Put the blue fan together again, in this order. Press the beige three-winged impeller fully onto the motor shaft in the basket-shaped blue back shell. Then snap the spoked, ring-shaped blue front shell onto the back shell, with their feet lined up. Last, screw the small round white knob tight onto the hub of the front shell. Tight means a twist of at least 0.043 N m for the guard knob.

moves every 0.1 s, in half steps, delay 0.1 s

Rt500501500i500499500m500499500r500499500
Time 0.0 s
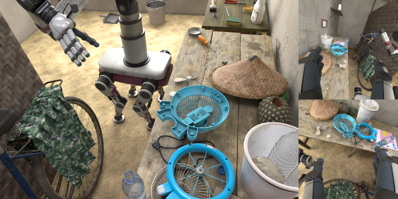C546 R438604418564573476492475404126t500425645i523574647m500574647r477574647e381613489 L563593553467507406407483531126t500576645i523426647m500426647r477426647e561538665

R510502500t500509500i500491500m500491500r500491500
R526504503502498501500t500512500i500488500m500488500r500488500
R549506506503496502500t500511499i500489499m500489499r500489499
R571510508503496505500t500508499i500490499m500490499r500490499e508494471
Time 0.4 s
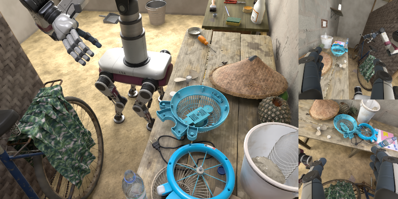C546 R442605418563574477493475403112t500434646i523563647m500563647r477563647e382614488 L563593553467507406407483531126t500576645i523426647m500426647r477426647e561538665

R588512511505494507500t500507500i500489500m500489500r500489500e511488460
R597512513508494506500t500506500i500488500m500488500r500488500e516486451
R601514514508494506500t500507500i500488500m500488500r500488500e522484443
R601516514505494507500t500507500i500488500m500488500r500488500e525482440
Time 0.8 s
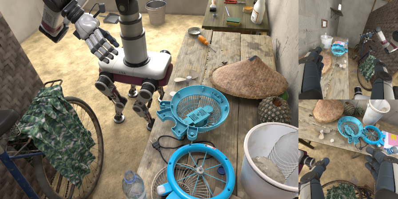C546 R461607421561578483498480402091t500442645i523550647m500550647r477550647e384611480 L563593553467507406407483531126t500576645i523426647m500426647r477426647e561538665

R600518519505492507500t500508499i500488500m500488500r500488500e527480440
R597520523506494505500t500509499i500488500m500488500r500488500e529478441
R593524528506494505500t500510500i500488500m500488500r500488500
R589528533506494505500t500511500i500495500m500495500r500495500
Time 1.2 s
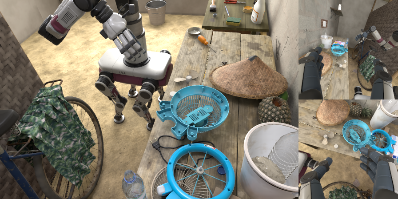C546 R483612425557582489504484401069t500450645i523536647m500536647r477536647e390607467 L563593553467507406407483531126t500576645i523426647m500426647r477426647e561538665

R584530539506494505500t500511500i500495500m500495500r500495500
R582532545506494505500t500511500i500496500m500496500r500496500
R577536551506492505500t500512500e537466450
R574540554506492505500t500504500
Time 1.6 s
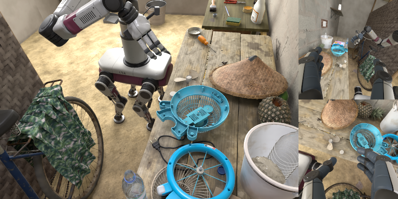C546 R501619434553585495509489401051t500462645i523530647m500530647r477530647e398602456 L563593553467507406406483531126t500576645i523426647m500426647r477426647e561538665

R571544559506494505500t500514497i500491498m500491498r500491498e541440446
R570544563506494505500t500503500i500499500m500499500r500499500e547406435
R568546565506494505500t500513497i500494499m500494499r500494499e562380429
R567548564506494505500t500499501i500504501m500504501r500504501e589370433
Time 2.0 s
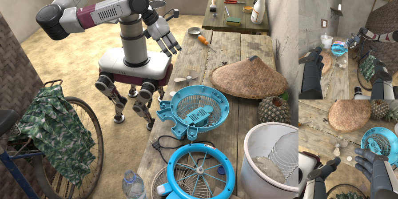C546 R516628447549587501514494401037t500471644i523525646m500525646r477525646e407588443 L563593553467507406407483531126t500576645i523426647m500426647r477426647e561538665

R562546560506494505500e606384447
R556540558506494505500e610410465
R545532546506496502500e592442481
R533522532504498501500e565470493
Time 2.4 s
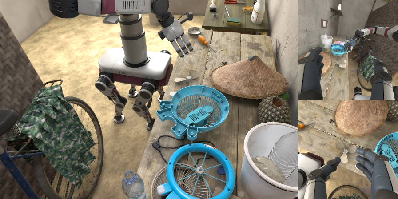C546 R529638460545589507518498402040t500471645i523528647m500528647r477528647e429563431 L563593553467507406407483531126t500576645i523426647m500426647r477426647e561538665

R518510517503498500500
R505504507
R502500501
R502500501500500500500
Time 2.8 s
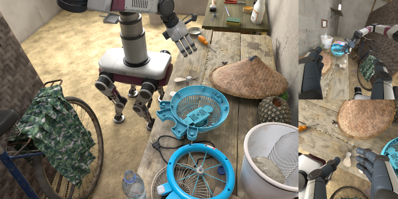C546 R532640463545589509519500402040t500470645i523528647m500528647r477528647e438559430 L563593553467507406407483531126t500576645i523426647m500426647r477426647e561538665

hold
hold
R498506499 L500506500e501510506
R498520499e501520498 L500520500e503534512
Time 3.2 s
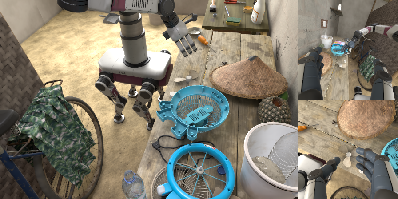C546 R532640463545589509519500402040t500470645i523528647m500528647r477528647e438559430 L563593553467507406407483532126t500576645i523426647m500426647r477426647e561538665

R500536500500500503500e502540497 L503536500500500503500e509554517
R503548500e501558496 L504550498e509572520
R501558498e504554495 L504558498e513574518
R498554499500500500500e504548495 L500552500500500500500e513564513
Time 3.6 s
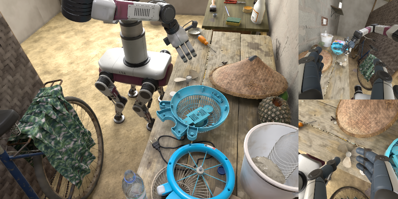C546 R532649463543590509519500402040t500470645i523528647m500528647r477528647e439566429 L564602552467507406407482531126t500576645i523426647m500426647r477426647e563549668

R500542500e501548496 L502542501e510554513
R500538500e497550498 L500538500e510552513
R500534500e495550496 L500534500e510548513
R499538502e495552496 L500536500e512552514
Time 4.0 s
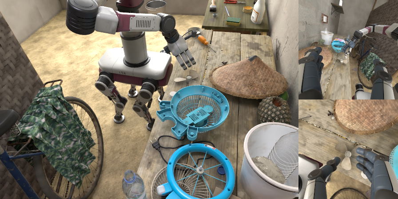C546 R532659463543590509519500402040t500470645i523528647m500528647r477528647e439577428 L564612553467507406407482531126t500576645i523426647m500426647r477426647e565562671

R500538500e492560497 L500538500e512556517
R503532500e487566500 L499534502e511556519
R503520500e482568503 L497520500e507550521
R500506500500500497500 L497504500500500497500e499532520
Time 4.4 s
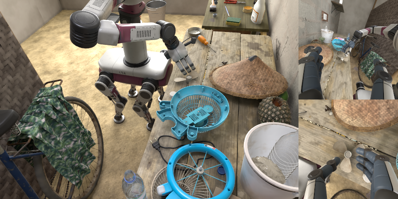C546 R532666463543590509519501402040t500470645i523528647m500528647r477528647e437590428 L564619553467507406407482531126t500576645i523426647m500426647r477426647e568574674

R500498500 L497496500e497510510
L496496502
R500502500
hold
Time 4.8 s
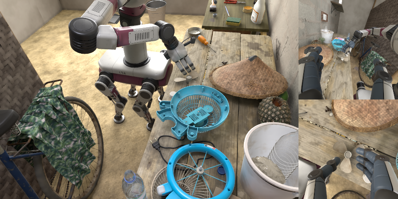C546 R532666463545589509519500402040t500470645i523528647m500528647r477528647e435596428 L563619553467507406406484531126t500576645i523426647m500426647r477426647e567577676

hold
R502512501
R506530502
R511548506
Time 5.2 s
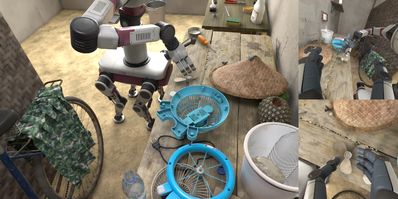C546 R533668463544589509519500402040t500470645i523528647m500528647r477528647e436595428 L563619553467507406406483531126t500576645i523426647m500426647r477426647e567578676

R512556507e549484490
R508554506
R503548505
R503536500
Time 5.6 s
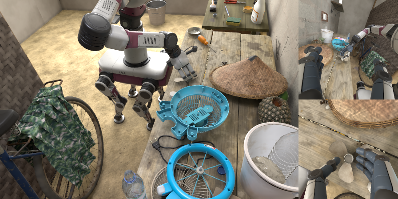C546 R535679465544589509519500402041t500470645i523528647m500528647r477528647e445592426 L563619553467507406407483531126t500576645i523426647m500426647r477426647e568578676

R500530500
R500518500
hold
hold
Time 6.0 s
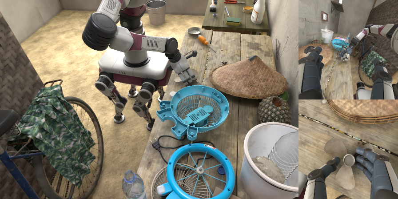C546 R535684465544589509519500402041t500470645i523528647m500529647r477528647e450591425 L563619553467507406407483531126t500576645i523426647m500426647r477426647e567578676

hold
hold
R498500499t500508500i500491500m500491500r500491500
R498498499t500506498i500497499m500497499r500497499
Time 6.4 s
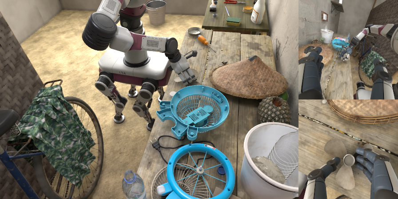C546 R535684465544589509519500402040t500470645i523528647m500528647r477528647e450591425 L563619553467507406407483531126t500576645i523426647m500426647r477426647e567578676

R498498499t500519494i500490497m500490497r500490497
Rt500530487i500484495m500484495r500484495
Rt500529486i500483495m500483495r500483495
Rt500523489m500479494
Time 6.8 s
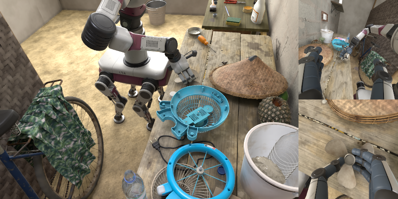C546 R535684465544589509519500402023t500485641i523515643m500525646r477515644e450591425 L563619553467507406407483531126t500576645i523426647m500426647r477426647e568578676

Rt500521490i500493498m500473491r500488496
R501500498t500519492i500497500
R500486497500504500500t500517493r500489497
R498468493500508500500t500516493i500501501m500474491r500491497
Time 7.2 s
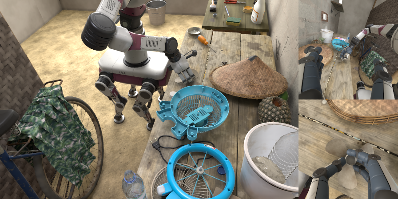C546 R535683464544589509519500402022t500486641i523506641m500526647r477514644e449591425 L563619553467507406407483531126t500576645i523426647m500426647r477426647e568578676

R499444489500514500500t500515493i500502501m500476492r500493498
R500422484497520500500t500513495i500503502m500481495r500495499
R499408482497524500500t500511496i500504502r500496499
R499404479499526502500t500510497m500480494
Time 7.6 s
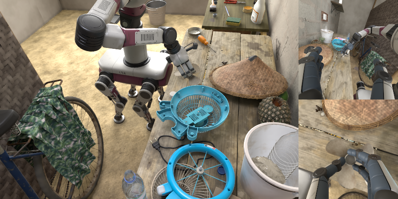C546 R534669462545589502507499400023t500485642i523508643m500525647r477514645e442592426 L563619553467507406407483531126t500576645i523426647m500426647r477426647e568578676

R498412470499528502500t500509497i500503501m500483495r500497499
R499426463497530500500t500508497i500503501m500486496r500498499
R499444450497530500500t500507498i500504501m500488497r500499500
R497460439497532500500t500505498r500501500
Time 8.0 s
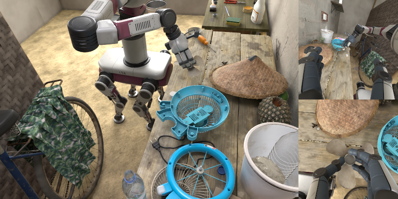C546 R534652454544589492486498401023t500484643i523511644m500525647r477514645e435594428 L563619553467507406407483531126t500576645i523426647m500426647r477426647e568578676

R495480427497534500500i500503501m500486496
R494492421497534500500t500506498i500500501m500484495r500498499
R495498417497536500500m500485496r500498500
R496500415497536500500t500508498i500498500
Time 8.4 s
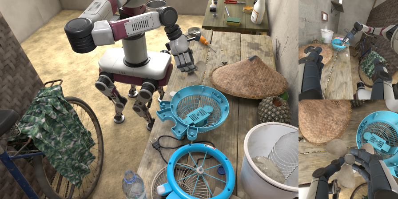C546 R533648438540589480462497408024t500482644i523514645m500524647r477514645e432596429 L563619553467507406407483531126t500576645i523426647m500426647r477426647e568578676

R496500415497536500500r500498500
R495502417496534502500t500507498i500500499m500488497r500499500
R494506424496532502500t500506498i500501500m500489497r500501500
R496512435497530500500t500504498i500502500m500490497
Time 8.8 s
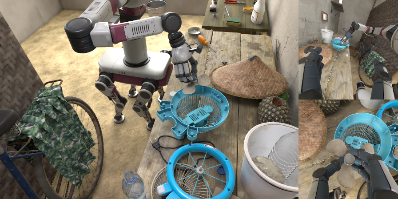C546 R531648420533589469439495421024t500482644i523512645m500523647r477514645e433595429 L563619553467507406407483531126t500576645i523426647m500426647r477426647e568578676

R496522448497528500500t500503499i500503501r500502501
R497530459497524500500m500491498
R500528472497518500500t500505498i500501500m500489497r500500501
R499520482497512500500t500506498r500499499
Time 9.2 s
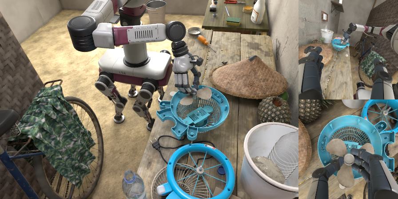C546 R530653409526589462425494434024t500481645i523515645m500523647r477516646e436593428 L563619553467507406407483531126t500576645i523426647m500426647r477426647e568578676

R499510492500506500500i500499500
hold
Rt500507498
Rm500489497r500499500
R501502498498500499500
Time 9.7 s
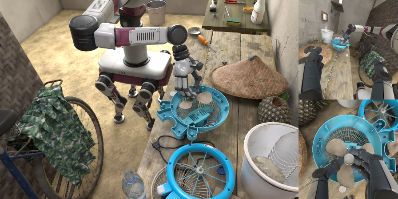C546 R530655407524589461422494437024t500481645i523514645m500523647r477514645e437593427 L563619553467507406407483531126t500576645i523426647m500426647r477426647e568578676

R509506492497500495500
R517514485493500492500
R518520484490500490500t500506498r500501500
R515524484489498488500m500490497
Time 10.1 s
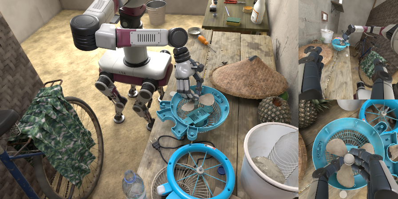C546 R533657405528586458422494437024t500481645i523514645m500523647r477514645e438592427 L563619553467507406407483531126t500576645i523426647m500426647r477426647e568578676

R509526489487500490500i500501500
R504524495488500493500
R500522500489500494500
R500520500491500495500
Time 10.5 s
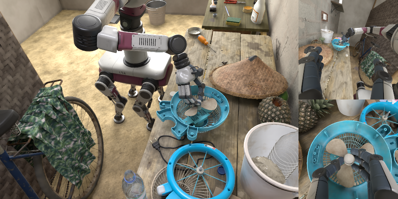C546 R535662403533580451422494438024t500481645i523515645m500523647r477515645e439592427 L563619553467507406407483531126t500576645i523426647m500426647r477426647e568578676

R501518498t500507498i500499500m500489497r500499500
R501516498
R501510496
R503504492
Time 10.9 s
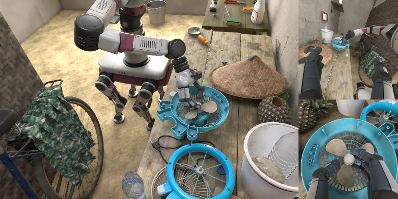C546 R535666403535578448422493438024t500481645i523514645m500523647r477514645e440592427 L563619553467507406407483531126t500576645i523426647m500426647r477426647e568578676

R505502491t500506498m500490497
R503504490502500501500r500501500
R502502491508500503500t500505498i500501500m500491497
R502500494513500506500m500490497
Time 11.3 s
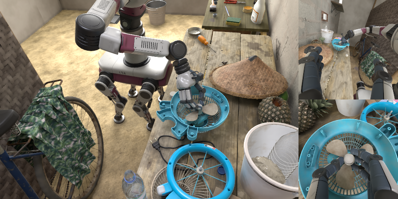C546 R536667401534579449422494438024t500481645i523514645m500523647r477514645e441592426 L563619553467507406407483531126t500576645i523426647m500426647r477426647e568578676

R502502494517500508500
R504502495515500510500t500507498i500499500m500490497r500499500
R502502497512500507500t500509498m500489497
R500502500511500506500t500510497i500498500m500488497r500498500
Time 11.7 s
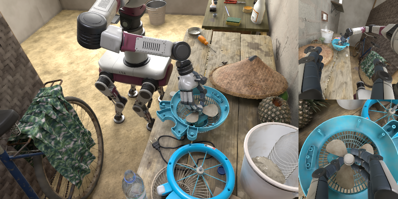C546 R536667400529586459422496437024t500481644i523514645m500522647r477514645e444590426 L563619553467507406407483531126t500576645i523426647m500426647r477426647e568578676

R500502500
Rt500507498m500489497r500499500
Rt500505498i500501500m500490497r500501500
Rt500503499i500502500m500491497r500502500
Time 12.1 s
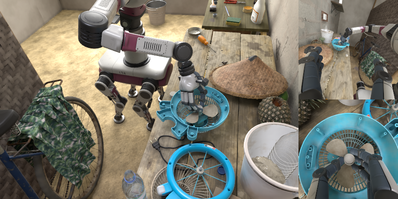C546 R536667400528588462422497437024t500481645i523513645m500523647r477513645e445589426 L563619553467507406407483531126t500576645i523426647m500426647r477426647e568578676

Rt500502500i500503501m500493498r500503501
R500506500t500502500i500503501
R500512500t500504499i500501501m500491498r500501501
R501514498m500492498
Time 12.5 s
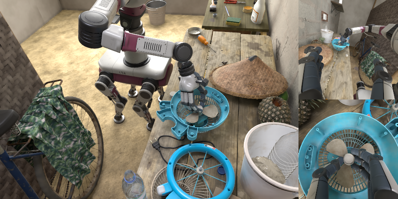C546 R536668400528588462422497437025t500480645i523516646m500522647r477516646e445589426 L563619553467507406407483531126t500576645i523426647m500426647r477426647e568578676

R501516498
R501520496t500503499i500501499m500493498
R502526494t500502500m500493499
R502530494503500500500t500503499m500494500
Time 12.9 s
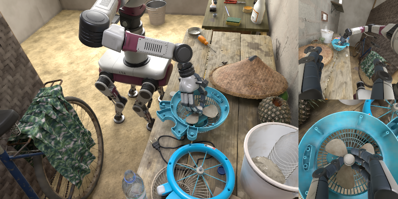C546 R536669400528588461422497437024t500481645i523516646m500523646r477516646e446589425 L563619553467507406407483531126t500576645i523426647m500426647r477426647e568578676

R502534494t500506498i500499500m500492500r500499499
Rt500510496i500496499m500490499r500497498 L504500495500500500500
Rt500512496i500495499m500488499r500496498
Rt500513495i500495499m500487499r500496499
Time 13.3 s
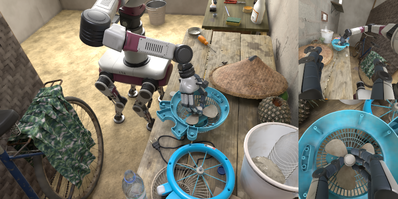C546 R537670400528588461423496437024t500482644i523514645m500524645r477514645e447589425 L563619554467507406407483531126t500576645i523426647m500426647r477426647e568578676

Rt500515494i500496499m500486499r500496499
R501526493
R498518496t500514495
R497506498t500513495i500500499
R496498499
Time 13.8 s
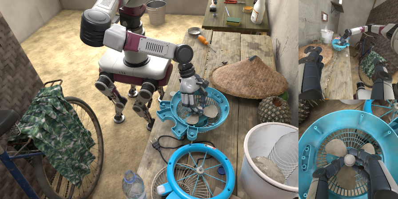C546 R537670400527588461423496437024t500483644i523511644m500524645r477512645e448589425 L563619553467507406407483531126t500576645i523426647m500426647r477426647e568578676

R496492499t500512495i500501500m500488499r500501500
R497492500t500511496m500489499
Rt500510497i500502502m500490499
Rt500508497i500502501m500491498r500501500
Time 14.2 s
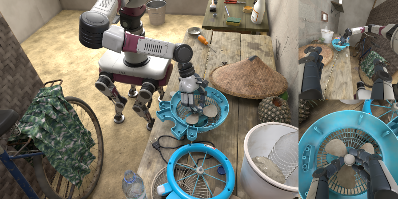C546 R536669400527588462422497437024t500482644i523511644m500523647r477512645e446590426 L563619553467507406407483531126t500576645i523426647m500426647r477426647e568578676

Rt500507497i500503501m500491498
Rt500505498m500493499r500502501
Rt500502499i500501500m500496499r500501500
R500502500t500501500i500499500m500501500r500499500
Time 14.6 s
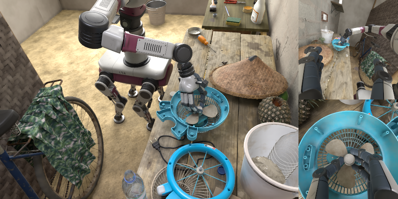C546 R536669400528588462422497437025t500481645i523514645m500523647r477514645e445590426 L563619553467507406407483531126t500576645i523426647m500426647r477426647e567578676

Rt500499500i500500499m500502500r500501500
Rt500498500i500502500m500503500r500502500
R498492499t500496500i500504500m500504500r500504500
R498474499t500492499i500510501m500505499r500509500
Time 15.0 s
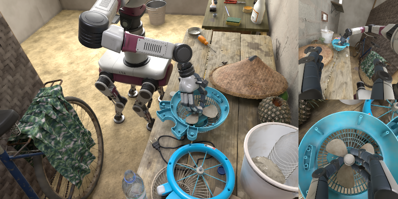C546 R536669400528588462422497437029t500479645i523515645m500526647r477515645e445589426 L563619553467507406407483531126t500576645i523426647m500426647r477426647e567578676

R498452493t500494500i500509501m500502499r500509501
R498434486i500508501m500499499
R493434467t500498500r500504501
R486450440498500499500m500498500r500503501
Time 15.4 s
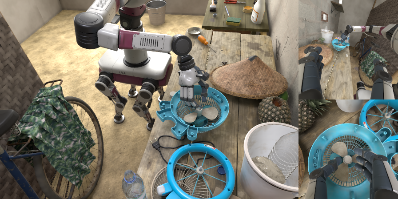C546 R536657398528588462423498437037t500473645i523524646m500528646r477524646e442590426 L563619553467507406407483531126t500576645i523426647m500426647r477426647e567578676

R482468417498498499500
R480480400498498499500
R480486394497498498500
R478490396498498496500
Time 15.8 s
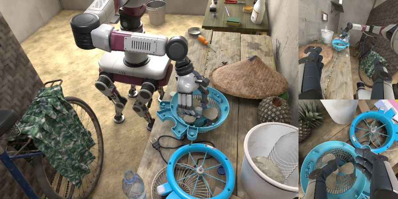C546 R532651379530588462423498436036t500472645i523525646m500526646r477526647e439591427 L563619553467507406407483531126t500576645i523426647m500426647r477426647e567578676

R478490396
R478490393497500498500
R479490399497498498500
R481490408497498498500e546490493
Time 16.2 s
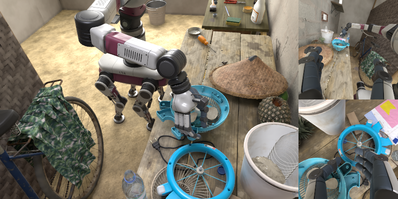C546 R527648356532587462424500435036t500472645i523525646m500526647r477526647e444588426 L563619553467507406406483531126t500576645i523426647m500426647r477426647e567578676

R486492428
R490498451
R494496472
R499498489498500499500
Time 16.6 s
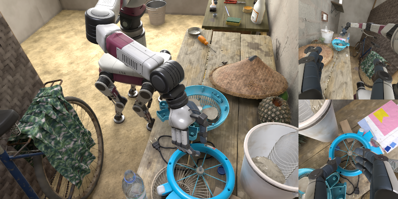C546 R524647343534586462425500434036t500472645i523525646m500526647r477526647e452586425 L563619553467507406407483531126t500576645i523426647m500426647r477426647e567578676

hold
R500502500
hold
hold
R500504500 L500504500
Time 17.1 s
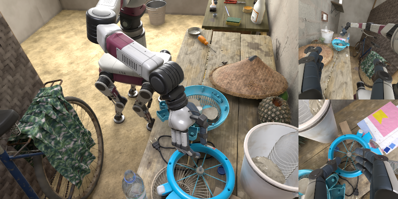C546 R524646342534586461425500434036t500472645i523525646m500526647r477526647e453586425 L563619553467507406407483531126t500576645i523426647m500426647r477426647e568578676

R500522500500500503500e500522497 L501518498500500503500e506524502
R500542500e499546494 L504538498e512552507
R501552498500500503500e495556493 L504550498e515564510
R503540500e492552494 L502542501e513560513
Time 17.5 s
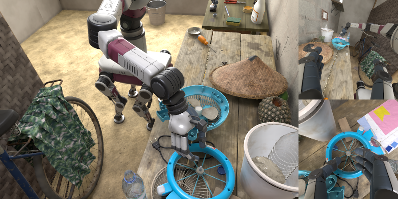C546 R524653342532586462425499434036t500472645i523525646m500526647r477526647e453591424 L564625553467507406407482531126t500576645i523426647m500426647r477426647e569583677

R499522502500500497500e485550496 L496524502e508554516
R500502500498500496500e486530499 L496504502498500496500e500532513
R498492499 L497494500e497508508
Le498498503
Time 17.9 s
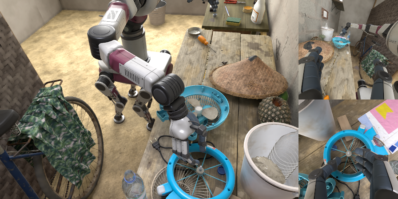C546 R525657342534586461425499434036t500472645i523525646m500526647r477526647e451601423 L564629553467507406406484531126t500576645i523426647m500426647r477426647e571594680

R497504500
hold
hold
R502508497
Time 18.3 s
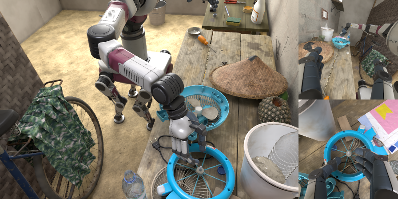C546 R524657342534586461425499434036t500472645i523525646m500526647r477526647e451600423 L563629553467507406406484531126t500576645i523426647m500426647r477426647e570594680

R509522492
R518540487
R519550482503502500500
R516550487
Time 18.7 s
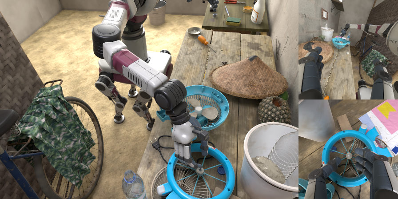C546 R527662340534586461425500434036t500472645i523525646m500526647r477526647e455600423 L563629553467507406406484531126t500576645i523426647m500426647r477426647e570594680

R508548493
R502544497
R501544498
R500538500
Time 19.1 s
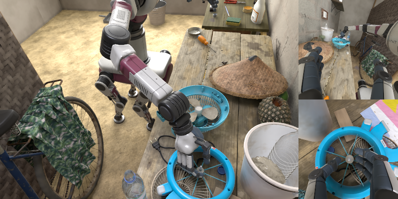C546 R528673338534586462424501435036t500472645i523525646m500526647r477526647e462601422 L563629553467507406406484531126t500576645i523426647m500426647r477426647e570594680

R500530500
R498518499
R500508500
hold
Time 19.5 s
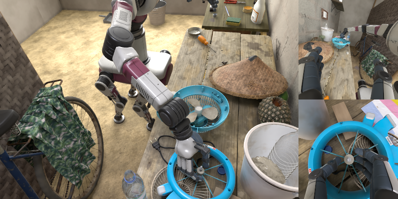C546 R528678338534586461424501435036t500472645i523525646m500526646r477526647e464603422 L563629553467507406406484531126t500576645i523426647m500426647r477426647e570594680

hold
Rt500503500i500498500m500498500r500497500
Rt500511500i500490500m500489500r500489500
Rt500506498i500498499m500497499r500497499
Rt500517494i500492498m500490497r500491497
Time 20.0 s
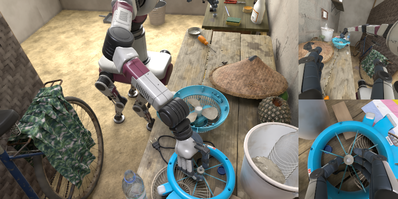C546 R528678338534586462424500435030t500476645i523521646m500524647r477521647e464603422 L563629553467507406406484531126t500576645i523426647m500426647r477426647e570594680

Rt500523491i500489497m500486496r500489496
Rt500515495i500493499m500489498r500493499
Rt500514495i500496499m500488497r500495499
Rt500516493i500498499m500485496r500494498
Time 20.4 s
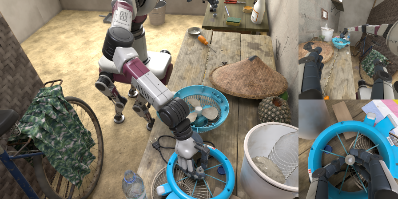C546 R528678338534586462424500435025t500482643i523512644m500525647r477516645e464603422 L563629553467507406406484531126t500576645i523426647m500426647r477426647e570594680

R500500500t500519492i500496499m500483496r500491497
R497492498497500498500t500522489i500495498m500482495r500490496
R491482495492500494500t500524488i500494498m500480494r500488496
R482474483t500520490i500498499m500482495r500491497
R474470472495500496500t500519492i500499500r500490497
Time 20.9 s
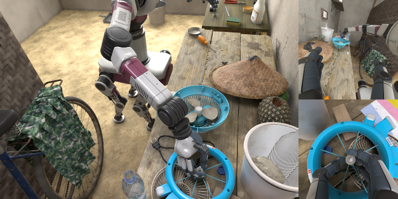C546 R527676338535584459424500435024t500484643i523508642m500525647r477516645e461603422 L563629553467507406407484531126t500576645i523426647m500426647r477426647e570594680

R476458473t500521490i500499500m500480495r500488496
R482442481t500524488i500497499m500478494r500486495
R492420491t500526485i500495498m500476492r500485494
R498406499500500500500t500525486
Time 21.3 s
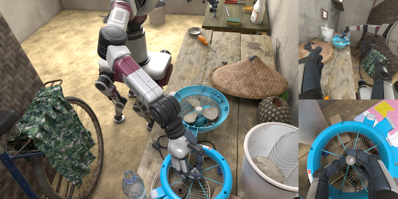C546 R523667332537583458424500435023t500484643i523507642m500525647r477516646e459602422 L563629553467507406406484531126t500576645i523426647m500426647r477426647e570594680

R503410512500502500500t500525487m500477493
R508422529500506500500t500524488i500500501r500485495
R513450554500512500500
R520474580500516500500t500523489r500486495
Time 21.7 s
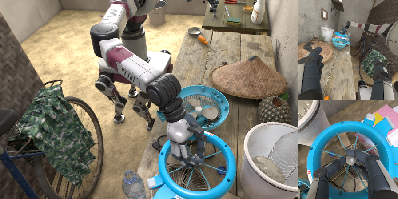C546 R523649335536583457423501436023t500485643i523503641m500526647r477517646e453599423 L563629553467506406407484531126t500576645i523426647m500426647r477426647e570594680

R522490597500520500500t500522489m500478494
R523496603500522500500t500521490i500501500
R523498606500522500500t500520490m500479494r500487495
R525500607502522501500
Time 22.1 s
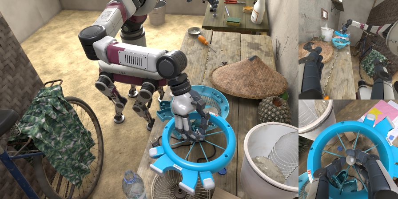C546 R527645354529583452414500448023t500485643i523504642m500526647r477517646e443602425 L563629553467507406407484531126t500576645i523426647m500426647r477426647e570594680

R525500607502522501500t500519491i500502501
R525500607502520501500r500488496
R525500607503520500500
R525502607503522500500
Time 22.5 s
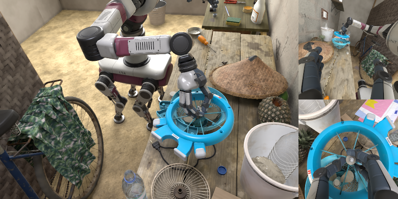C546 R532644376521583448407500463023t500485643i523505642m500526647r477517646e442602425 L563629553467507406407484531126t500576645i523426647m500426647r477426647e570594680

R522510594502520501500
R519520579502516501500
R512528556503510502500
R506530531t500518492m500480495
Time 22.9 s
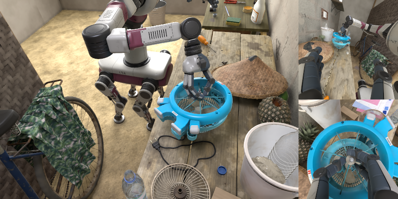C546 R536646396514582445403501477023t500485643i523505642m500526647r477517647e449599424 L563629553467507406406484531126t500576645i523426647m500426647r477426647e570594680

R503520512502502501500
R501508506
hold
hold
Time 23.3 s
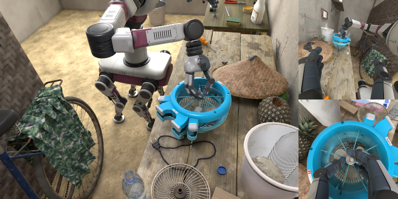C546 R537650400512583445402501480023t500485643i523505642m500525648r477517647e451599423 L563629553467507406406484531126t500576645i523426647m500426647r477426647e570594680

R501508498502500504500
R502518497505502507500t500517493i500502501m500481495r500489496
R504522498507502508500
R504522498505502509500
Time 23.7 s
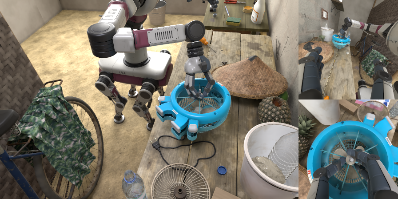C546 R537652400509584447402499480023t500485643i523505642m500525648r477517647e453598423 L563629553467507406406484531126t500576645i523426647m500426647r477426647e570594680

R503518500
R500516500t500516493m500482495
R498516499502500501500t500515493
R500518497t500515494i500502501r500490497
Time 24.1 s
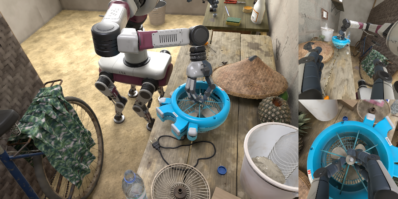C546 R538656400505586449402495481023t500485644i523506643m500525648r477517647e456598423 L563629553467507406406484531126t500576645i523426647m500426647r477426647e570594680

R499524494t500514494
R501528493m500482496
R500534490
R499538489502498501500t500515494i500499500m500481496r500490497
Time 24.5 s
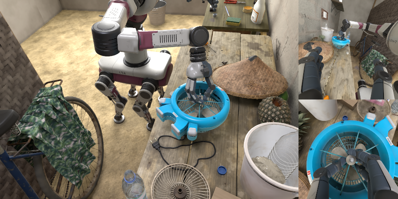C546 R538657400505586449402495482023t500486643i523508644m500526648r477516646e456597423 L563629553467506406406484531126t500576645i523426647m500426647r477426647e570594680

hold
Rt500515494i500498499m500479495r500491497
Rt500513495r500495498
Rt500510496i500501501m500483495r500497499
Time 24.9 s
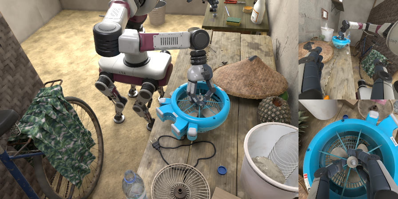C546 R539660399506586449402495481018t500489641i523506642m500524648r477510644e457598423 L563629553467506406407483531126t500576645i523426647m500426647r477426647e571594680

Rt500508498i500503502m500484496r500499500
R496510499m500485496
R495502503t500507498
R495496503t500507498i500504502
R495492503t500506498m500486496r500499500
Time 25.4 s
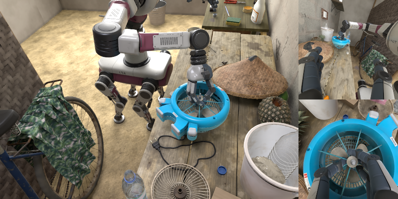C546 R538659399506586449402495481019t500488642i523506643m500524648r477510645e456598423 L563629553467507406407483531126t500576645i523426647m500426647r477426647e571594680

R498492503i500504502r500500499
R499492502t500505499i500504502m500487497r500501500
Rt500504499
Rt500503499i500505501
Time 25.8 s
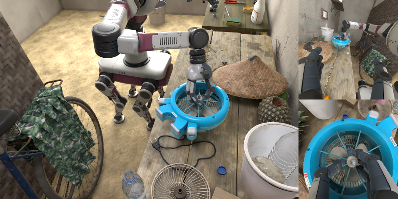C546 R538659400506586450402495481020t500487643i523507644m500525649r477511645e456598423 L563629553467507406406484531126t500576645i523426647m500426647r477426647e570594680

Ri500505501m500487496
R500500503t500498500i500509502m500492497r500504501
R500502503t500488501i500516503m500499497r500512501
R499502502t500482501i500521503m500505497r500517501
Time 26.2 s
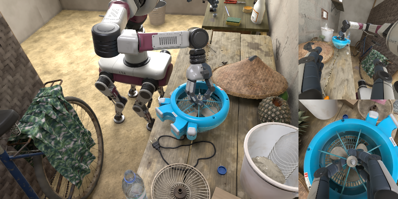C546 R538659400506586450402496481022t500486643i523509643m500525649r477513646e456598423 L563629553467507406406484531126t500576645i523426647m500426647r477426647e570594680

Rt500481502i500523504m500505498r500515501
Rt500485501i500525504m500504498
R496500499t500493501i500526504
R496486499t500498500i500527503
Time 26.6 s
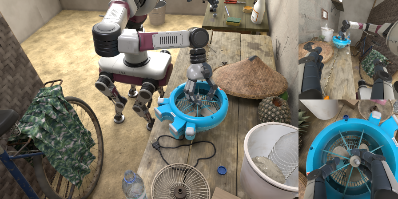C546 R538658400506586449402495480049t500468645i523518644m500535647r477529647e456598423 L563629553467506406406484531126t500576645i523426647m500426647r477426647e570594680

R496464502i500525503m500494498
R498432506i500522502m500488498
R495416509500498503500i500521502m500484498
R492424517501490506500i500521501m500481497
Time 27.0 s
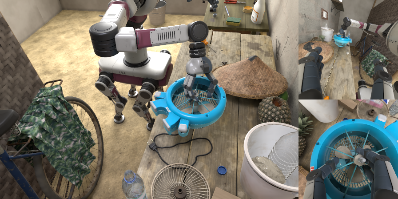C546 R538650400507586450402496481058t500467645i523528646m500543647r477530647e454598423 L563629553467507406406484531126t500576645i523426647m500426647r477426647e570594680

R486444527504482508500i500521501m500479497
R477460538507476511500t500506499i500504501m500495499r500497499
R472482544507470513500t500513497i500497500m500493499r500493499
R471488549507466513500t500518495i500493499m500490499r500490498
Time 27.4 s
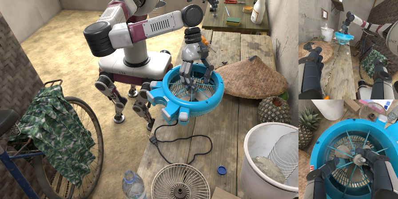C546 R534639407510589455406493466055t500470644i523526646m500543647r477529646e450597424 L563629553467507406406484531126t500576645i523426647m500426647r477426647e570594680

R473494547507466513500t500496501i500506501m500487499r500502500
R471494546507466513500i500510502m500488499r500506501
R471494546507466513500i500514503m500489499r500508502
R473490547507466513500i500517503m500488498r500504501
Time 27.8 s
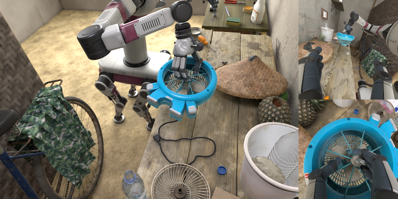C546 R528639417514592463419489443047t500472644i523520645m500536648r477529646e443601425 L563629553467507406407484531126t500576645i523426647m500426647r477426647e570594680

R471490549507466513500i500519503m500487498r500501500
R470490548507466513500i500520502m500486496r500499499
R473490547508466512500i500522502m500484496
R473490547507466513500i500523502m500483495
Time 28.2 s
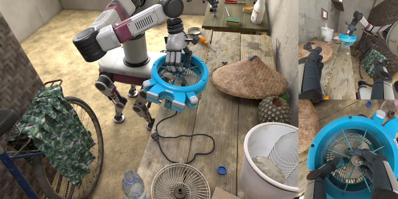C546 R522638427515595472437488423052t500468645i523522645m500538648r477531647e438604427 L563629553467507406406484531126t500576645i523426647m500426647r477426647e570594680

R473490547507466513500i500524502m500481495
R472494544507466513500i500526502m500480494
R475500541507466513500i500528502m500478494
R480516535507466513500i500529502m500477493
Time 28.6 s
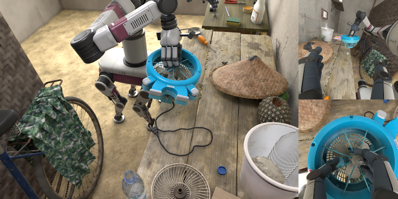C546 R516638437513598482460489409053t500468645i523523645m500538648r477530646e435606428 L563629553467507406406484531126t500576645i523426647m500426647r477426647e570594680

R483534528508468512500i500530502m500475493
R489556517507466511500i500531502m500473492
R495572509506466512500i500533502m500472491
R498584503506466512500i500534502m500471491
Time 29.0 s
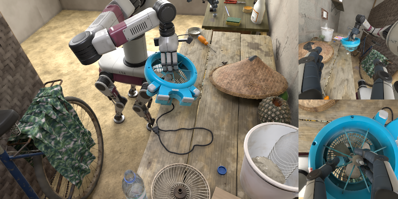C546 R513648442509599492485493401053t500468645i523523645m500538648r477530646e432609429 L563629553467507406406484531126t500576645i523426647m500426647r477426647e570594680

R499590502507466511500i500536501m500470490
R492608504509470515500i500536502m500467490
R488632503515474520500i500533504m500463490
R503508492502500501500i500538505m500466491
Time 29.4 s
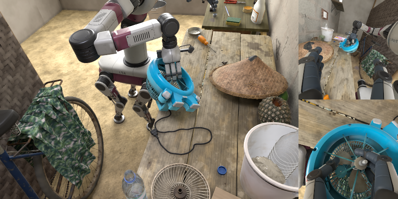C546 R514661442506600493509493401049t500469645i523523642m500535644r477531646e433608429 L563630554467506406407483531126t500576645i523426647m500426647r477426647e570594679

Rm500468493
R498492499501506498500i500539505m500468494
Ri500540504
R502498497i500542503m500468494r500498501
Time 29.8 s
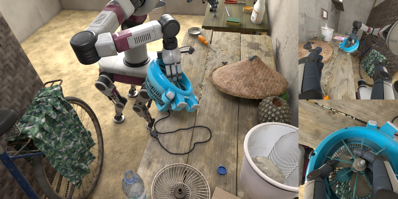C546 R514660441506600493508492401047t500468645i523521645m500532645r477531646e433609429 L563630553467507406407483531126t500576645i523426647m500426647r477426647e571594680

Ri500544501m500468493r500499500
Ri500545500
Ri500546499m500467492
Ri500548498m500466492r500501500
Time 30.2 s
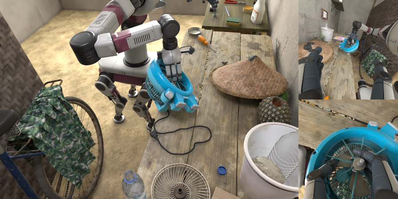C546 R514660441506600495507494400047t500468645i523522646m500533646r477530646e433609429 L563629553467507406406484531126t500576645i523426647m500426647r477426647e570594680

Rt500505500i500515504m500479497r500495500
Rt500512500i500502502m500483499r500488500 L500500500
Rt500512500i500498501m500486500
Rt500513499i500496500r500489500
Rt500507499m500485499r500503500
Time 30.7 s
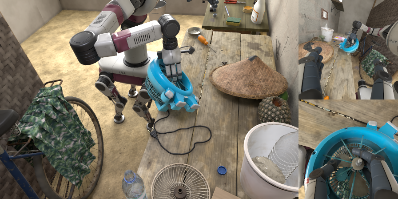C546 R514660441506600494507494400041t500473646i523518646m500532647r477522647e433609429 L563629553467507406406484531126t500576645i523426647m500426647r477426647e570594680

Rt500507499m500485499
Rt500508497i500499500m500493498r500496499
Rt500521492i500493498m500487496r500486497
Rt500531484i500487495m500480493r500480494
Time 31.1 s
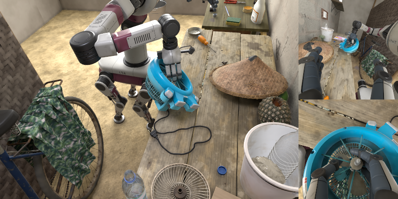C546 R514660441506600493507493400034t500477646i523515646m500529648r477522647e433609429 L563629553467507406406484531126t500576645i523426647m500426647r477426647e570594680

Rt500530484i500486495m500479494r500483494
Rt500522488i500487495m500480495r500488496
Rt500513494i500490497m500484497r500494499
Rt500509496i500492497m500486497r500498500
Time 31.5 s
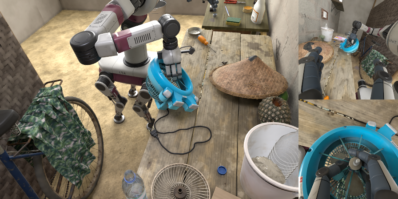C546 R514660441506600493507493401009t500496638i523509644m500523645r477505642e433609429 L563629553467507406406484531126t500576645i523426647m500426647r477426647e570594680

Rt500506498i500493498m500488498r500500501
Rt500503499i500496499m500490498r500501501
Rt500500501i500498500m500492499r500502502
Rt500498501i500499500m500493499r500503501
Rt500497502i500500501m500495500r500503502
Rt500496502i500501500m500495499r500503501
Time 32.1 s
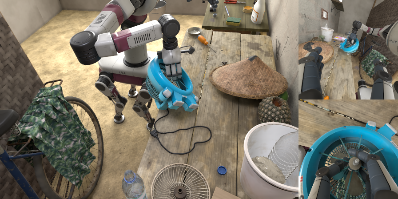C546 R514660441506600493507493400014t500493641i523509645m500524646r477509645e433609429 L563629553467507406406484531126t500576645i523426647m500426647r477426647e570594680

Rt500495502i500502500m500496499r500503501
Rt500494503i500502501r500503501
Rt500494503i500503502m500497500
R500494503t500495502i500503501
R500482503
R502468501t500496501r500501500
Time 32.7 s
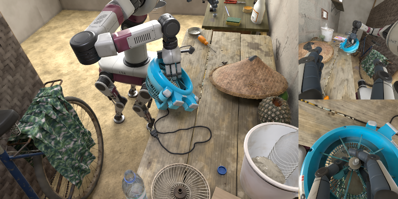C546 R514659441506600494507494400018t500488643i523509645m500524647r477512646e433609429 L563629553467507406406484531126t500576645i523426647m500426647r477426647e570594680

R503458500i500504501
R504462495497504498500
R506474492495508496500
R508486486492514494500
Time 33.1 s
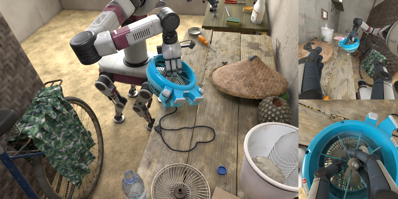C546 R515653441508599494504493400022t500486644i523507644m500525648r477513646e433608429 L563629553467507406406484531126t500576645i523426647m500426647r477426647e570594680

R513492480492520491500
R516490480490524490500
R517492478489526488500
R517496475487528487500
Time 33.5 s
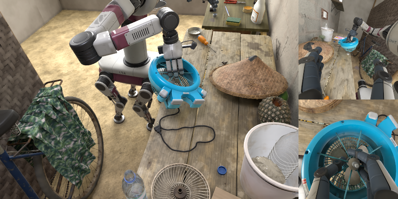C546 R518652436514598487488489401022t500486644i523506644m500525648r477514646e433609429 L563629553467507406406484531126t500576645i523426647m500426647r477426647e570594680

R518498474487528487500
R517496475487526487500
R519496477487526487500
R519498477489526488500
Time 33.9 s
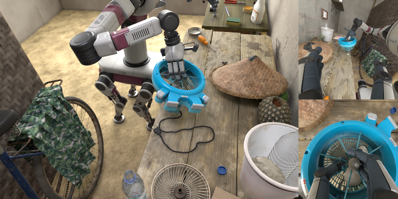C546 R522652430521595476467484407021t500486644i523506644m500525648r477514646e433609429 L563629553467507406406484531126t500576645i523426647m500426647r477426647e570594680

R519498477489526488500
R517496475487526487500
R519496477487526487500
R519496477487526487500
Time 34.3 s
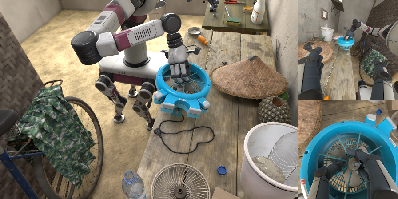C546 R526652424524591465447482417021t500486644i523507644m500525648r477514646e434608429 L563629553467507406406484531126t500576645i523426647m500426647r477426647e570594680

R519496477489528488500i500505502
R519498477489528488500
R519498477487526487500
R517500478488526486500
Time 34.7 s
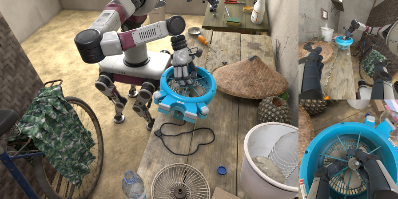C546 R531653419525585454430483431021t500486644i523507644m500524648r477513646e438606427 L563629553467507406406484531126t500576645i523426647m500426647r477426647e570594680

R519500477490526487500
R519500477489526488500
R519502477489526488500
R517502478489526488500
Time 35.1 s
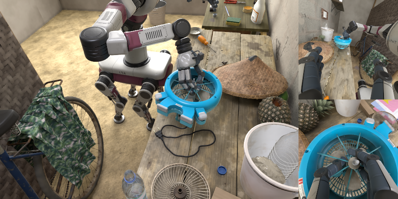C546 R535654413523579443416487448021t500486644i523507645m500524648r477513646e444603425 L563629553467507406406484531126t500576645i523426647m500426647r477426647e570594680

R517502478489524488500t500501500r500499500
R517500482490520490500
R513500487493516492500
R507498491494512495500t500499500
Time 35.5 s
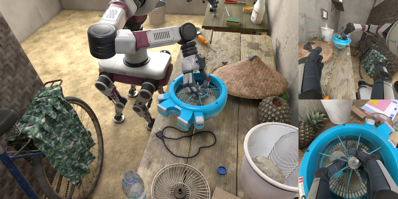C546 R539655408520573435407493463021t500486644i523508645m500524648r477513646e451599423 L563629553467507406406484531126t500576645i523426647m500426647r477426647e570594680

R505496494494510498500
R502496497i500504501r500501500
hold
hold
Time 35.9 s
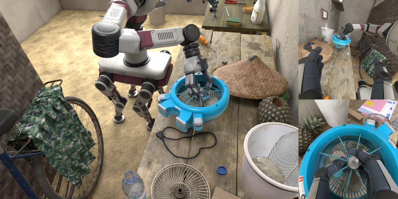C546 R540656406518571432405494469021t500485644i523508645m500524648r477513646e455598423 L563629553467507406406484531126t500576645i523426647m500426647r477426647e570594680

Rt500501500i500503501m500496498r500499500
Rt500502500
Ri500502501
R499494504m500495499r500498500
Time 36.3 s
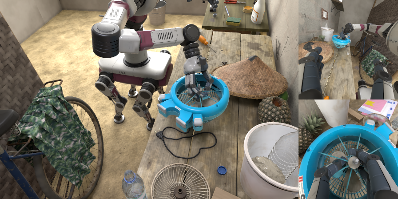C546 R540656406518571432405494469020t500486644i523508645m500524647r477513646e455598423 L563629553467507406406484531126t500576645i523426647m500426647r477426647e570594680

Rr500499500
Rm500496499
Rt500499500i500503501
Rr500501500
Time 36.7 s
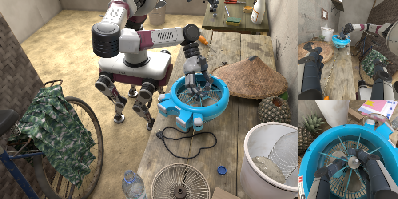C546 R540656406518571432405494469020t500486644i523508645m500524648r477512646e455598423 L563629553467507406406484531126t500576645i523426647m500426647r477426647e570594680

hold
R504498498500502503500m500497499
R509502492501504506500
R512504489502504507500
R513506490504504508500
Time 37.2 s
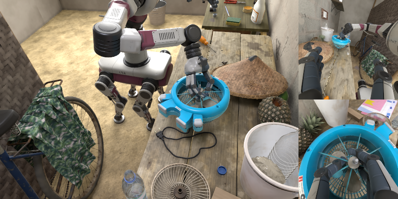C546 R541656405516572432405493470021t500485644i523508645m500524648r477512646e457597423 L563629553467507406406484531126t500576645i523426647m500426647r477426647e570594680

R511506493
R505506497
R500508500
R499508502
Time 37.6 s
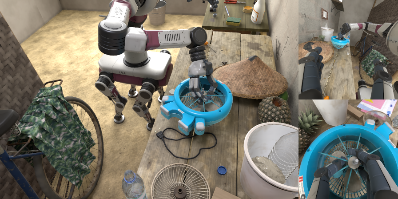C546 R543659403512574434404491472021t500485644i523508645m500524648r477513646e461596422 L563629553467507406406483531126t500576645i523426647m500426647r477426647e570594680

R500504503
R500498503500500503500
hold
R499498502499500502500
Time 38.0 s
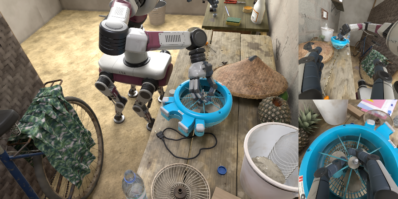C546 R543661403512574434404490472021t500485644i523508645m500524648r477513646e462596422 L563629553467507406406484531126t500576645i523426647m500426647r477426647e570594680

hold
R499502502500500500500t500499500
R497500500t500498501i500506502m500498499r500502501
Rt500493501i500511502m500499499r500507501
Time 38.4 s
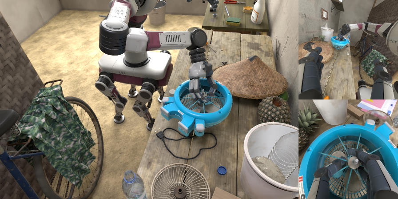C546 R543661403512574434404491472021t500485644i523508645m500524648r477513646e462596422 L563629553467507406406484531126t500576645i523426647m500426647r477426647e570594680

R497498500t500490500i500516502m500501499r500511500
R496496502t500490500i500517502r500510500
R496494502i500518502
R498492503i500518502m500495498
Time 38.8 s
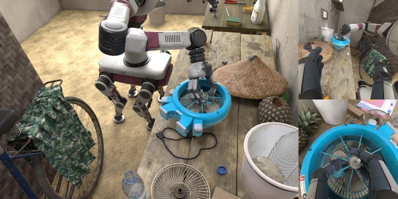C546 R542661404512574434404491472034t500477645i523513645m500529648r477521647e461596422 L563629553467507406407483531126t500576645i523426647m500426647r477426647e570594680

R498490506i500518502m500493498
R498488506i500518503m500491498
R499488504i500518503m500488498
Ri500518503m500487497
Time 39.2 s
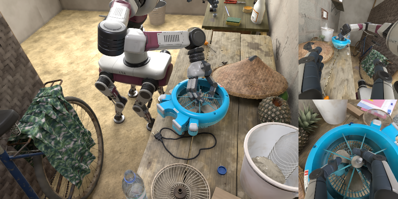C546 R542660404513574434404491472041t500474645i523519645m500532648r477524647e460597422 L563629553467507406406484531126t500576645i523426647m500426647r477426647e570594680

Ri500519503m500485497
Ri500520503m500484496
Ri500521503m500482496
R499498502i500522503m500481495
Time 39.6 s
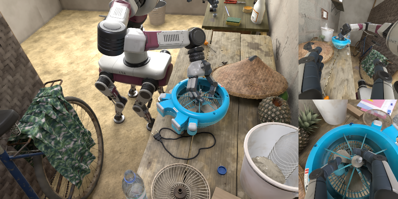C546 R542660404513574434404492472041t500474645i523520645m500532648r477524647e460596422 L563629553467507406406484531126t500576645i523426647m500426647r477426647e570594680

R499502502i500523504m500480495
R499502502t500501500i500524504m500479495
Ri500525504m500478494
R500498503i500526504m500476494
Ri500527503m500475493
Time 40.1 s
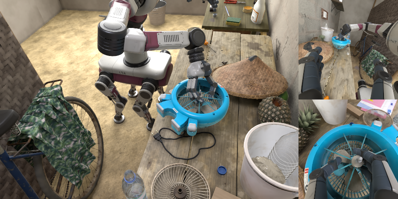C546 R542660404513574434404492472040t500474645i523520645m500532648r477524647e460596422 L563629553467507406406484531126t500576645i523426647m500426647r477426647e570594680

Ri500528503m500474492
Rt500492500i500503503m500499500r500505500
Rt500486500i500493502m500516500
Rt500482499i500492502m500517500
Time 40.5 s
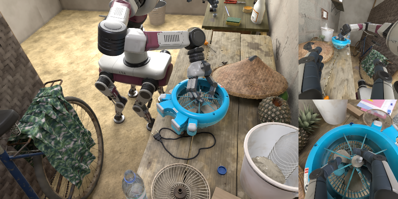C546 R542660404513574434404491472041t500473645i523519645m500532648r477525647e461596422 L563629553467507406406484531126t500576645i523426647m500426647r477426647e570594680

Ri500492501m500517499
Rt500499499i500491499m500515498
Rt500507501i500491498m500512498
Rt500509501i500494497m500506499
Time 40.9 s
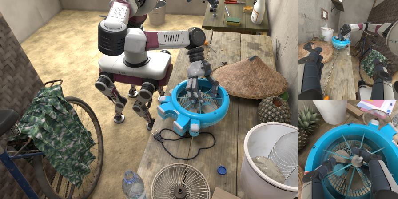C546 R542660404512574434404491472069t500458644i523517649m500545648r477529647e461596422 L563629553467507406406484531126t500576645i523426647m500426647r477426647e570594680

Ri500505498m500486501
Ri500508498m500483501
Ri500508498
Ri500510500
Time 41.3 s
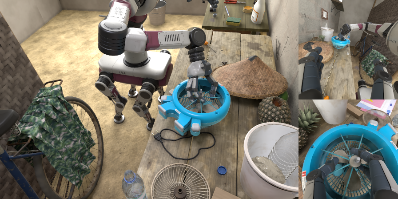C546 R542660405512574434404490472059t500466645i523515645m500543648r477529647e461596422 L563629553467507406406483531126t500576645i523426647m500426647r477426647e570594680

Ri500512502
R500500500i500511504
Ri500506504
Ri500502503
R496496502
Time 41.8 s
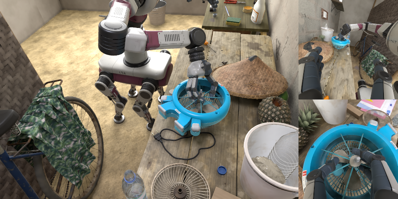C546 R542660405512574434404490472056t500467645i523517645m500541648r477529647e461596422 L563629553467507406406484531126t500576645i523426647m500426647r477426647e570594680

R491490505
R486480512
R482472513
R483470515
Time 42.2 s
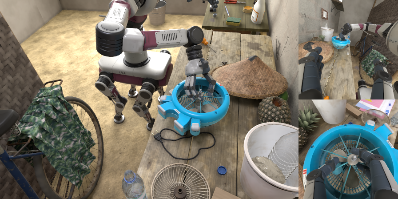C546 R539658406512574434404491472052t500467645i523518647m500536648r477529647e459597422 L563629553467507406406484531126t500576645i523426647m500426647r477426647e570594680

R482478513i500500501
R482480513i500499500
R482478513
R483478512
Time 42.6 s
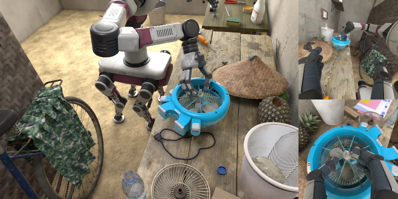C546 R535652409512574434404491472050t500467645i523519647m500534648r477529647e454598423 L563629553467507406407484531126t500576645i523426647m500426647r477426647e570594680

R484480510
R488486508
hold
hold
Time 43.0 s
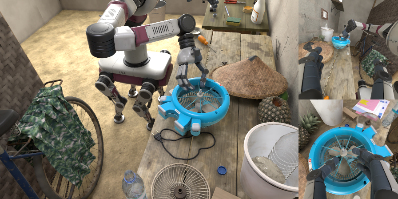C546 R532649411512574434404490472050t500467645i523518647m500534648r477529647e451599423 L563629553467507406406484531126t500576645i523426647m500426647r477426647e570594680

hold
hold
hold
R501500498
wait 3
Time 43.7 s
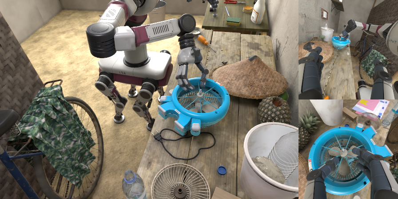C546 R533649411512574434404490472050t500467645i523518647m500534648r477529647e451599423 L563629553467507406406484531126t500576645i523426647m500426647r477426647e570594680

R498492503502496501500t500501500i500512500m500496499r500501500
R495482506502490504500
R491472511504482508500m500497499
R489466517507476511500
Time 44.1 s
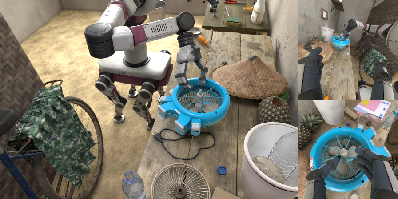C546 R532646412514575435406489467046t500467645i523528647m500531647r477530647e450599424 L563629553467507406406484531126t500576645i523426647m500426647r477426647e570594680

R487468520506472512500
R486476524507470513500
R483486528507468513500
R482492529507468513500
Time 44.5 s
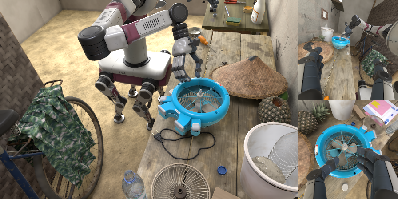C546 R529640417519580443417482447045t500467645i523530647m500530647r477530647e443602425 L563629553467506406406484531126t500576645i523426647m500426647r477426647e570594680

R481494531507468513500
R482496529507468513500
R482496529509470515500
R482494529509470515500
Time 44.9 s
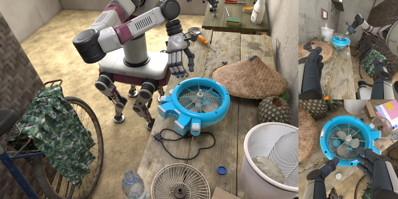C546 R525639424524585452434478428045t500467645i523530647m500530647r477530647e438606427 L563629553467507406407484531126t500576645i523426647m500426647r477426647e570594680

R482494529506468515500
R482496529506468515500
R483496530509470515500
R483496530509470515500e490498503
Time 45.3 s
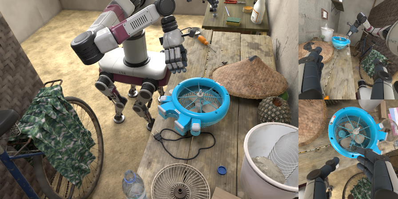C546 R521638431524589463455476414045t500467645i523530647m500530647r477530647e435608429 L563629553467507406406484531126t500576645i523426647m500426647r477426647e570594680

R482494529507468513500
R482494529507468513500
R483496528509468515500
R485496529509468515500
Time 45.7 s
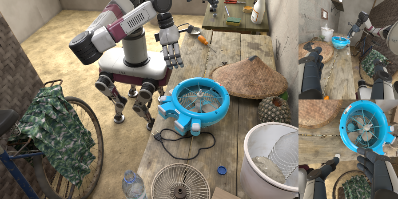C546 R517637437523594473480478405045t500467645i523530647m500530647r477530647e433609429 L563629553467507406406484531126t500576645i523426647m500426647r477426647e570593680

R485498529507470513500
R483504528507470513500
R487522523509468515500
R491540518509468515500
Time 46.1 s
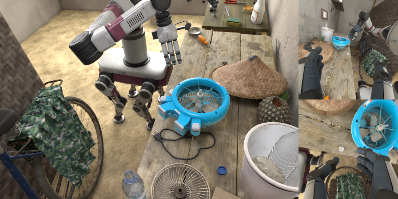C546 R514638444518597483505482402045t500467645i523530647m500530647r477530647e433609429 L563629553467507406406484531126t500576645i523426647m500426647r477426647e570593680

R494560511507470513500
R496576505507470513500
R499590502507468513500
R500598500507468513500
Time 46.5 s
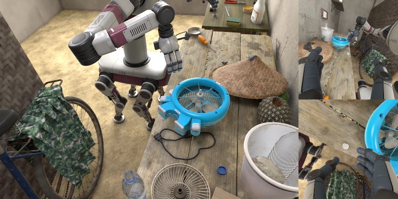C546 R513652446510599492529490405045t500467645i523530647m500530647r477530647e432610430 L563629553467507406406484531126t500576645i523426647m500426647r477426647e570593680

R501594498506472512500
R501580498505476509500
R500558500505482507500
R500536500503488505500
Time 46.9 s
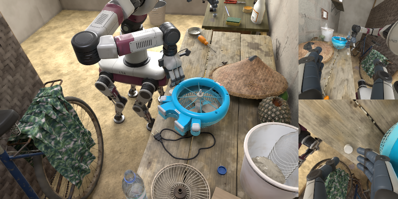C546 R513671446502600498548498412045t500467645i523530647m500530647r477530647e434609429 L563629553467507406406484531126t500576645i523426647m500426647r477426647e570593680

R500518500
hold
hold
hold
R500510500
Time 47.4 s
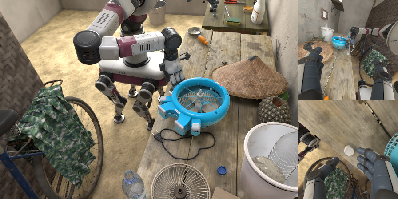C546 R513675446500600500551499414045t500467645i523530647m500530647r477530647e435608428 L563629553467507406406484531126t500576645i523426647m500426647r477426647e570593680

R500524497
R500534497e507490495
R500540497e508488496
R498538499
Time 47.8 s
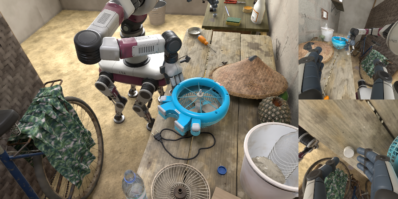C546 R513679445500600499551499414045t500467645i523530647m500530647r477530647e436607428 L563629553467507406406484531126t500576645i523426647m500426647r477426647e570593680

R500532497
R500528500
R500522500
R500512500
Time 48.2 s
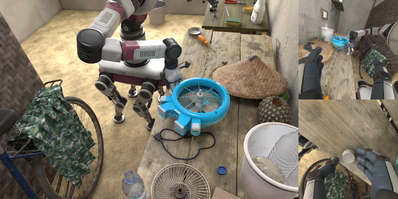C546 R513686445500600500551499414045t500467645i523530647m500530647r477530647e438606427 L563629553467507406406484531126t500576645i523426647m500426647r477426647e570593679

hold
hold
hold
Rt500506500i500494500m500495500r500494500
hold
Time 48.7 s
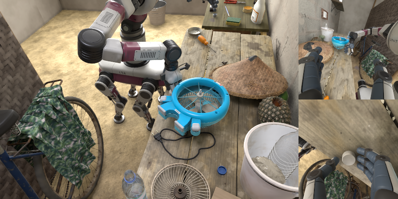C546 R513688445500600500551499414045t500468645i523530647m500530647r477530647e439605427 L563629553467507406406484531126t500576645i523426647m500426647r477426647e570593679

Rt500506500i500494500m500495500r500494500
Rt500506500i500494500m500495500r500494500
Rt500506500m500495500
Rt500506498i500497499m500497499r500497499
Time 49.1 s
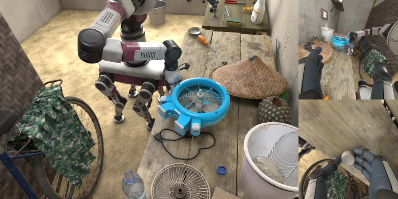C546 R513688445500600499551499414033t500474645i523523647m500525647r477522647e439606427 L563629553467507406406484531126t500576645i523426647m500426647r477426647e570593679

Rt500515494i500493497m500492497r500493497
Rt500521491i500490496m500487496r500490496
Rt500516494i500493498m500487497r500493498
Ri500495499m500483496
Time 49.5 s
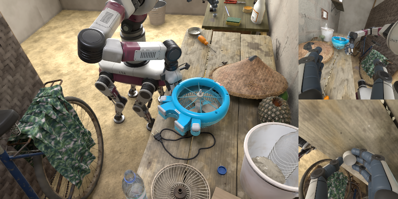C546 R513688445500600499551499414030t500480643i523517645m500527647r477514644e439606427 L563629553467507406406484531126t500576645i523426647m500426647r477426647e570593679

Rt500511496m500482495
Rt500510497i500496499m500484495
R500492500t500508498i500497499m500487497r500501501
R499478502t500507498m500488497r500502501
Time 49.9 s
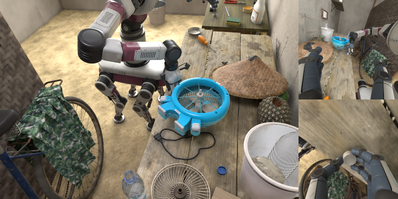C546 R513688445500600499551499414030t500480644i523516645m500527647r477512644e439606427 L563629553467507406406484531126t500576645i523426647m500426647r477426647e570593679

R499454502500496500500t500507498i500498500m500487497r500502501
R499430502500494500500t500506499i500499500r500502501
R499412502500490500500
R499402502500488500500t500505499m500490498r500502501
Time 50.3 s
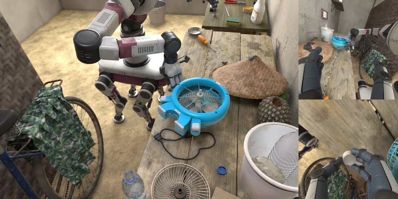C546 R512676445501600499554499416030t500478644i523516645m500526647r477515645e435607428 L563629553467506406406484531126t500576645i523426647m500426647r477426647e570593679

R499396502500488500500i500501500m500492498r500502500
R500394500499488502500t500504499m500493498r500502500
R502398497500486503500t500503499i500502500r500502500
R507406491500486503500t500502499
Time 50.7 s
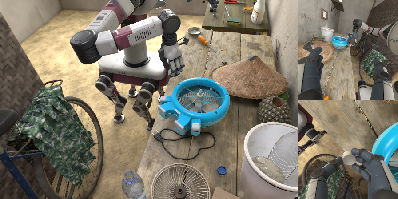C546 R512654446501600499562498421031t500478645i523517645m500526647r477517645e434607429 L563629553467506406406484531126t500576645i523426647m500426647r477426647e570593679

R516422477502486501500m500491498
R526440462500484500500t500505499i500499500m500491498
R535460443500484500500t500509498i500498500m500490498r500498500
R545478428499484502500t500510497i500497500
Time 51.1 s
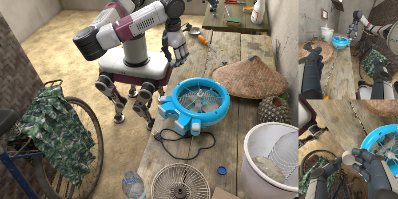C546 R516638439501600500570499429031t500477645i523518645m500525647r477517646e439603427 L563629553467506406406484531126t500576645i523426647m500426647r477426647e570593679

R552490416499482502500t500510497m500489497r500497499
R555498411500482500500t500508498i500498500m500490498
R554500410498482499500t500506499i500499500m500491498r500500501
R554500410498482499500t500504499m500492498r500502501
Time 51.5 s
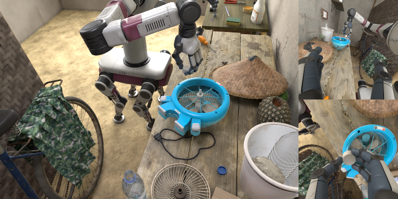C546 R527636421500600501579500438030t500478645i523516646m500526647r477515645e448596424 L563629553467507406406484531126t500576645i523426647m500426647r477426647e570593680

R548504421498484499500t500503499i500501500e549482496
R539510439497486498500t500502499i500502500m500493498r500502500
R525520459496488499500r500502500
R513526477497490500500t500502499m500494499
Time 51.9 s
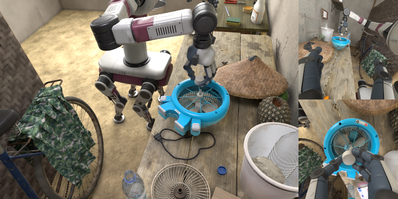C546 R536637406501600500585500448031t500477645i523517646m500526647r477517646e458592423 L563629553467507406406483531126t500576645i523426647m500426647r477426647e570593680

R505524491498494499500t500504499m500492498
Rt500507498i500498500m500491498r500498500
Rt500509498m500491498
Ri500497500
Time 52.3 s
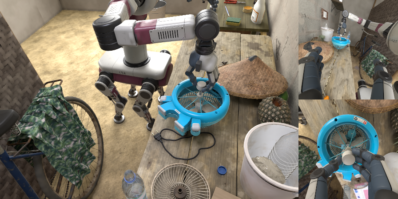C546 R537641404501600500587499451031t500477645i523517646m500525647r477517646e460592423 L563629553467507406406484531126t500576645i523426647m500426647r477426647e570593680

Rt500507498m500492498
R500504500500496500500t500504499i500501500m500493498r500501500
R500508500500492500500t500503499
R498510499500490500500t500502499i500502500m500494498r500502500
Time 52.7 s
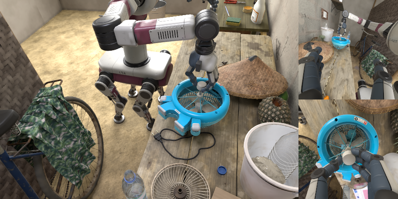C546 R537641404501600499588499453031t500477645i523517646m500526647r477516646e460592423 L563629553467507406406484531126t500576645i523426647m500426647r477426647e570593680

R498512499500490500500m500494499
R500514500500492500500
R500514500t500505499i500499500m500492499r500499500
R500514500t500507498i500498500m500491498
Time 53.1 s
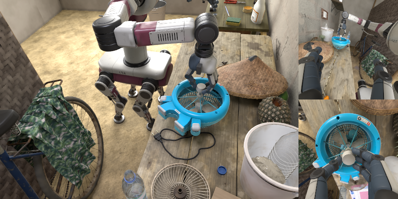C546 R537644404501600500591499459032t500476645i523518646m500525647r477518646e459592423 L563629553467507406406484531126t500576645i523426647m500426647r477426647e570593680

R500514500r500498500
R500510500500506500500m500492498
R500506500500516500500t500506499m500493499r500500499
R500506500500544500500t500504499i500501500m500494499r500501500
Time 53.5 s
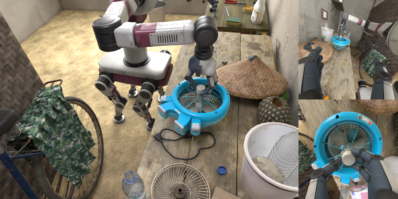C546 R537646404501600499590499456031t500477645i523516646m500525647r477516646e459593423 L563629553467507406406484531126t500576645i523426647m500426647r477426647e570593680

R500506503500580500500
R500506503502604501500
R502506501502612501500
R502506501500614500500
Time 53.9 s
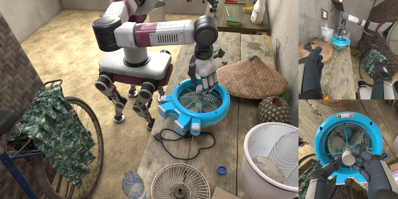C546 R537646405501600499549499413031t500477645i523517646m500525647r477517646e459593423 L563629553467507406406484531126t500576645i523426647m500426647r477426647e570593680

R502506501500614500500t500505499m500492498
R503506500500612500500
R503506500500612500500t500506499i500499500
R503506500500614500500m500493499
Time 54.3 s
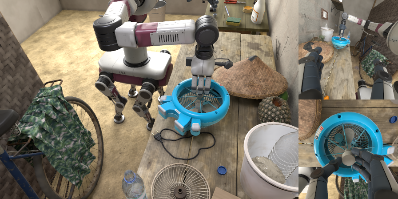C546 R537646405500600499469499405031t500476645i523517646m500525647r477517646e460593423 L563629553467506406406484531126t500576645i523426647m500426647r477426647e570593680

R504506498500614500500
R502506497500614500500
R502506497500614500500
R501506496502614501500t500505499i500501500m500494499
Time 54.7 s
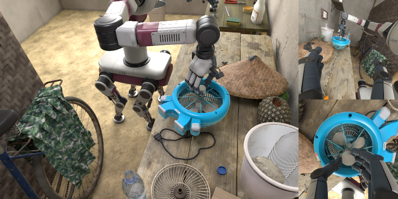C546 R538646405500600499408499460031t500476645i523517646m500525647r477517646e460592423 L563629553467506406406484531126t500576645i523426647m500426647r477426647e570593680

R501506496502612501500
R500506497500612500500t500504499
R500506497500614500500
R498506496500614500500
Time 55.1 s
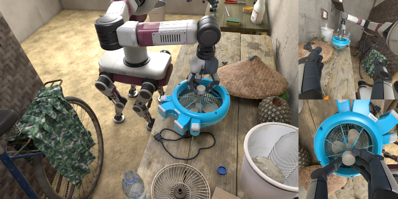C546 R538646405500600500408500540031t500476645i523517646m500525647r477517646e461592423 L563629553467506406406484531126t500576645i523426647m500426647r477426647e570593680

R498506496502614501500t500505499m500493499
R497506498502614501500
R497506498500614503500t500506499
R497506498499614502500
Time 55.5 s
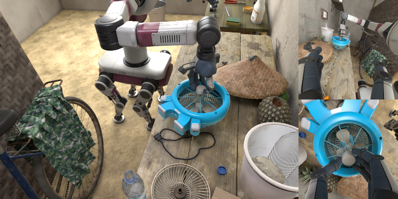C546 R538646404500600501469499595031t500476645i523517646m500525647r477517646e461592423 L563629553467506406406484531126t500576645i523426647m500426647r477426647e570593680

R497506498500612500500
R496506499500612500500
R496506499502614501500t500504499m500494499
R496506502502614501500r500501500
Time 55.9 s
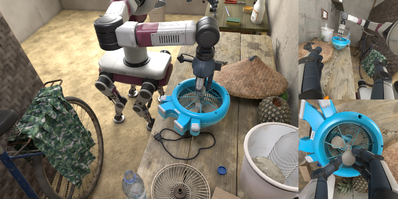C546 R538646404501600500549499587031t500476645i523517646m500525647r477517646e460592423 L563629553467507406406484531126t500576645i523426647m500426647r477426647e570593680

R496506502500614500500t500503499i500501500
R497506500500596500500
R497506500500564500500t500504499
R499506502502534501500t500506499i500499500m500493498r500499500
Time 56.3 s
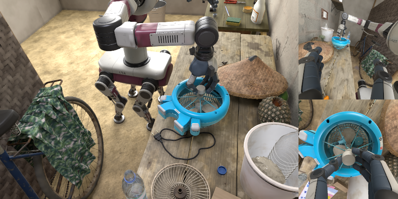C546 R537646404501600500595499532031t500476645i523518646m500525647r477518646e460592423 L563629553467506406406484531126t500576645i523426647m500426647r477426647e570593680

R499506502502514501500t500507498i500498499m500492498r500498500
Rt500508498
Rt500507498
R500504500
Rt500503499m500496499
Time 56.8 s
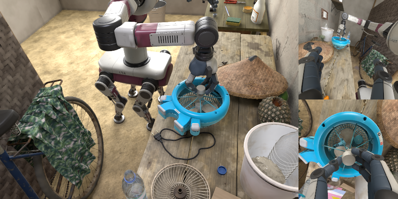C546 R537646404501600500597499522031t500477645i523516645m500525647r477516646e460592423 L563629553467507406406484531126t500576645i523426647m500426647r477426647e570593680

R500504503t500499500m500499500
R500502503500492500500t500498500i500502500m500501500r500502500
R502500501500480500500t500497500i500504500m500503500r500504500
R502500501500454500500t500496500i500505500m500504500r500505500
R502500501500420500500t500493500i500510501m500507500r500511500
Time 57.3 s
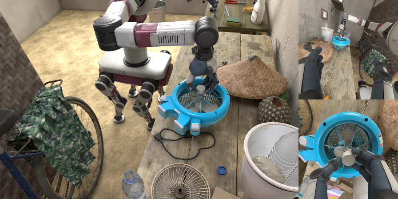C546 R537646404501600500596499529034t500475645i523518645m500527647r477517646e460592423 L563629553467507406406484531126t500576645i523426647m500426647r477426647e570593680

R500500500500398500500t500495500i500509501m500504500r500510501
R500500500500390500500i500508501m500501500
R500500500500388500500r500504501
R500500500500388500500m500498500r500502500
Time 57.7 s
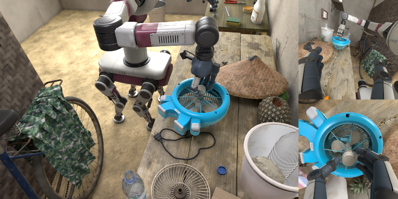C546 R538646404501600501555499583045t500469645i523527646m500532647r477528647e460592423 L563629553467507406406484531126t500576645i523426647m500426647r477426647e570593680

R500500500500388500500m500499500
R500502500500388500500
R500502500500388500500
R502500501500388500500
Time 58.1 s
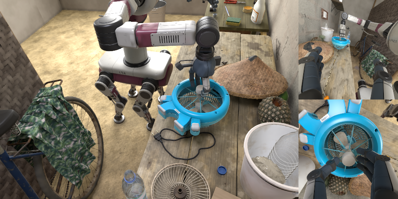C546 R537646404500600501476499597044t500469645i523529646m500530647r477529647e460592423 L563629553467507406406484531126t500576645i523426647m500426647r477426647e570593680

R502500501500388500500
R500500500500388500500
R500500500498388499500
R500500500498390499500
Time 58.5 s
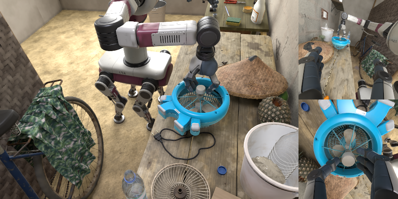C546 R538646404499600501412499547044t500469645i523529646m500530647r477530647e461592423 L563629553467507406406484531126t500576645i523426647m500426647r477426647e570593680

R500500500500390500500
R500502500500388500500
R500502500500388500500
R500500500500388500500
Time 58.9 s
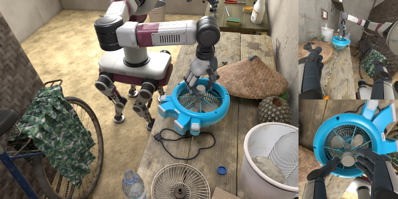C546 R538646404499600500406499467044t500469645i523529646m500530647r477530647e460592423 L563629553467507406406484531126t500576645i523426647m500426647r477426647e570593680

R500500500500388500500
R500500500500388500500
R500500500500390500500
R500500500500390500500
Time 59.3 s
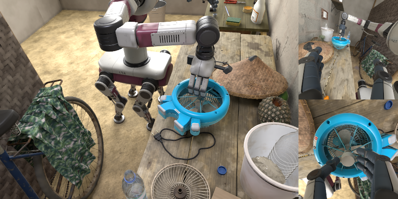C546 R538646404500600499461499408044t500469645i523529646m500530647r477530647e460593423 L563629553467507406406484531126t500576645i523426647m500426647r477426647e570593680

R500500500500406500500
R500500500500436500500
R500500500500466500500
hold
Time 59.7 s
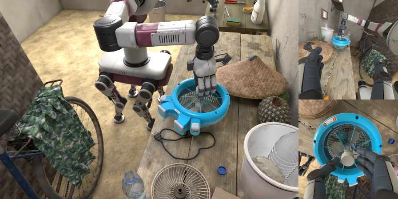C546 R538646404500600499527499404044t500469645i523529646m500530647r477530647e460593423 L563629553467507406406484531126t500576645i523426647m500426647r477426647e570593680

R498502499500498500500
hold
R500500500
Rt500505500i500495500m500495500r500495500
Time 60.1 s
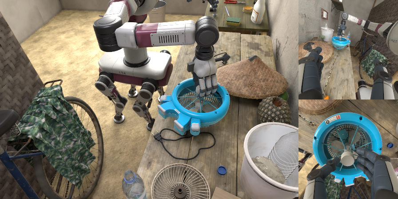C546 R537646404500600499532499405044t500469645i523529646m500530647r477530647e460593423 L563629553467507406406484531126t500576645i523426647m500426647r477426647e570593680

hold
R499500502t500505500m500495500r500495500
Rt500505500i500495500m500495500r500495500
Rt500505500i500495500m500495500r500495500
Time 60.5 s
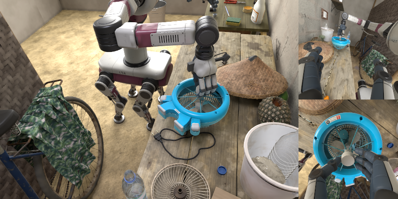C546 R537646405500600499532499405035t500473645i523525646m500525647r477525647e460593423 L563629553467507406406484531126t500576645i523426647m500426647r477426647e570593680

Rt500506498i500498499m500497499r500497499
Rt500518493i500493497m500491497r500493497
Rt500528488i500488496m500485495r500488496
R500500500500502500500t500524490i500490497m500485495r500490497
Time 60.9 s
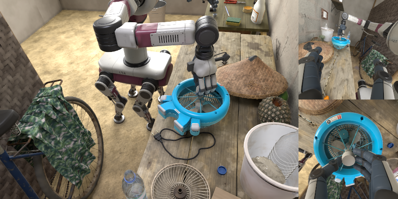C546 R537646405500600499532499405030t500478644i523519645m500525647r477518645e460593423 L563629553467507406406484531126t500576645i523426647m500426647r477426647e570593680

R500500500500508500500i500493498m500480494r500493498
R500500500500524500500t500516494i500496500m500482496r500497500
R500500500502546501500t500513495i500498500m500483496r500500501
R500502500502570501500t500511496i500499500m500485497r500502501
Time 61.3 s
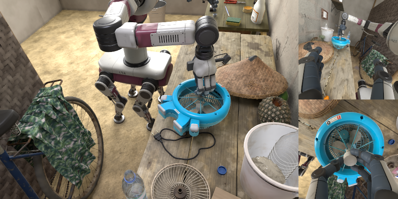C546 R538646405500600499519498402030t500481643i523514644m500528647r477512644e460593423 L563629553467507406406484531126t500576645i523426647m500426647r477426647e570593680

R500504500500594500500t500508497i500500501m500486497r500503501
R500504500500606500500t500506498i500501501m500487498r500503501
R500504500500610500500t500504499i500502501m500488498r500503501
R501504498500612500500t500504499i500503500m500489498r500503501
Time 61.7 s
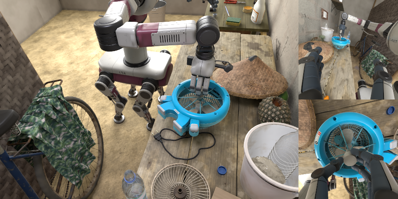C546 R538647405500600499452499412030t500480644i523515645m500528647r477515645e460593423 L563629553467507406406484531126t500576645i523426647m500426647r477426647e570593680

R500504500501612498500t500504499m500490498
R500504500501612498500t500504499
R498504499502612501500m500488497
R498504499502612501500t500505499m500488498
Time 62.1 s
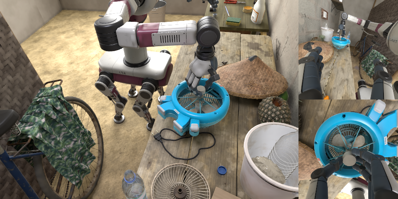C546 R538647404499600499403499477031t500478644i523517645m500527647r477517645e461592423 L563629553467507406406484531126t500576645i523426647m500426647r477426647e570593680

R500504500500612500500t500507498i500499501m500488498r500499500
R500504500500612500500t500509497i500499500
R500504500500612500500
R500504500500610500500t500508498m500491498
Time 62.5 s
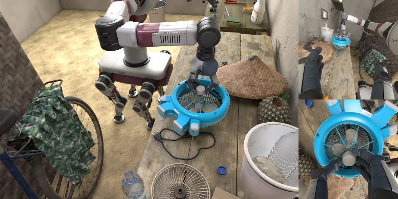C546 R538647404499600500418499557030t500478645i523517645m500526647r477516645e461592423 L563629553467507406406484531126t500576645i523426647m500426647r477426647e570593680

R497504500500610500500t500506498r500501500
R499504502501612498500i500501500
R499504502501612498500
R499504502500612500500m500490498
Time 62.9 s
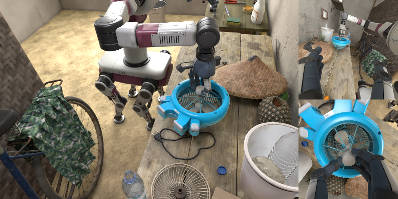C546 R538647404500600501486499599031t500477645i523517645m500525647r477517645e461592423 L563629553467507406406484531126t500576645i523426647m500426647r477426647e570593680

R499504502502612501500t500509498i500499501r500499500
R499504502502612501500t500510497i500499500m500489497
R499504502500610500500t500511497i500498500
R500504503500594500500t500510497
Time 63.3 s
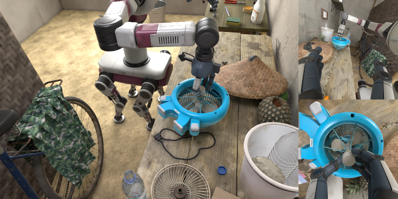C546 R537647404500600501564499577030t500477645i523517645m500525647r477516645e460592423 L563629553467507406406484531126t500576645i523426647m500426647r477426647e570593680

R500504503500564500500t500509498i500500499m500490498
R500504503500534500500t500508498i500501500m500491498
Rr500501500
Rt500507498
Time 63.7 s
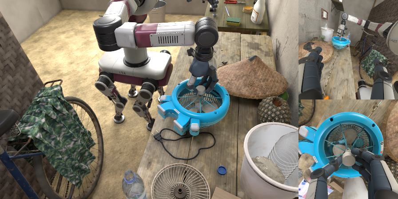C546 R537647404501600500589499545031t500477645i523516645m500525647r477516645e460592423 L563629553467507406406484531126t500576645i523426647m500426647r477426647e570593680

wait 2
Rt500504499m500495499
R502502501500496500500t500501500m500499500
R503500502500484500500t500499500i500502500m500502500r500501500
R503500502500468500500t500497500i500503500m500503500r500503500
R502500501502436501500t500496500i500505500m500504500r500505500
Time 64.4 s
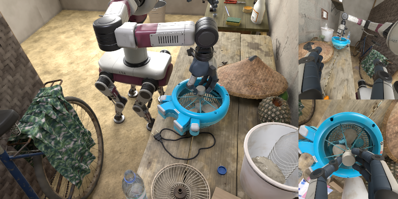C546 R537647404501600500587499549033t500475645i523517645m500526647r477517645e460592423 L563629553467507406406484531126t500576645i523426647m500426647r477426647e570593680

R502500501502406501500t500493500i500509501m500506500r500510501
R500500500500390500500i500509501m500503500r500510501
R500500500501388498500t500496500i500508501m500501500
R500500500500388500500
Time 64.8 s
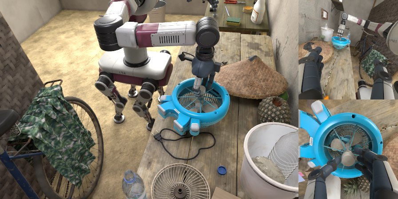C546 R538647404500600501543499590044t500470645i523525646m500531647r477525646e460592423 L563629553467507406406484531126t500576645i523426647m500426647r477426647e570593680

R501500498500388500500
R500500500500388500500r500502500
R500500500500390500500
R500500500500390500500
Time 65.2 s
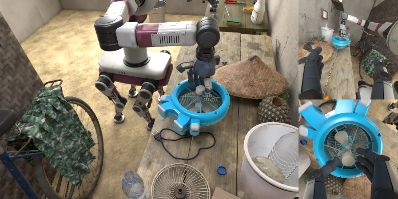C546 R538647404499600501462499592045t500468645i523529646m500531647r477529646e460592423 L563629553467507406406484531126t500576645i523426647m500426647r477426647e570593680

R502500501500388500500
R502500501500388500500
R500500500500388500500
R500502500500388500500
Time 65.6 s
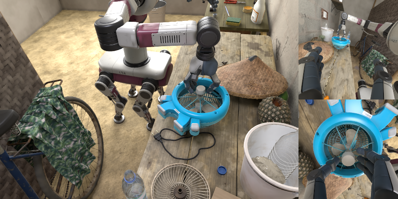C546 R538647404499600500406499535045t500468645i523529646m500531647r477530646e461592423 L563629553467507406406484531126t500576645i523426647m500426647r477426647e570593680

R500502500500388500500
R500500500500388500500
R498500499500388500500
R498500499500390500500
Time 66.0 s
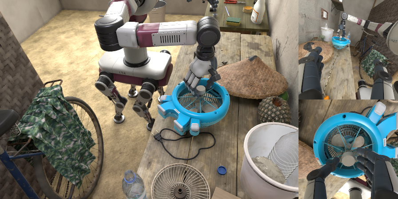C546 R538647404499600499411499454045t500468645i523529646m500531647r477530646e461592423 L563629553467507406406484531126t500576645i523426647m500426647r477426647e570593680

R500500500500390500500
R500500500500388500500
R500500500500388500500
R500500500500388500500
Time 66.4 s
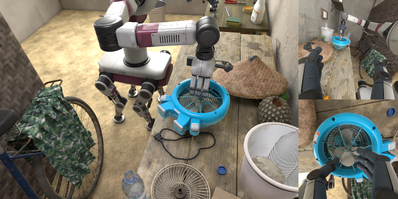C546 R538647404500600499474499403045t500468645i523529646m500531647r477530646e460593423 L563629553467507406406484531126t500576645i523426647m500426647r477426647e570593680

R500500500500394500500
R500502500500422500500
R500502500500452500500
R500500500502478501500
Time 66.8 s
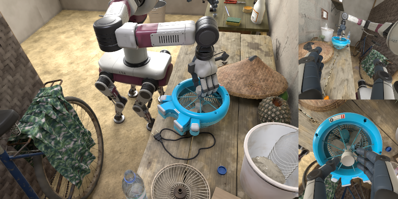C546 R538647404501600499545499411045t500468645i523529646m500531647r477530646e460593423 L563629553467507406406484531126t500576645i523426647m500426647r477426647e570593680

hold
R500500500500500500500
hold
Rt500505500i500496500m500495500r500496500
Rm500494500r500490500
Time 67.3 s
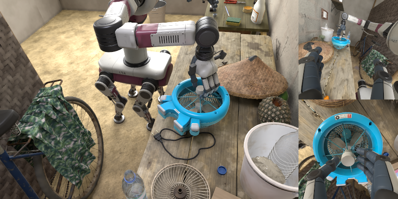C546 R538647404500600499554499416045t500468645i523529646m500530647r477530646e460593423 L563629553467507406406484531126t500576645i523426647m500426647r477426647e570593680

R499500502t500505500i500496500r500495500
Rt500505500i500496500m500494500r500495500
Rt500505500i500496500m500495500r500497500
Rt500505499i500496500m500499499
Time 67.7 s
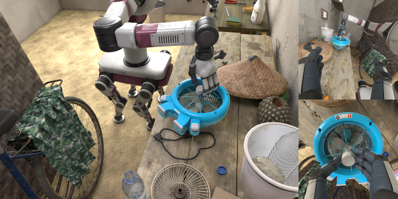C546 R537647404500600499554499416034t500474645i523524646m500525647r477523646e460593423 L563629553467507406406484531126t500576645i523426647m500426647r477426647e570593680

Rt500511497i500496499m500493498r500496499
Rt500521492i500492497m500487496r500491497
Rt500524489i500490496m500484495r500489496
R500500500500506500500t500519492i500493498r500493498
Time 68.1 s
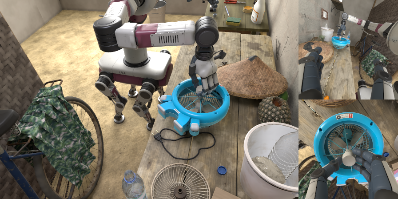C546 R537647405500600499554499416030t500479644i523518645m500526647r477516645e460593423 L563629553467507406406484531126t500576645i523426647m500426647r477426647e570593680

R500500500500514500500t500516494m500483496r500496499
R500500500500534500500t500513496i500499501m500484497r500499501
R500500500500558500500t500511497i500500501m500485497
R500502500500584500500t500509497i500501501m500486497r500501501
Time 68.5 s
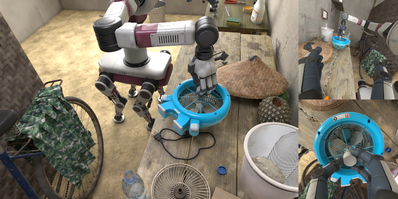C546 R537647405501600499537499407030t500480644i523514644m500528647r477513644e460593423 L563629553467507406406484531126t500576645i523426647m500426647r477426647e570593680

R500504500502602501500t500506498i500502501m500488498r500502501
R500504500503610500500t500504499i500504501m500489498r500504501
R501504498500610500500t500502499i500505501m500490498r500505501
R501504498500610500500t500501500m500491499
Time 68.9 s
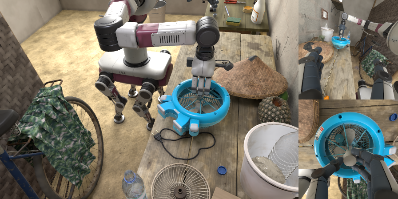C546 R538647405500600499464499407031t500479644i523516645m500527647r477515645e460593423 L563629553467507406406484531126t500576645i523426647m500426647r477426647e570593680

R500504500500612500500t500501500i500503501r500503501
R500504500500612500500t500503499i500501500m500489497r500501500
R500504500500612500500t500506498i500499500m500489497r500499500
R500504500500612500500
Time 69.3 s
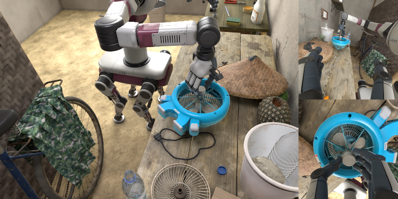C546 R538647404499600499407499464031t500477645i523520646m500525647r477518646e461592423 L563629553467507406406484531126t500576645i523426647m500426647r477426647e570593680

R500504500500612500500t500508498
R500504500500612500500t500509498i500498500r500499500
R498504499501612498500i500499500m500490498
R498504499501610498500
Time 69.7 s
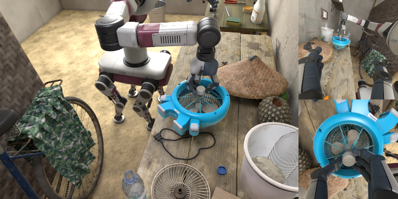C546 R538647404499600500411499545030t500477645i523518646m500525647r477517646e461592423 L563629553467507406406484531126t500576645i523426647m500426647r477426647e570593680

R497504500502610501500t500508498m500491499
R499504502502612501500t500507498i500501500m500492498
R499504502500612500500t500506498r500501500
R499504502500612500500t500505498i500502500m500493498
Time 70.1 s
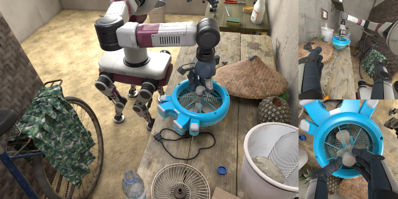C546 R538647404500600501472499596031t500477645i523518646m500525647r477517646e461592423 L563629553467507406406484531126t500576645i523426647m500426647r477426647e570593680

R499504502500612500500t500505499r500502500
R499504502500610500500t500507498m500491498r500501500
R499504502500606500500t500510497i500498499m500490498r500498499
R499504502501580498500t500512496i500497499m500489497r500497499
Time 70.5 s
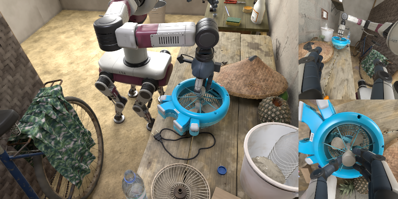C546 R537647404500600500552500586031t500476645i523519646m500525647r477518646e460593423 L563629553467507406406484531126t500576645i523426647m500426647r477426647e570593680

R499504502501548498500t500513496i500497499r500497499
R500504503502522501500m500488497
hold
Rt500511497
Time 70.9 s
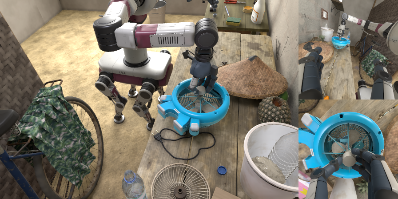C546 R537647404501600501576499565030t500478644i523517645m500525647r477515645e460593423 L563629553467507406406484531126t500576645i523426647m500426647r477426647e570593680

hold
R500502500t500507498m500491498
R502502501500498500500t500502499m500497499
R502500501500494500500t500499500i500501500m500501500r500501500
R502498501500484500500t500498500i500503500m500502500r500503500
R502498501500468500500t500497500i500504500m500503500r500504500
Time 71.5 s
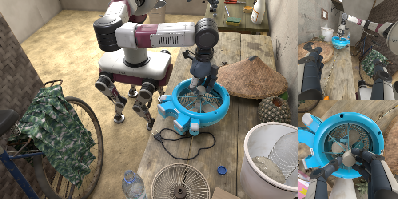C546 R537647404500600501574499567033t500476645i523517645m500527647r477515645e460593423 L563629553467507406406484531126t500576645i523426647m500426647r477426647e570593680

R502498501500436500500t500496500i500505500m500504500r500505500
R502500501500406500500t500493500i500509501m500504500r500511501
R502500501500392500500i500509502m500501500
R500500500500388500500t500496500r500508501
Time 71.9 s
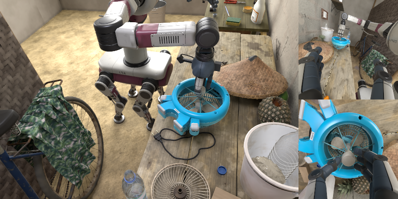C546 R538647404500600501530499595042t500471645i523524645m500530647r477523645e460592423 L563629553467507406406484531126t500576645i523426647m500426647r477426647e570593680

R500500500500388500500i500504501r500505501
R500500500500388500500
R500500500500388500500
R500500500500388500500
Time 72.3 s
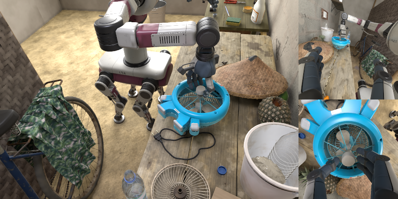C546 R538647404499600501449499586044t500468645i523529646m500530647r477529646e460592423 L563629553467507406406484531126t500576645i523426647m500426647r477426647e570593680

R500502500500388500500
R500502500500388500500
R500500500500390500500
R500500500500390500500
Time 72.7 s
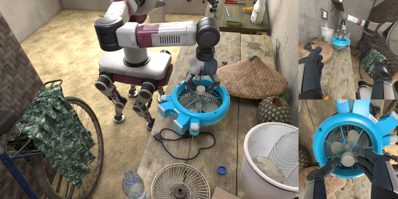C546 R538647404499600500402499521044t500468645i523529646m500530647r477530646e461593423 L563629553467507406406484531126t500576645i523426647m500426647r477426647e570593680

R500500500500388500500
R500500500500388500500
R500500500500388500500
R500502500500388500500
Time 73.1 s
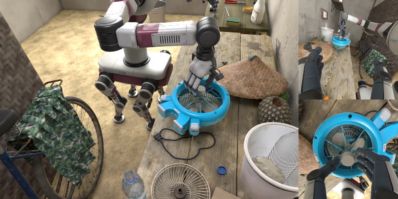C546 R538647404499600499419499442044t500468645i523529646m500530647r477530646e461593423 L563629553467507406406484531126t500576645i523426647m500426647r477426647e570593680

R500502500500388500500
R500500500500390500500
R500500500500390500500
R500500500500388500500
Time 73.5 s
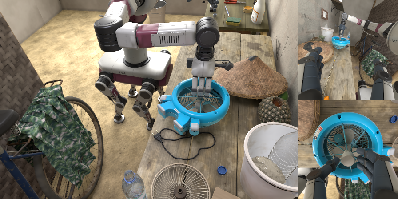C546 R538647404500600499488499401044t500468645i523529646m500530647r477530646e460593423 L563629553467507406406484531126t500576645i523426647m500426647r477426647e570593680

R500500500500388500500
R500500500500394500500
R500500500500420500500
R500500500500452500500
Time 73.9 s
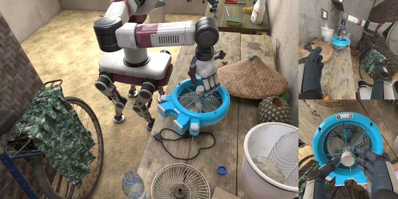C546 R538647404501600499562499421044t500468645i523529646m500530647r477530646e460593423 L563629553467507406406484531126t500576645i523426647m500426647r477426647e570593680

R500500500500478500500
hold
hold
Rt500504500i500496500m500495500r500496500
Rt500505500i500495500m500494500r500495500
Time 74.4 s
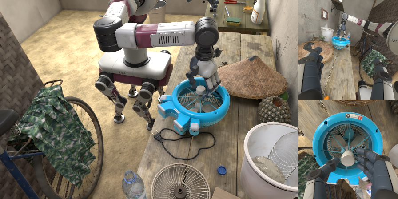C546 R538647404501600499573499432044t500468645i523529646m500530647r477530646e460593423 L563629553467507406406484531126t500576645i523426647m500426647r477426647e570593680

R499500502
Rt500505500i500495500m500494500r500496500
Rt500505500i500495500m500499500r500496500
Rr500496500
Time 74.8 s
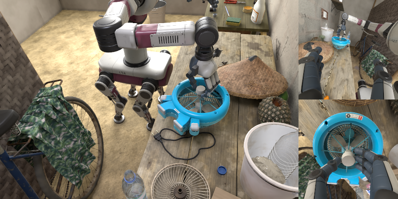C546 R538647404501600499573499431034t500473645i523524646m500525647r477525646e459593423 L563629553467507406406484531126t500576645i523426647m500426647r477426647e570593680

Rt500505498i500498499m500495498r500498499
Rt500516494i500493498m500488497r500493498
Rt500526489i500488496m500482495r500488496
R500500500500506500500t500523490i500490497m500483495r500490497
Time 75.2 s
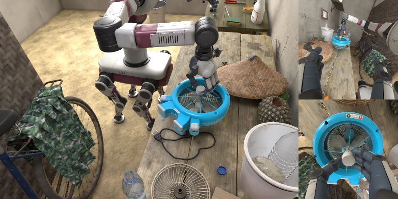C546 R537647405501600499573499431031t500476644i523520646m500525647r477520645e459593423 L563629553467507406406484531126t500576645i523426647m500426647r477426647e570593680

R500500500500516500500t500521492i500493498m500480494r500493498
R500500500502536501500t500516494i500497499m500482495r500498500
R500500500502556501500t500513496i500499500m500484496r500501501
R500502500500578500500t500510497i500501501m500485497r500503502
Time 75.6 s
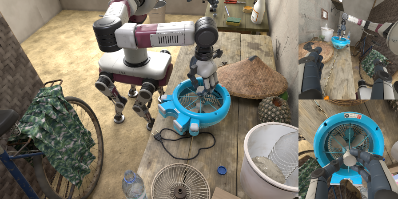C546 R537647405501600499563499422029t500480643i523512644m500527647r477512643e459593423 L563629553467507406406484531126t500576645i523426647m500426647r477426647e570593680

R500504500500592500500t500508497i500502501m500487497r500504501
R500504500500598500500t500505498i500503501m500488497r500504501
R500504500502600501500t500503499i500504501m500489498r500504501
R498504499502602501500t500502499i500504501
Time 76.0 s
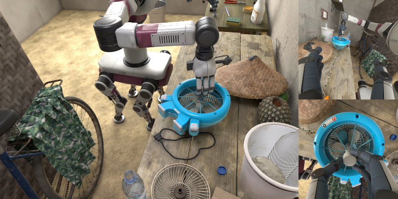C546 R538647405500600498504498400030t500479644i523514644m500527647r477516645e460593423 L563629553467506406406484531126t500576645i523426647m500426647r477426647e570593680

R498504499500602500500t500504500m500487498
R500504500500600500500t500506498i500500501m500487497r500499500
R500504500500600500500t500509498i500498500
R500506500500602500500
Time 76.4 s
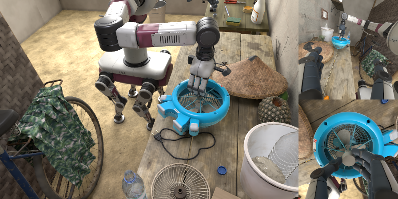C546 R538647404500600499434499425031t500477645i523517646m500525647r477518646e461593423 L563629553467507406406484531126t500576645i523426647m500426647r477426647e570593680

R500506500500602500500t500508498i500499500m500490498
R500504500502600501500t500507498i500501500r500501500
R498506499502600501500t500506498m500491498
R498506499500600500500t500505499i500502500r500502500
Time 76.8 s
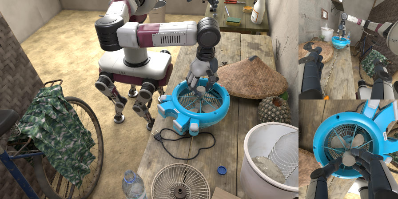C546 R538647404499600500401499490030t500477645i523516646m500525647r477517645e461592423 L563629553467507406406484531126t500576645i523426647m500426647r477426647e570593680

R498506499500600500500
R498506499500600500500t500506498m500490497
R498506499500602500500t500508498i500499500m500489498r500499500
R497506500500602500500t500509498r500498500
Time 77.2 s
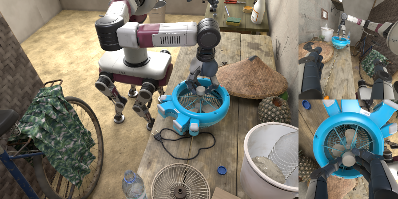C546 R538648404499600500420499560031t500476645i523517646m500525647r477518645e461592423 L563629553467506406406484531126t500576645i523426647m500426647r477426647e570593680

R497506500500600500500t500510497i500498499m500488497
R497506500502600501500
R497506500502596501500m500490498
R499506502500572500500t500508498
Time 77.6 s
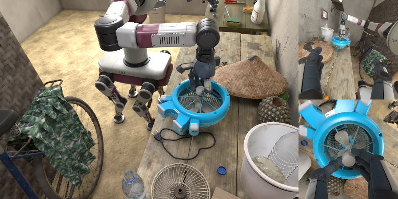C546 R538648404500600501483499599030t500477645i523516645m500524647r477517645e461593423 L563629553467506406406484531126t500576645i523426647m500426647r477426647e570593680

R499506502500544500500i500501501
R499506502500522500500r500501500
hold
Rt500507498
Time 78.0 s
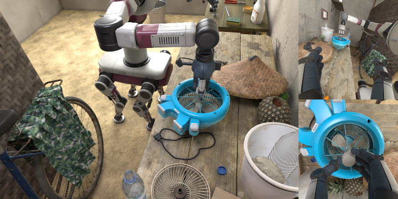C546 R538648404500600500521499598030t500477645i523516645m500525647r477517645e460593423 L563629553467507406406484531126t500576645i523426647m500426647r477426647e570593680

hold
R499506502502502501500
R499508502502512501500
R499508502500528500500
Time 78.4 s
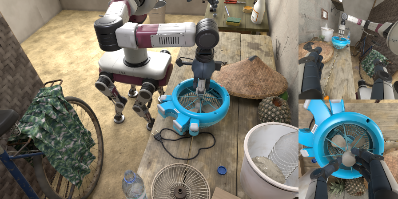C546 R538648404500600501524499597030t500477645i523517646m500525647r477517645e460593423 L563629553467507406406484531126t500576645i523426647m500426647r477426647e570593680

R499508502500548500500
R499508502502562501500
R499508502502556501500
R498508499500540500500t500508498
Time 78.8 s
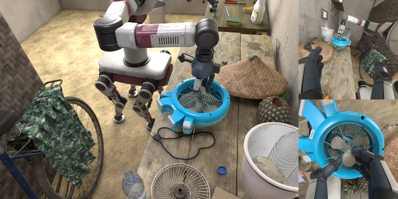C546 R538648404501600501557499582030t500477645i523517646m500525647r477517645e460593423 L563629553467506406406484531126t500576645i523426647m500426647r477426647e570593680

R498508499500522500500m500489497
Rm500490498
hold
Rm500489497
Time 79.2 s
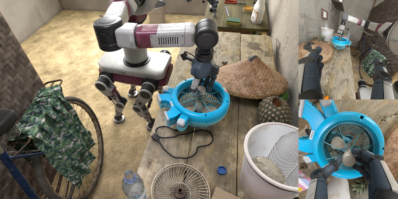C546 R537648404501600501567499574031t500477644i523517646m500525647r477517645e460593423 L563629553467506406406484531126t500576645i523426647m500426647r477426647e570593680

Rt500506499m500491498
R500504500t500502500m500497500
R500500500t500499500i500501500m500501500r500501500
R500500500t500498500i500503500m500502500r500502500
R500496500t500497500i500504500m500503500r500504500
R499484502t500496500i500505500m500504500r500505500
R499468502t500488500i500515501m500510500r500515501
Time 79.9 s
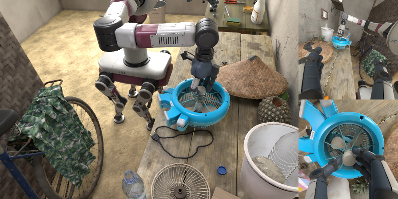C546 R537647404501600501567499574036t500474645i523519646m500528647r477520645e460593423 L563629553467507406406484531126t500576645i523426647m500426647r477426647e570593680

R497452500498498499500t500484500i500520501m500513499r500519501
R492442501498496496500m500510499
R475448506496490489500
R463462508494484482500r500504500
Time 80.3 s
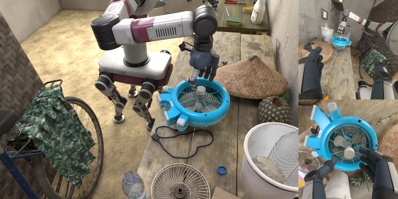C546 R536636404504600500566498575061t500461645i523538647m500540647r477537647e459591423 L563629553467506406406484531126t500576645i523426647m500426647r477426647e570593680

R458476510495482481500r500502500
R463484508495482483500i500501500
R472490506496486486500
R482492503497492490500
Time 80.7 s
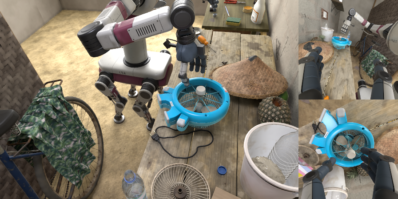C546 R528631406517598496555493583065t500458645i523540647m500541647r477540646e445598425 L563629553467507406406484531126t500576645i523426647m500426647r477426647e570593680

R490498503
hold
hold
hold
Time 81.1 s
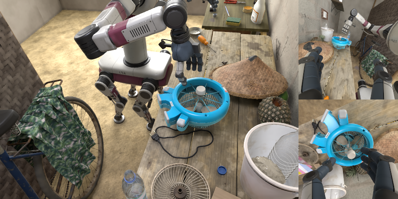C546 R526630407520598496553492585065t500458645i523540647m500541647r477540646e441601426 L563629553467507406406484531126t500576645i523426647m500426647r477426647e570593680

hold
hold
hold
hold
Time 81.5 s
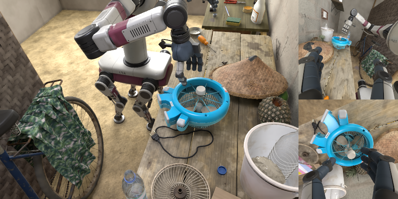C546 R526630407520598496553492585065t500458645i523540647m500541647r477540646e441601426 L563629553467507406406484531126t500576645i523426647m500426647r477426647e570593680

hold
hold
hold
hold
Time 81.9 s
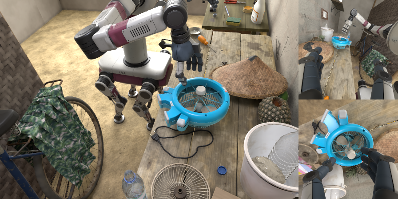C546 R526630407520598496553492585065t500458645i523540647m500541647r477540646e441601426 L563629553467507406406484531126t500576645i523426647m500426647r477426647e570593680

done
